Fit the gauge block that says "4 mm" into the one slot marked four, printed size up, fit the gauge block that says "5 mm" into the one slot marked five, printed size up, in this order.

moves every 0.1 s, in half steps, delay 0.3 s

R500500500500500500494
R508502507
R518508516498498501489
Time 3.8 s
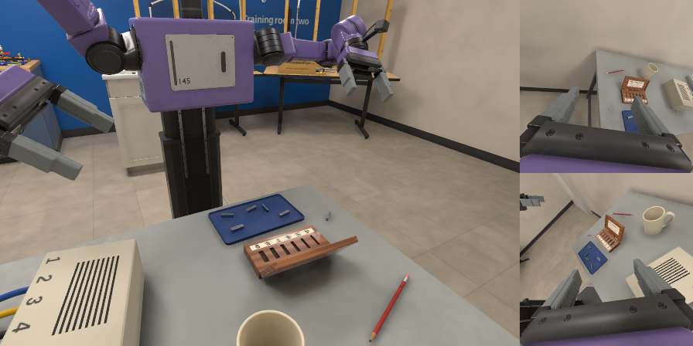C528 R440542345578560517498529404094e384465405 L565537422511557419405482474094e567524548

R542516536494492502500
R564526557493486503494
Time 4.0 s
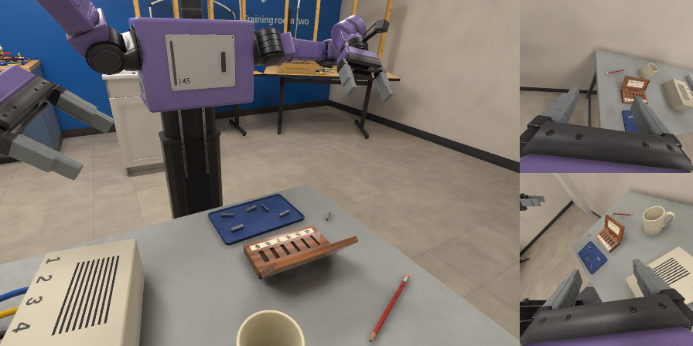C528 R440542345578560517498529404088e384465405 L565537422511557419405482474094e567524548

R580532571488482504500
R587538576488480504494
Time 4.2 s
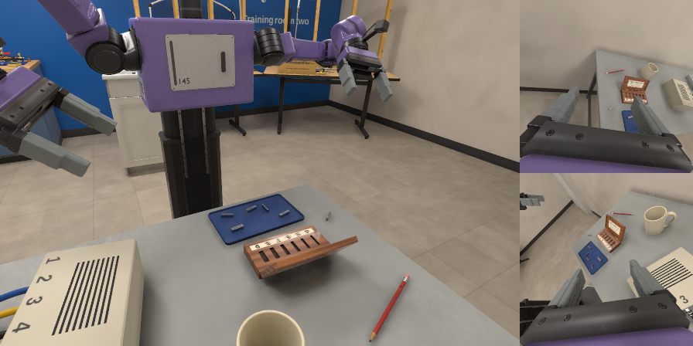C528 R442543346578561517498529404081e384464406 L565537422511557419405482474094e567524548

R587540576487480506500e554488510
R587542576488480504493e557492508
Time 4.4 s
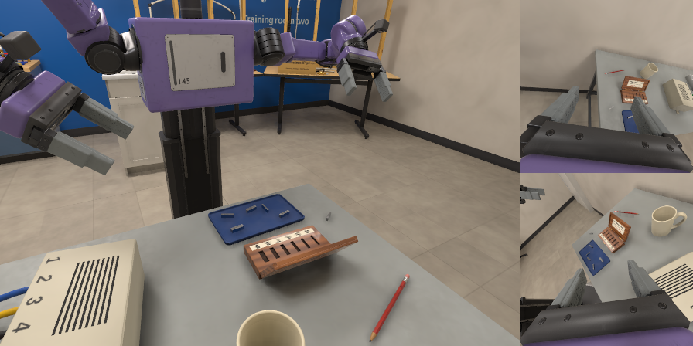C528 R448545351576562519503526404075e386463407 L565537422511557419405482474094e567524548

R586544575488480504500
R586546575488480504494
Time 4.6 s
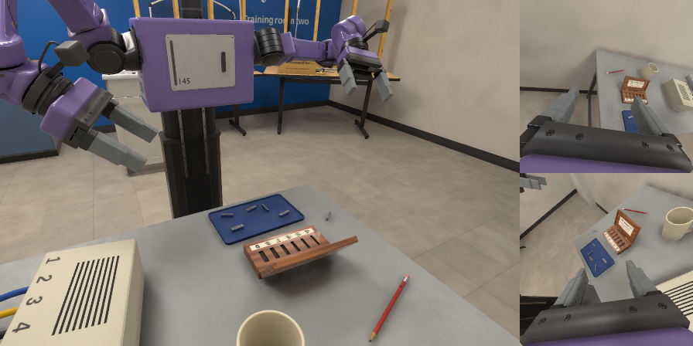C528 R456549358574564521508522403069e390462408 L565538422511557419405482474094e567524548

R583550574487480506500
R583552574487482506494
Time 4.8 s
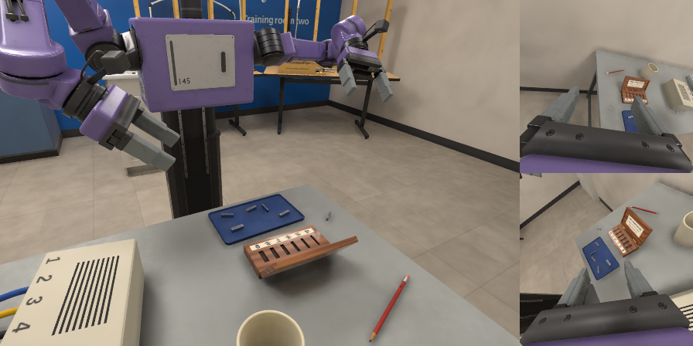C528 R464553365572566523514519403062e395461408 L565537422511557419405482474094e567524548

R582556573488480504500e566514499
R582558570488480504494
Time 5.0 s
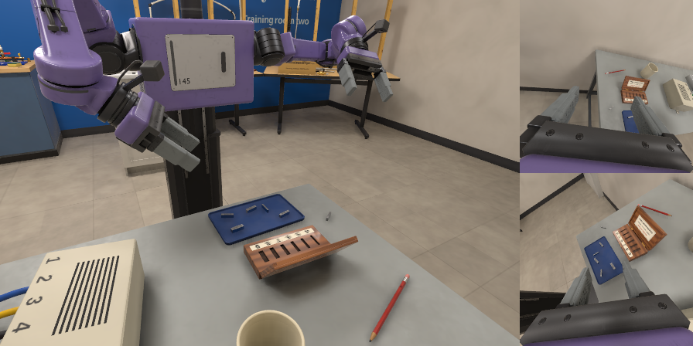C528 R471557371569568525520515403056e400461409 L565538422511557419405482474094e567524548

R580564567488480504500
R577570567488482504500
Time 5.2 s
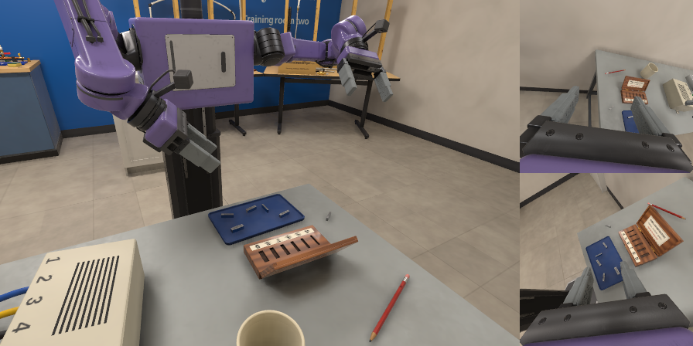C528 R479562378566570526525512404050e405461409 L565537422511557419405482474094e567524548

R573576562488482504500
R566582557487480506500
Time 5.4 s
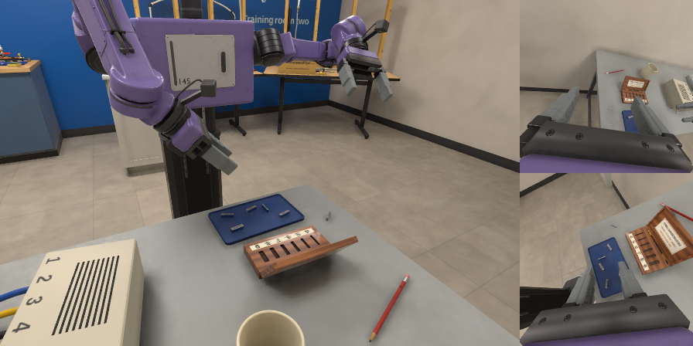C528 R486567384563572528531509405044e411463408 L565537422511557419405482474094e567524548

R559588548488482504500e574554489
R549590538490484503497
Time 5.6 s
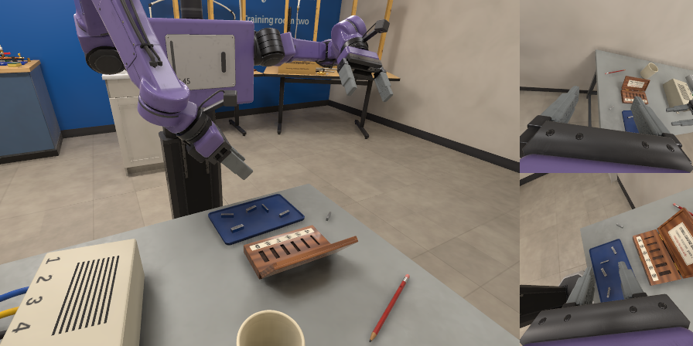C528 R493573390561574529537506407044e417466408 L565538422511557419405482474094e567524548

R534578526491490502497
R520558515
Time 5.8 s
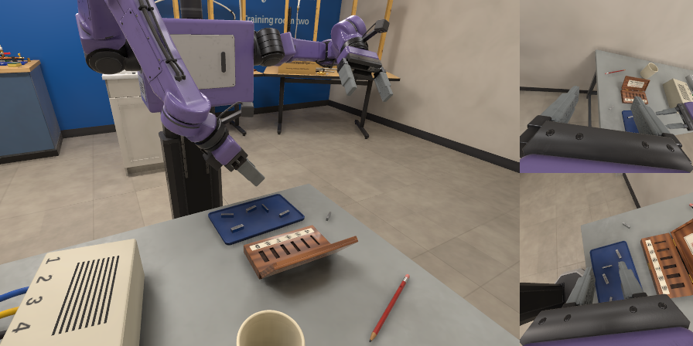C528 R497579394558576529541504409044e424470407 L565537422511557419405482474094e567524548

R509534505
R503516500500500500500
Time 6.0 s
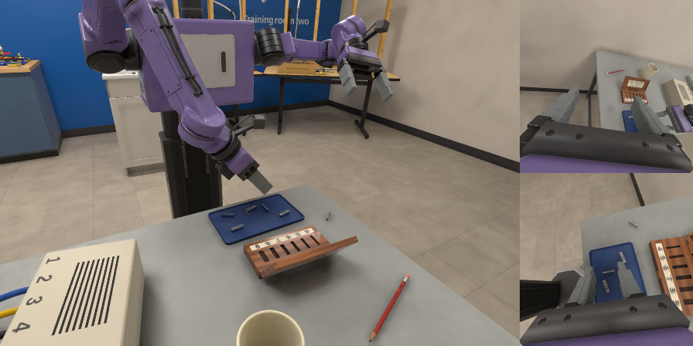C528 R503589399555578530547501412041e430475406 L565538422511557419405482474094e567524548

hold
hold
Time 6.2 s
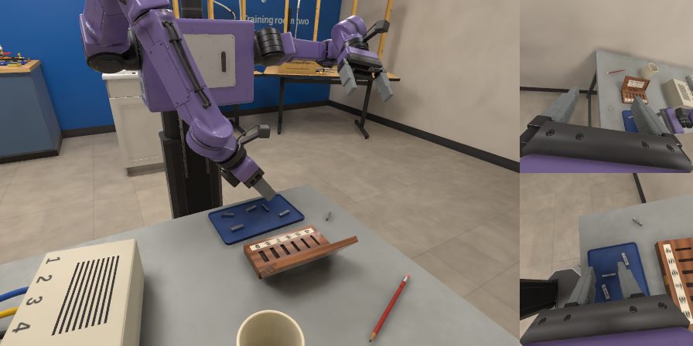C528 R504594400555578530548500412041e433479404 L565538422511557419405482474094e567524548

hold
R500502500500500500497
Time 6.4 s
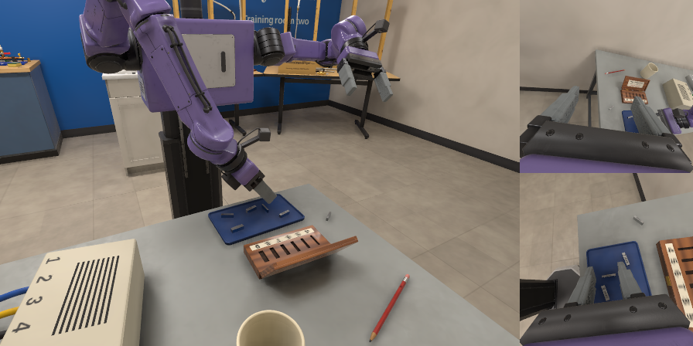C528 R504595400555578530548500412041e434481404 L565537422511557419405482474094e567524548

R503514503500500500497
R507528505
R507536505
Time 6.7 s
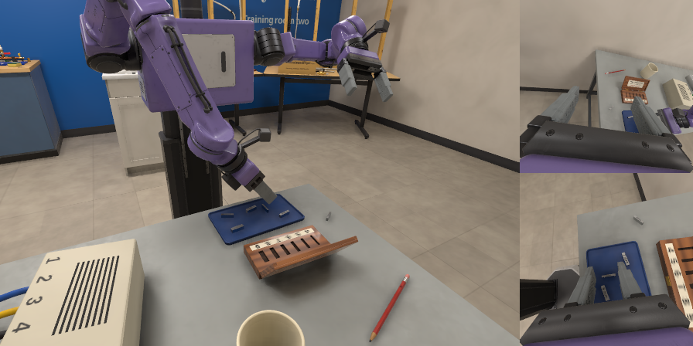C528 R505595400554578530548500412041e434481404 L565538422511557419405482474094e567524548

R507536502
R504526502
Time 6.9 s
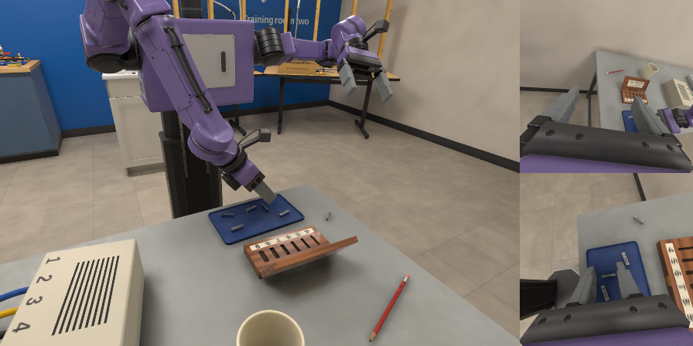C528 R505596400554578530548500412038e434482403 L565537422511557419405482474094e567524548

R501518502
hold
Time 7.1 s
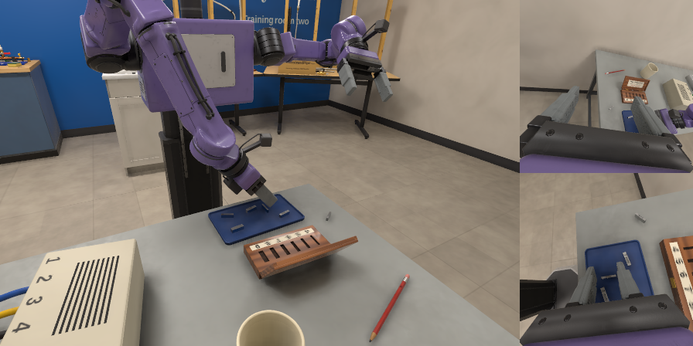C528 R505599401554578530548500412038e435484402 L565537422511557419405482474094e567524548

hold
hold
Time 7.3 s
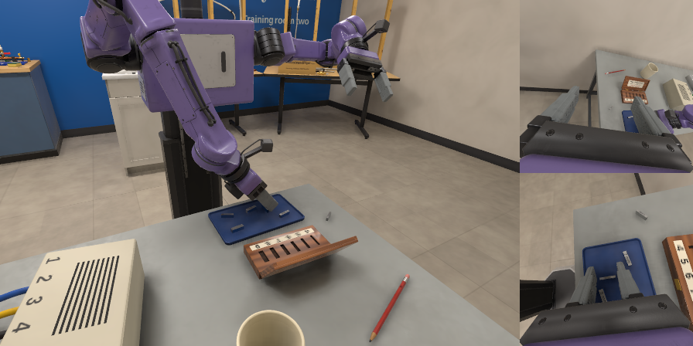C528 R506602401554578530548500412038e436487401 L565538422511557419405482474094e567524548

R500500500500500500462
hold
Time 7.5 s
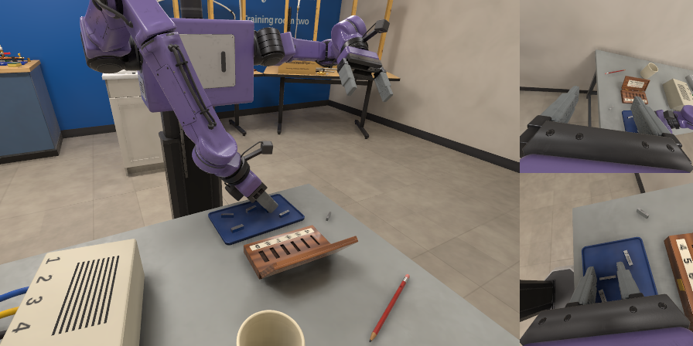C528 R506603401554578530548500412038e436487401 L565537422511557419405482474094e567524548

hold
hold
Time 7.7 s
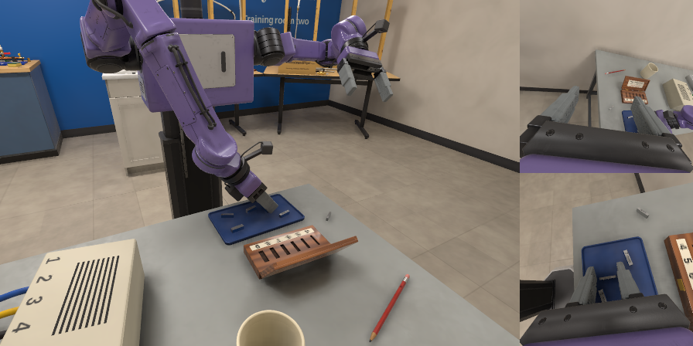C528 R506603401554578530548500412038e436488401 L565538422511557419405482474094e567524548

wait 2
R500484497
R504466492500502500500
R519442472
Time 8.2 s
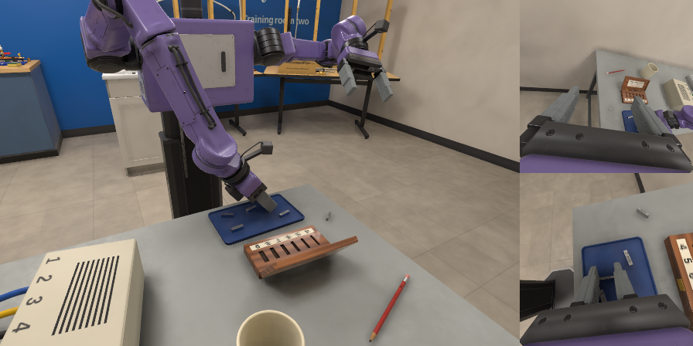C528 R506603401554578530548500412029e436488401 L565537422511557419405482474094e567524548

R534430450500504500500
R552438425500504500500e525492528
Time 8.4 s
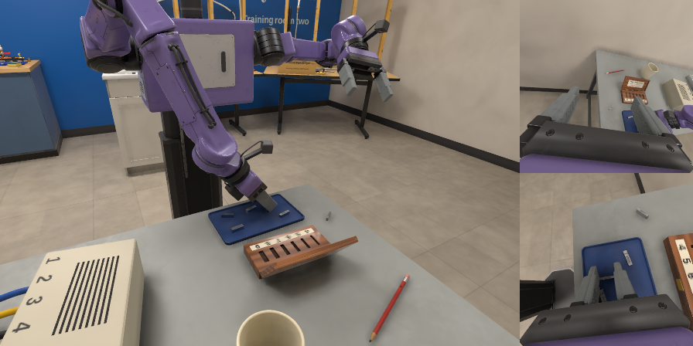C528 R506601401554578530548500412029e436487401 L565538422511557419405482474094e567524548

R564458410500506500500
R569484401e527554489
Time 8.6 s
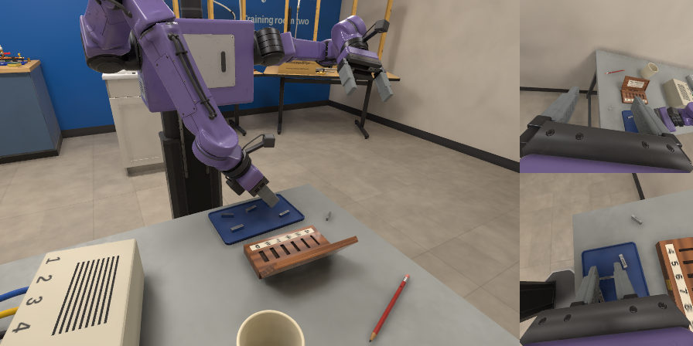C528 R508596398555578529547500412029e436484403 L565537422511557419405482474094e567524548

R569502398499506498500
R563520403499506498500
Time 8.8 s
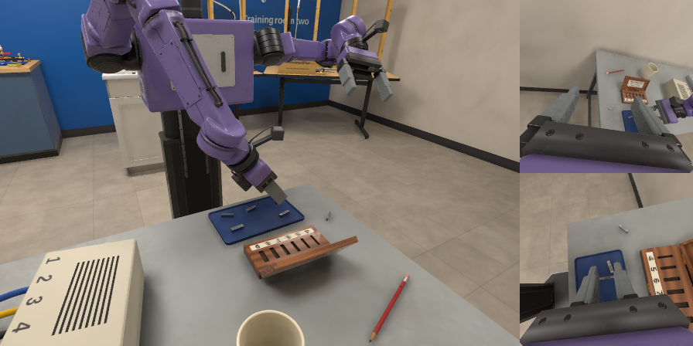C528 R512591391555578529546500411029e437482405 L565537422511557419405482474094e567524548

R556530414499506498500
R541532439
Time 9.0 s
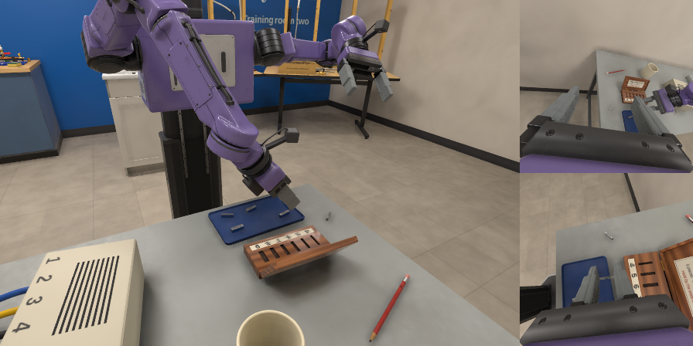C528 R519589383555579528545501411029e441486405 L565537422511557419405482474094e567524548

R527528460
R513518482
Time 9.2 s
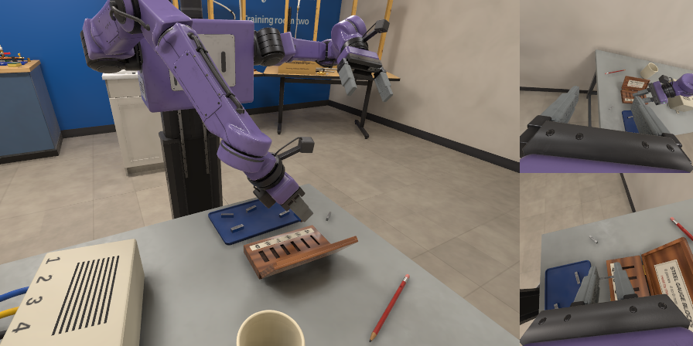C528 R524591374556578528544501410029e443494403 L565537422511557419405482474094e567524548

R505510493
hold
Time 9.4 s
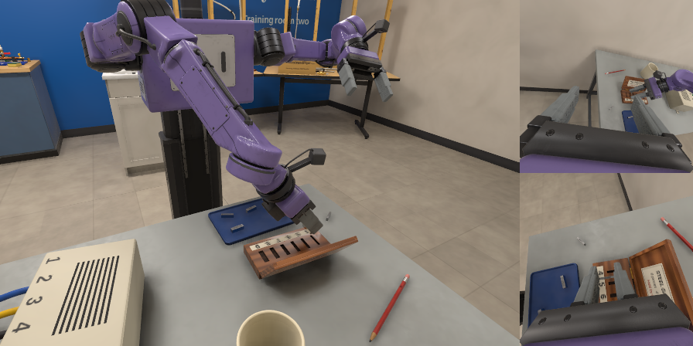C528 R528594369556578527543501410029e445503401 L565538422511557419405482474094e567524548

hold
hold
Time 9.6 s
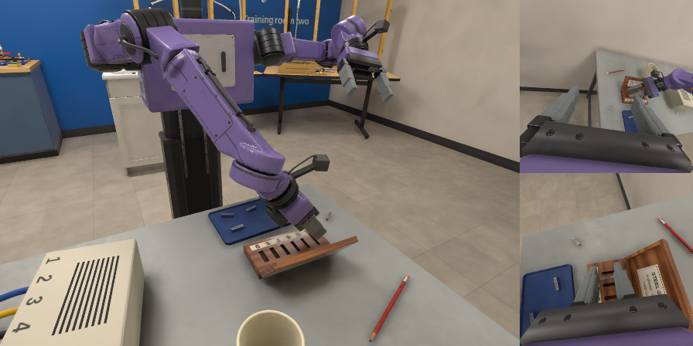C528 R529595367556578527542500409029e445508401 L565538422511557419405482474094e567524548

hold
hold
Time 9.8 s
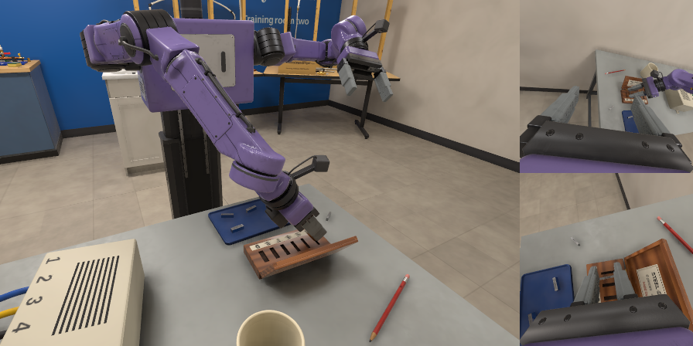C528 R529596367556578526542500409029e445508401 L565537422511557419405482474094e567524548

hold
R507502502500504500500
R513506503500506500500
R517510505500506500500
R513512503e500516497
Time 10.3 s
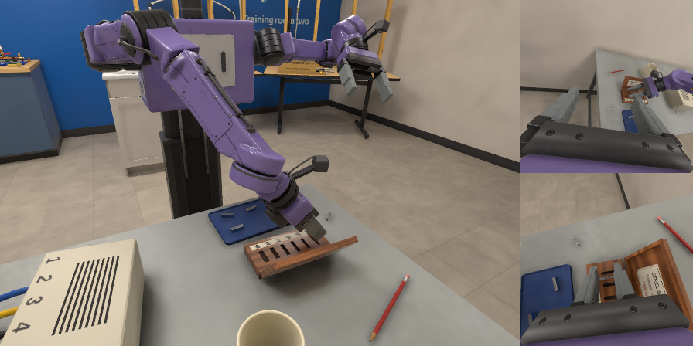C528 R529596367556578526542500409029e445508401 L565538422511557419405482474094e567524548

R507510502e496512495
R503508500
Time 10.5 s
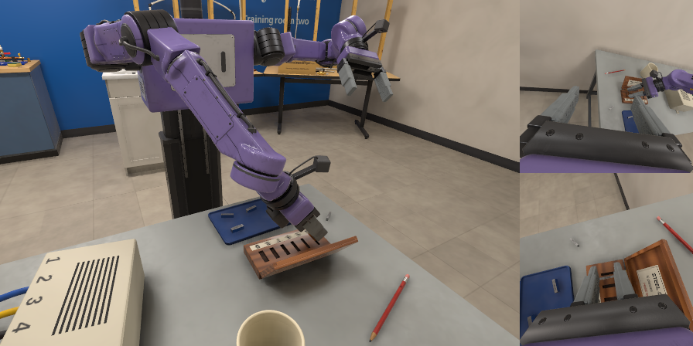C528 R530596367557578525541500409029e446509401 L565537422511557419405482474094e567524548

R500506500
R500506500
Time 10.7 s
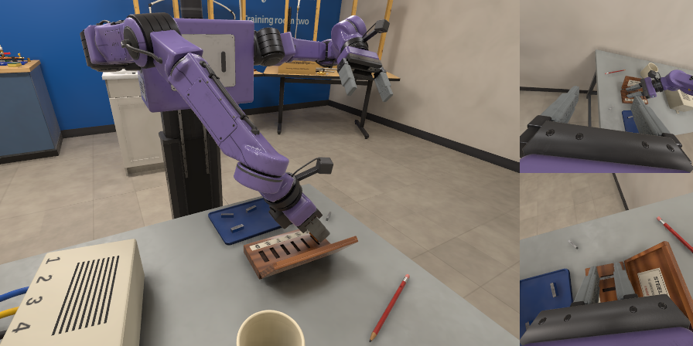C528 R531597368557578525540500408029e446510401 L565538422511557419405482474094e567524548

R500506500
R500508500
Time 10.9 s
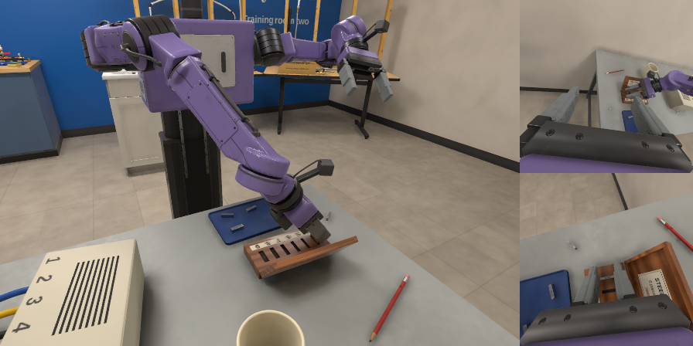C528 R532598368557578524539500408029e446511401 L565538422511557419405482474094e567524548

hold
R500506500
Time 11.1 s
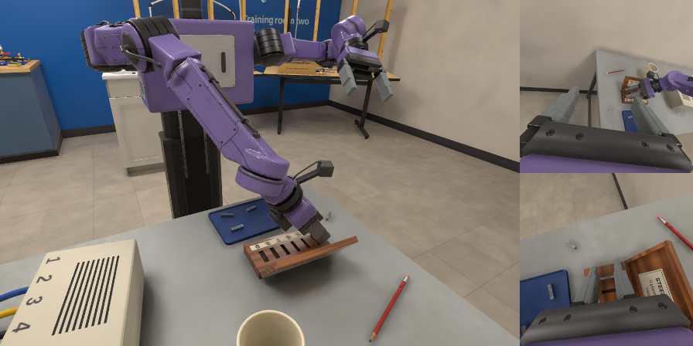C528 R532599368557578524539500408029e446511401 L565537422511557419405482474094e567524548

hold
hold
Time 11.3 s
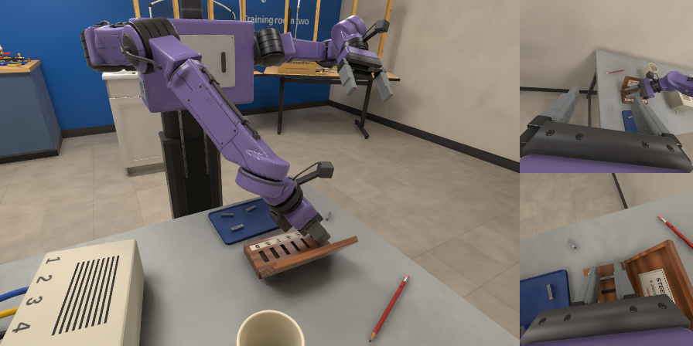C528 R532599368557578524539500408029e446512401 L565537422511557419405482474094e567524548

hold
R498502501500500500513
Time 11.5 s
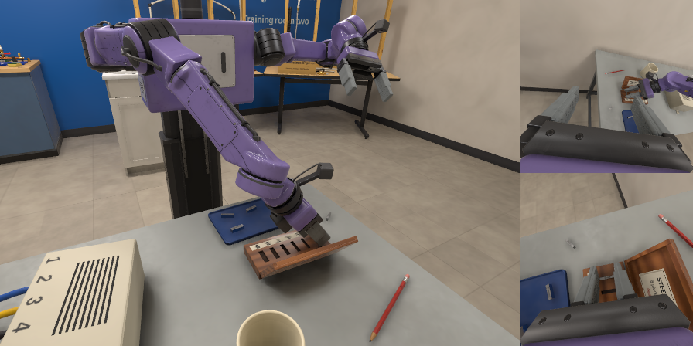C528 R532600368557578524539500408029e446512401 L565537422511557419405482474094e567524548

hold
hold
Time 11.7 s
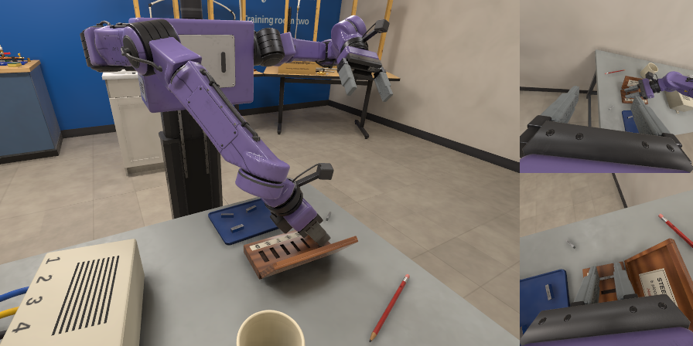C528 R532600368557578524539500408029e446513401 L565537422511557419405482474094e567524548

hold
hold
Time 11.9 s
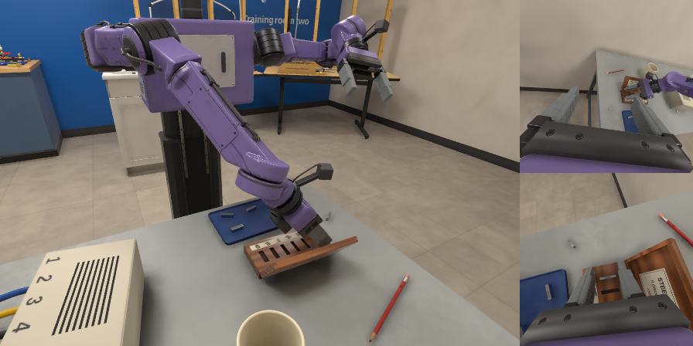C528 R532600368557578524539500408042e446513401 L565538422511557419405482474094e567524548

hold
R501486502500504500500
R503470507500508500500
R508458517500522500500e496434508
R513456528500534497500e492420512
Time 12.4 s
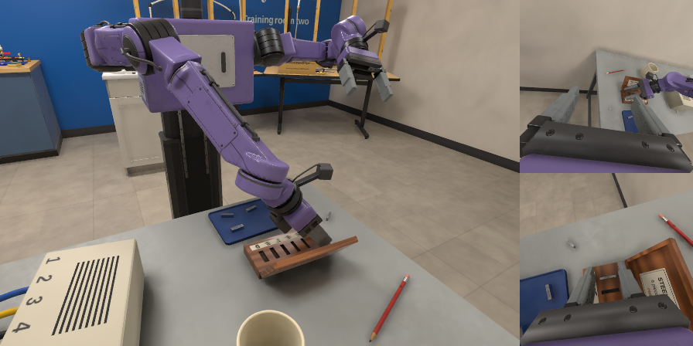C528 R532600368557578524539500408042e446512401 L565537422511557419405482474094e567524548

R516464539500542497500e495420522
R519470546500544497500e505428535
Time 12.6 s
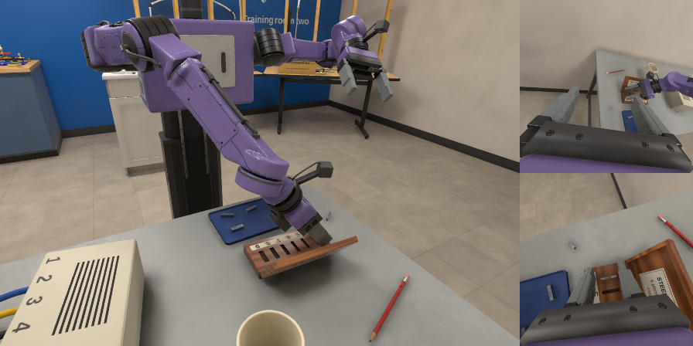C528 R532598368558578523537500407042e446510401 L565538422511557419405482474094e567524548

R519480549499546498500
R520488551499546498500
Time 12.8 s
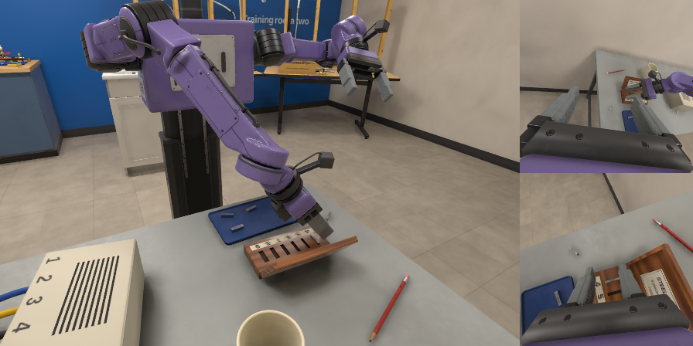C528 R533595370559578520532500405042e445503402 L565538422511557419405482474094e567524548

R520496551500546497500
R520500551502546499500
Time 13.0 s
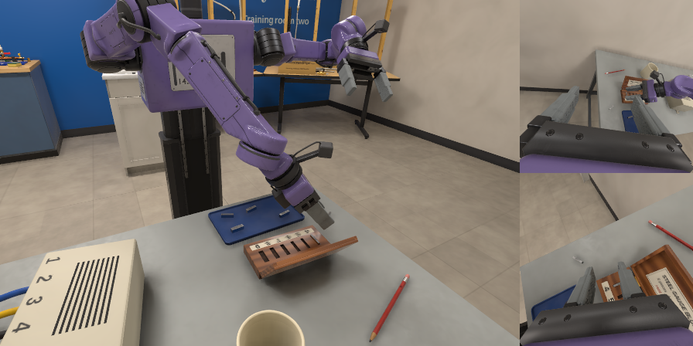C528 R535591374563577510516500401042e445496405 L565538422511557419405482474094e567524548

R520504551502546499500
R522510549499546498500
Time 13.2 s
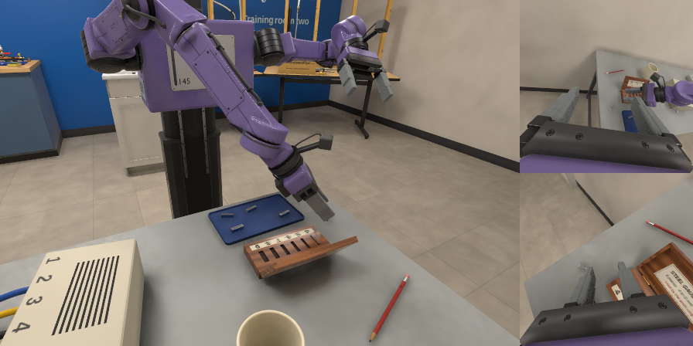C528 R536590379564577500501499400042e446492408 L565538422511557419405482474094e567524548

R524516545499544498500e507524492
R520520538499538498500e507534487
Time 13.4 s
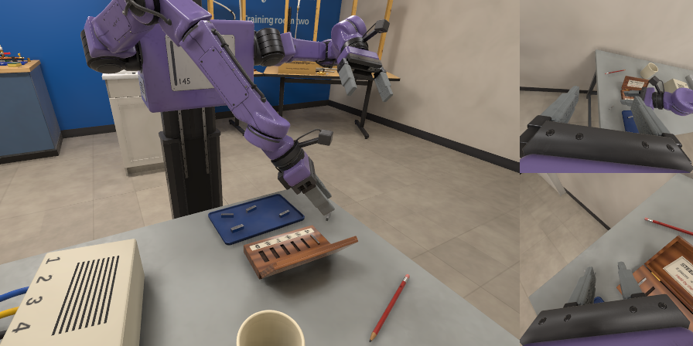C528 R538590383564576492487500401042e447490410 L565537422511557419405482474094e567524548

R517522525500528497500e507538487
R511522514500518497500e509534492
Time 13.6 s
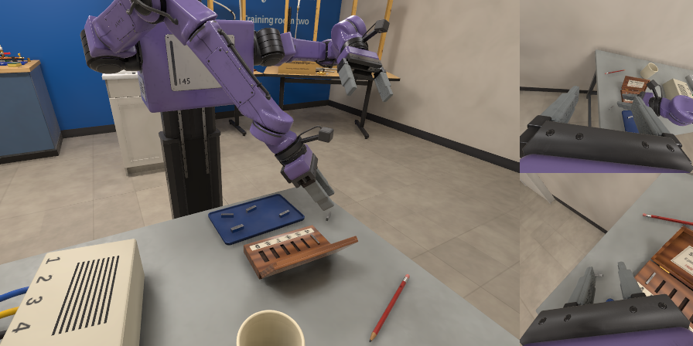C528 R540591388562576483473500404042e448489412 L565537422511557419405482474094e567524548

R508516507e506524495
Re504510499
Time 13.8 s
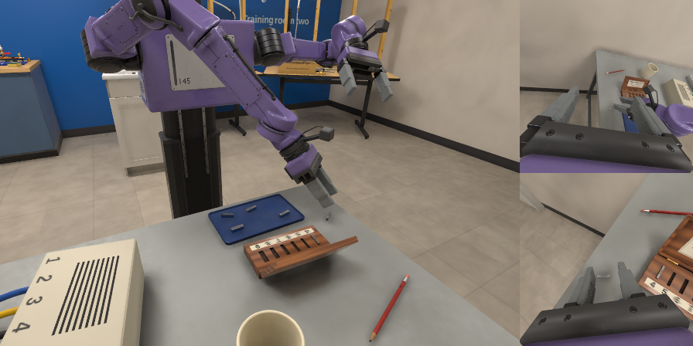C528 R542592391560576475461500408042e449492411 L565537422511557419405482474094e567524548

hold
hold
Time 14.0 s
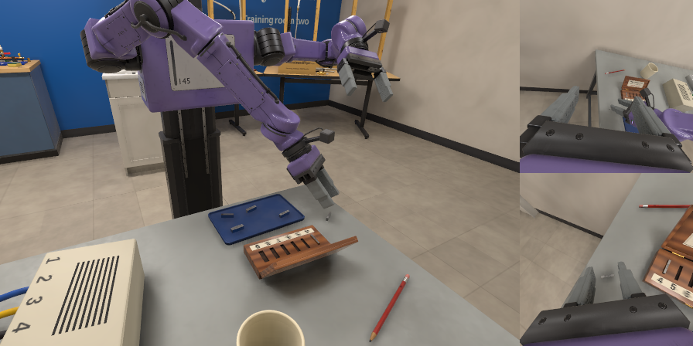C528 R543594393559575471455500410042e450495410 L565538422511557419405482474094e567524548

hold
R503516497500500500497e500522490
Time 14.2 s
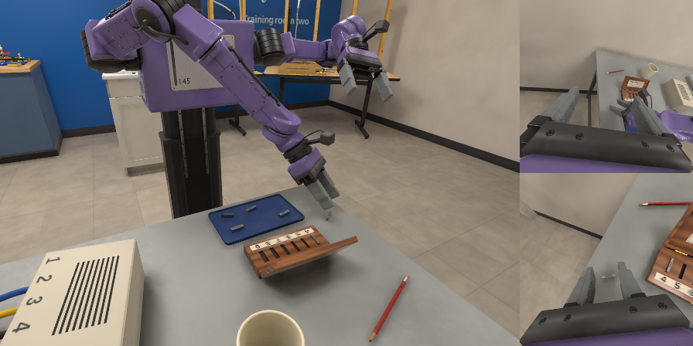C528 R544595393559575470454500411042e450497410 L565537422511557419405482474094e567524548

R506530495e498540481
R506538495e499548480
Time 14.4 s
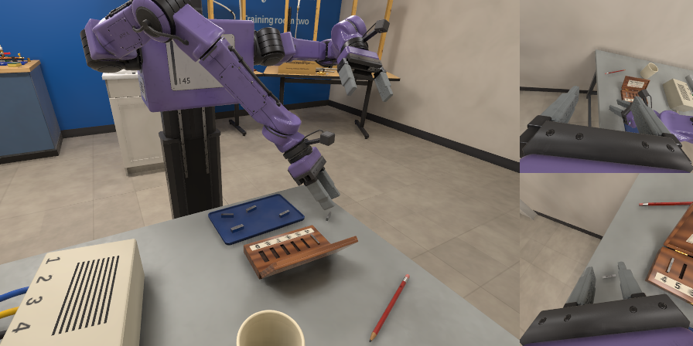C528 R544595393559575470454500411042e450497410 L565537422511557419405482474094e567524548

R505536496e499544483
R503526497e499536486
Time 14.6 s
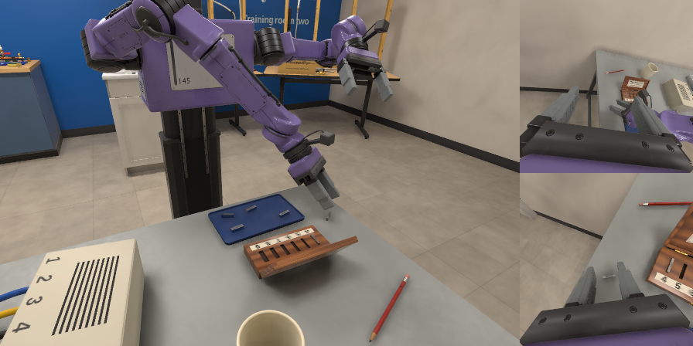C528 R544596393559575470454500411039e450497410 L565538422511557419405482474094e567524548

R502518499e496526488
Re497514493
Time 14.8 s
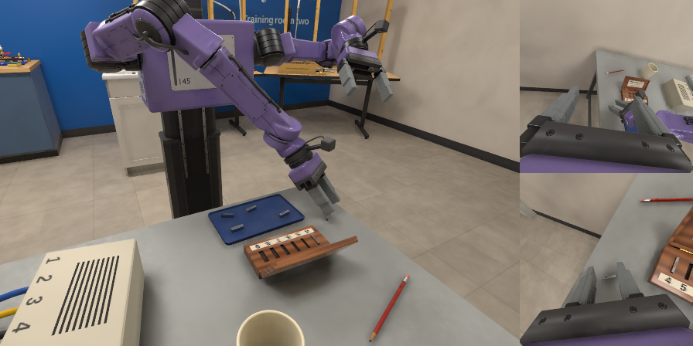C528 R545600393559575470454500411039e450502408 L565538422511557419405482474094e567524548

hold
hold
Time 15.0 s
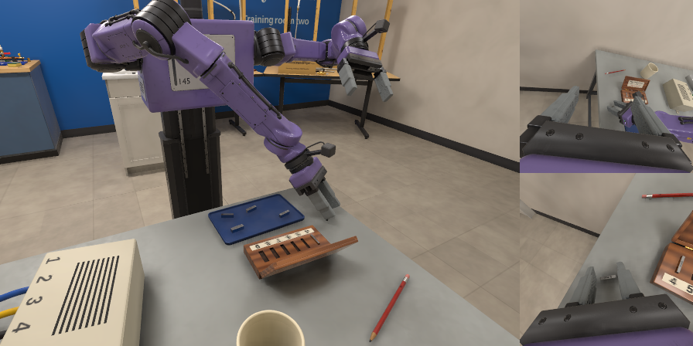C528 R545602392559575470454500411039e450505406 L565538422511557419405482474094e567524548

R498500501500500500461
hold
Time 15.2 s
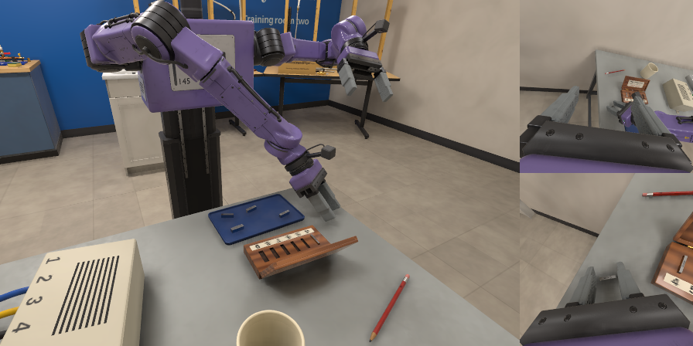C528 R545603392559575470454500411039e450507406 L565538422511557419405482474094e567524548

hold
R500500500
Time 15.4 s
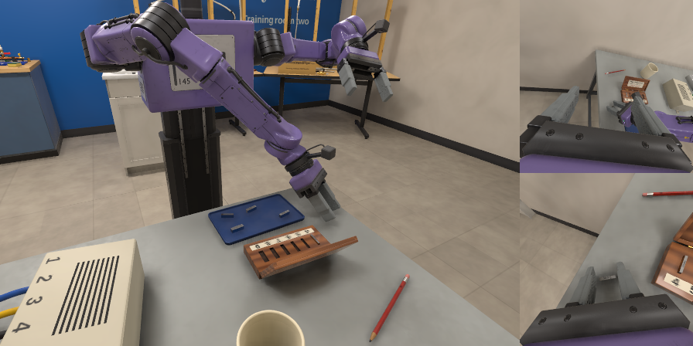C528 R545603392559575470454500411039e450507405 L565538422511557419405482474094e567524548

hold
hold
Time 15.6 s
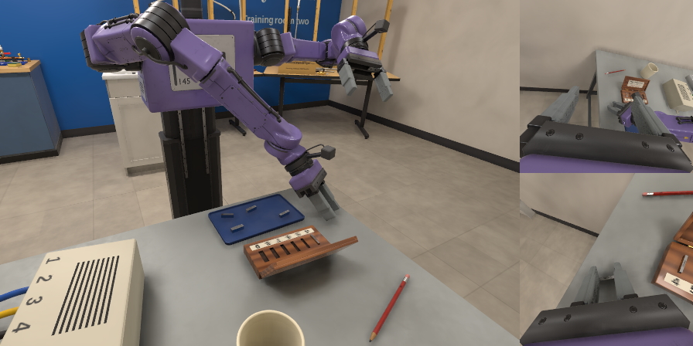C528 R545603392559575470454500411029e450507405 L565538422511557419405482474094e567524548

R499486498500496500500e490494490
R496470495500492500500e478488479
R491454489501480502500e467474472
R486448483501470502500
R479450474500462500500
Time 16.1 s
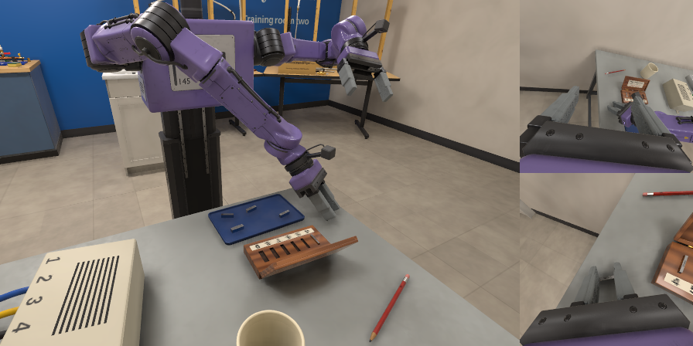C528 R545603393559575470455500411029e449507405 L565538422511557419405482474094e567524548

R474458467500460500500e456464474
R470468463500460500500
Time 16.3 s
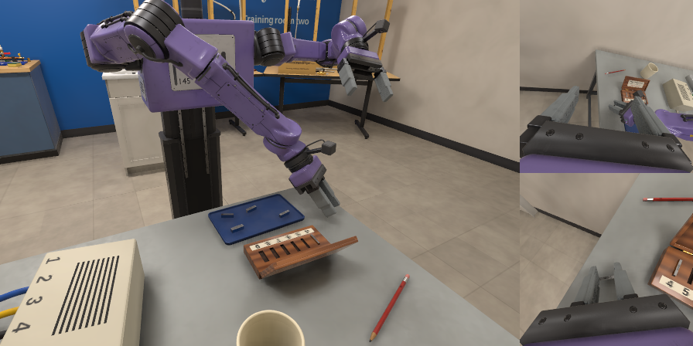C528 R545599392560575473459500409029e447505403 L565538422511557419405482474094e567524548

R471474461500462500500
R470482460502462499500
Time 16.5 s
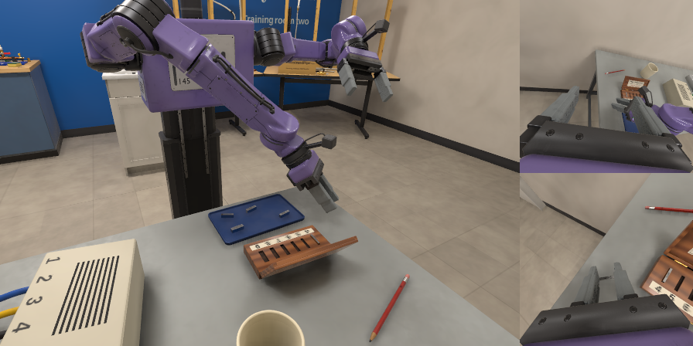C528 R543595390562576480469500405029e443501401 L565538422511557419405482474094e567524548

R465488454502460499500
R461494449500458497500
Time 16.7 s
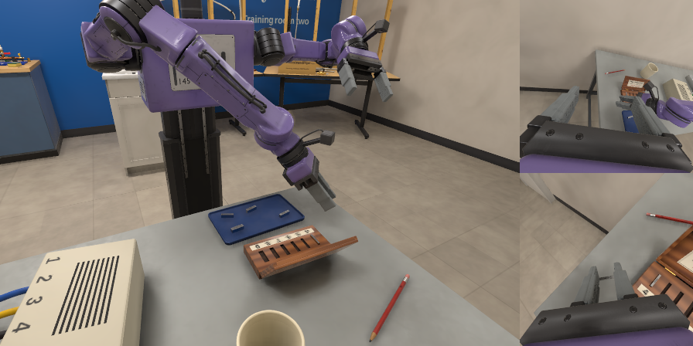C528 R540592387564576487480500402029e439499398 L565538422511557419405482474094e567524548

R459500449499456498500
R460506450499456498500
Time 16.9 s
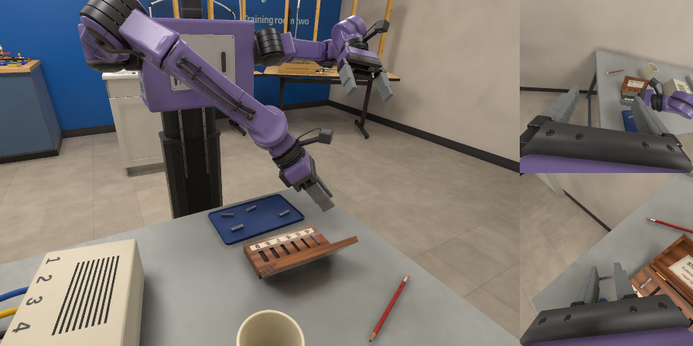C528 R538590384565576494491500400029e432503392 L565538422511557419405482474094e567524548

R461512452500456500500
R464518455500458500500
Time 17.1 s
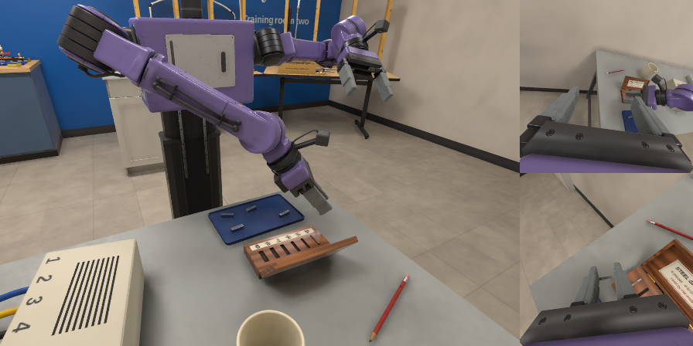C528 R535589379565576503503501400029e424512386 L565537422511557419405482474094e567524548

R463524458500462500500
R470526465499470498500
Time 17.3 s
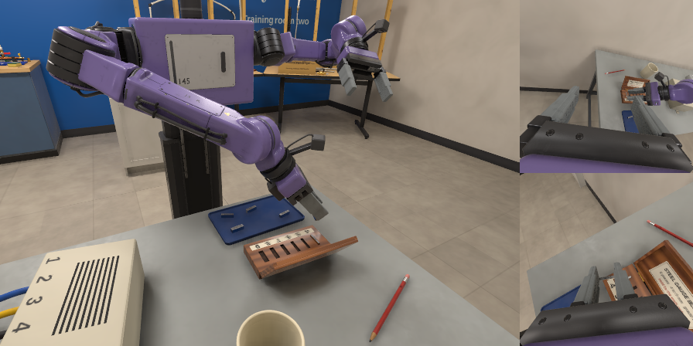C528 R531589374564576511516500401029e419519384 L565537422511557419405482474094e567524548

R477526475
R487518484
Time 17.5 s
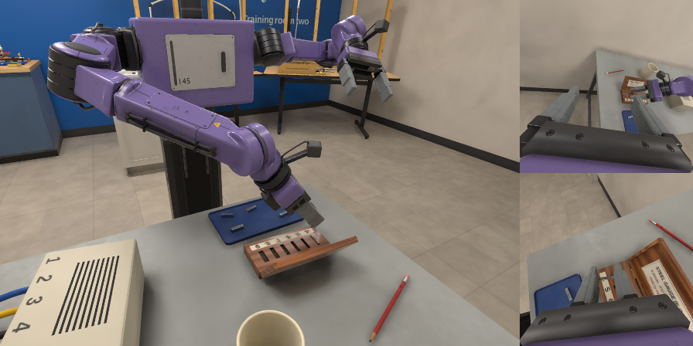C528 R528591370562576519529501404029e417524384 L565537422511557419405482474094e567524548

R494510492
hold
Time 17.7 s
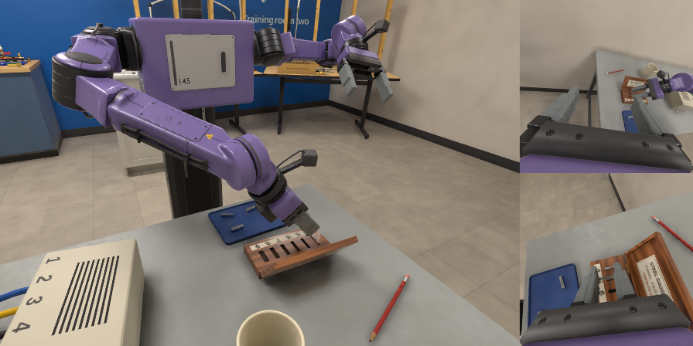C528 R525593367560576526538501408029e418527384 L565538422511557419405482474094e567524548

hold
hold
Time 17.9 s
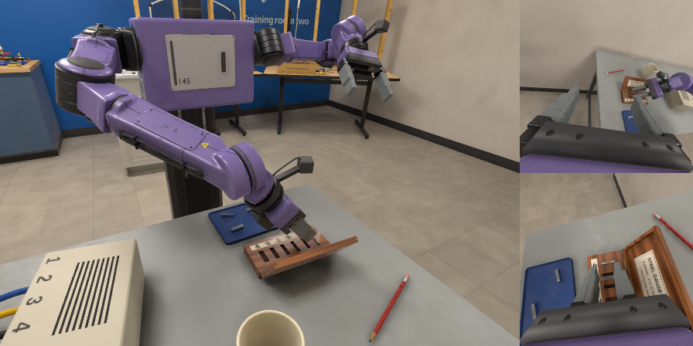C528 R523595365560575527541500409029e418529385 L565538422511557419405482474094e567524548

hold
hold
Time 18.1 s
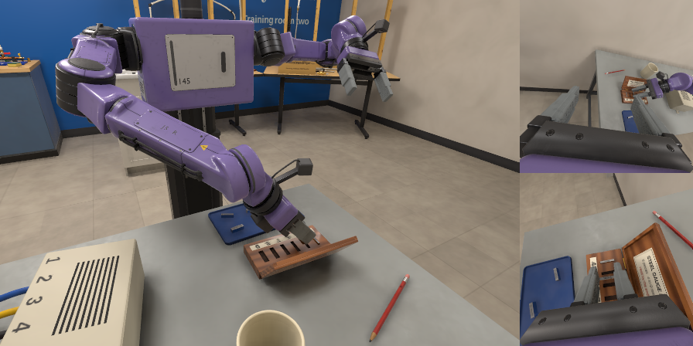C528 R523596365560575527541500409029e418529385 L565538422511557419405482474094e567524548

hold
R507504502
R514508504
R517510505
R515510503
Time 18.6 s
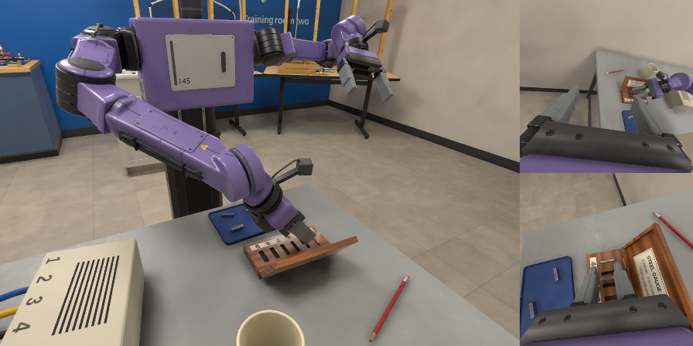C528 R523596365560575527541500409029e418529385 L565538422511557419405482474094e567524548

R510508502
R504508502
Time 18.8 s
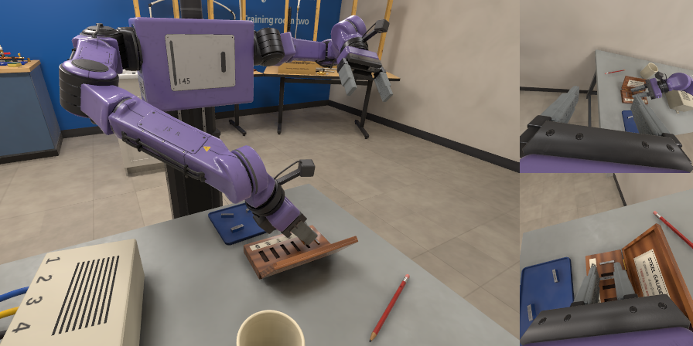C528 R525596365560575527541500409029e419530385 L565537422511557419405482474094e567524548

R500506500
R500508500
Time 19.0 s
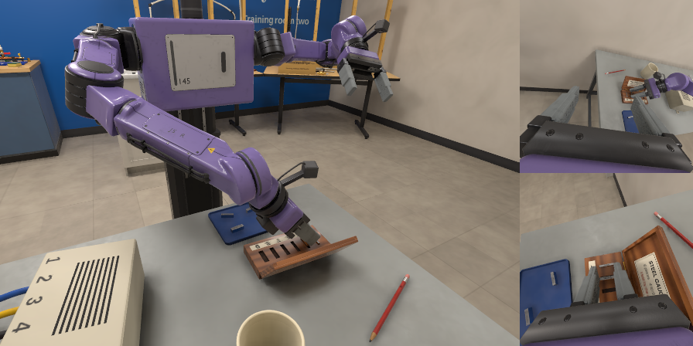C528 R526597365560576527541500409029e421531386 L565538422511557419405482474094e567524548

R500506500
R500508500
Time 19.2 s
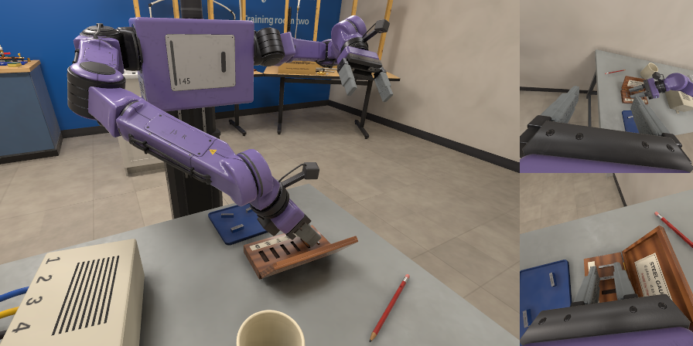C528 R526598365560575527541500409029e422531386 L565538422511557419405482474094e567524548

hold
R500506500
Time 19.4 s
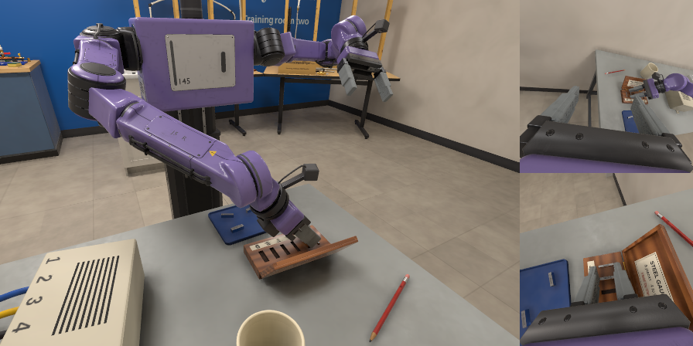C528 R526598365560575527541500409029e422531386 L565537422511557419405482474094e567524548

hold
hold
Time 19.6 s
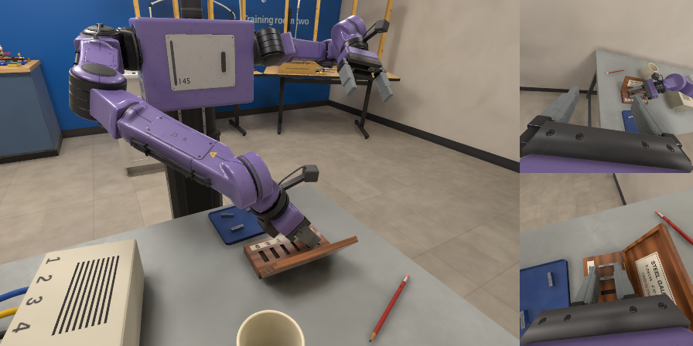C528 R526599365560575527541500409029e422532387 L565538422511557419405482474094e567524548

R500502500500500500513
hold
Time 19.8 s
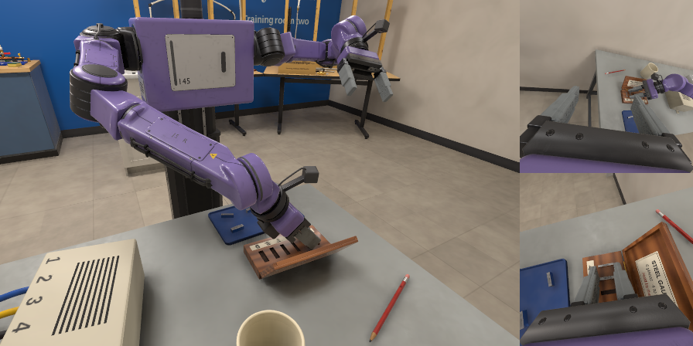C528 R526600365560575527541500409029e422532387 L565537422511557419405482474094e567524548

hold
hold
hold
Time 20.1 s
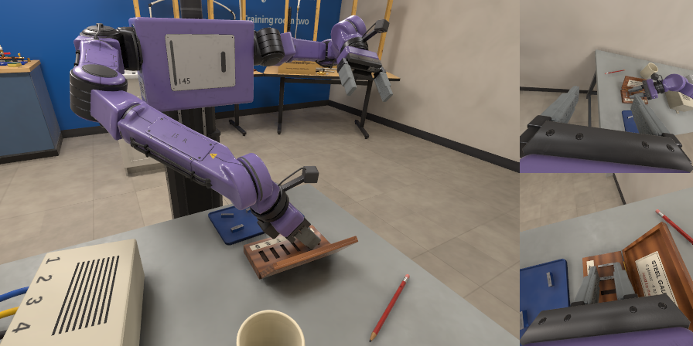C528 R526600365560575527541500409038e422532387 L565537422511557419405482474094e567524548

hold
R497484500
R493464501
R476432502
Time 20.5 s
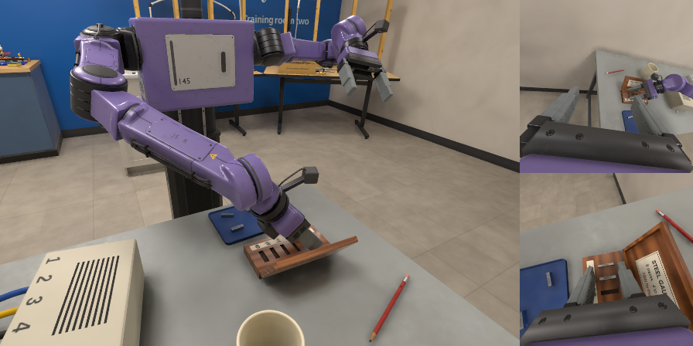C528 R526600365560575527541500409042e422532387 L565537422511557419405482474094e567524548

R457412507500500500511
R431406507
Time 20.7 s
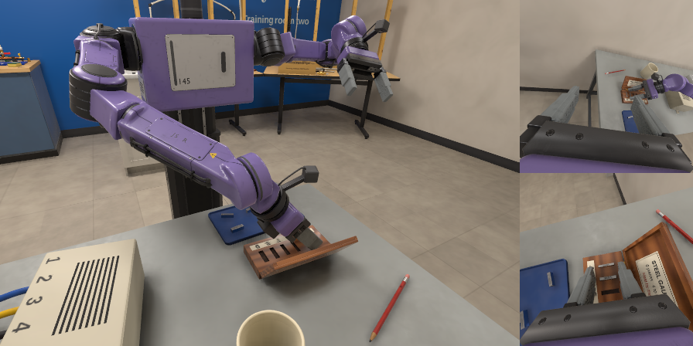C528 R526599365560575527541500409042e422532387 L565538422511557419405482474094e567524548

R412416512501498502521e399436476
R402434512e392446487
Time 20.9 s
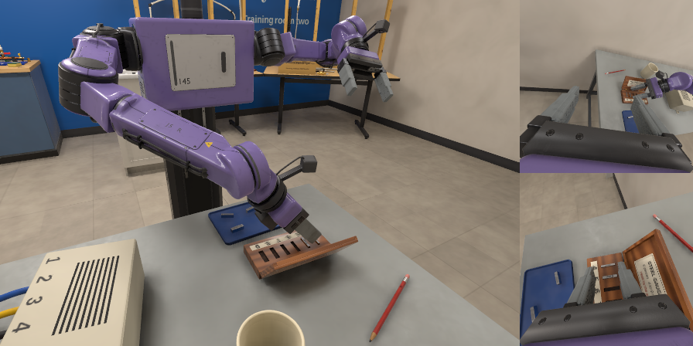C528 R524593366560575527541500409042e419529385 L565538422511557419405482474094e567524548

R403450514501498502521e398456495
R424468510
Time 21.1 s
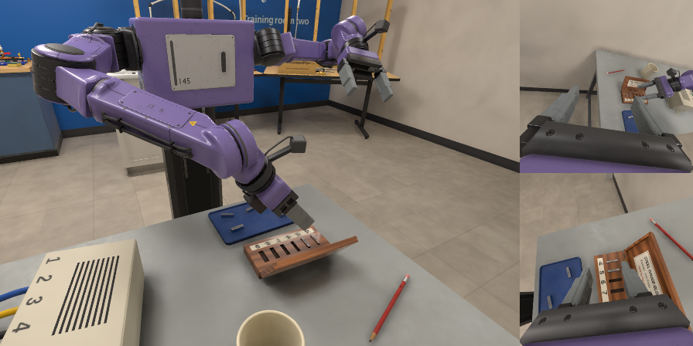C528 R518584366560575526541499409068e412523382 L565538422511557419405482474094e567524548

R447482507
R473492504
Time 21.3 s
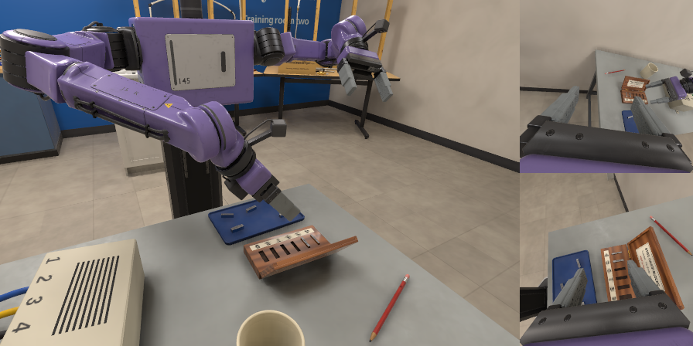C528 R509578367560576526541499409088e402518381 L565537422511557419405482474094e567524548

hold
hold
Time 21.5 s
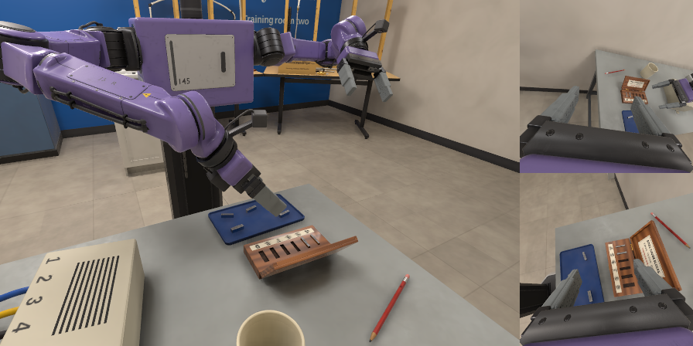C528 R503576368560576526541499409094e394515380 L565537422511557419405482474094e567524548

R498500501
hold
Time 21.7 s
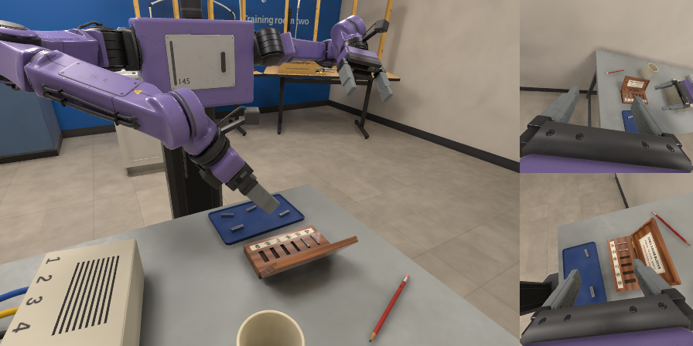C528 R500575368560576527541500409094e391514381 L565537422511557419405482474094e567524548

hold
hold
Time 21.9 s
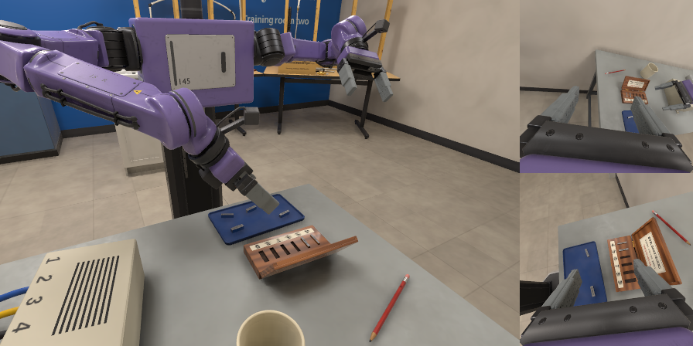C528 R500575368559576527541500409094e390514381 L565538422511557419405482474094e567524548

hold
hold
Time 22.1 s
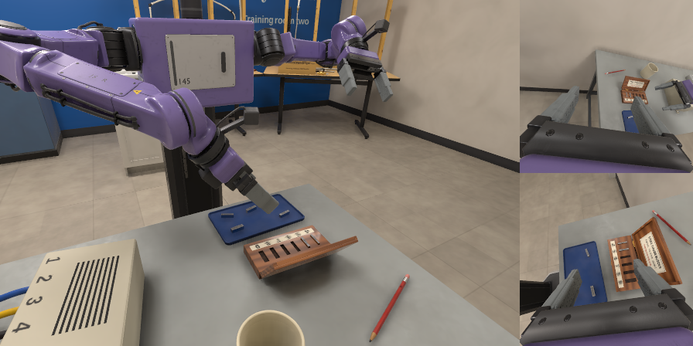C528 R500575368559576527541500409094e390514381 L565537422511557419405482474094e567524548

hold
hold
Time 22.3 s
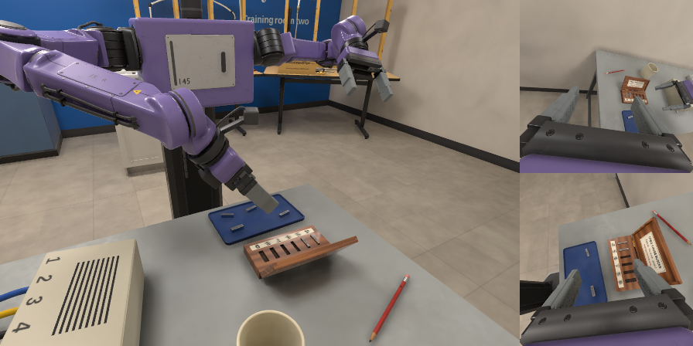C528 R500575368559576527542500409094e390514381 L565537422511557419405482474094e567524548

hold
hold
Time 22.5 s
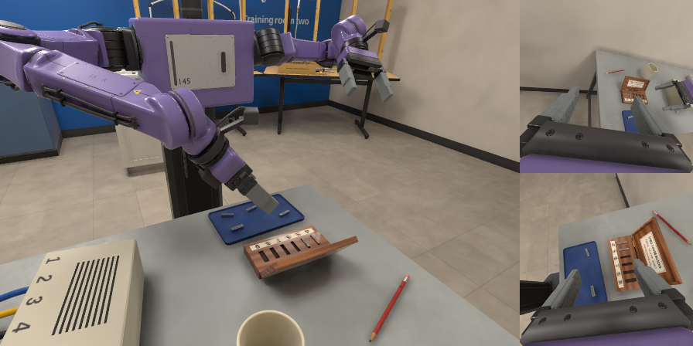C528 R500575368559576527542500409094e390514381 L565538422511557419405482474094e567524548

done
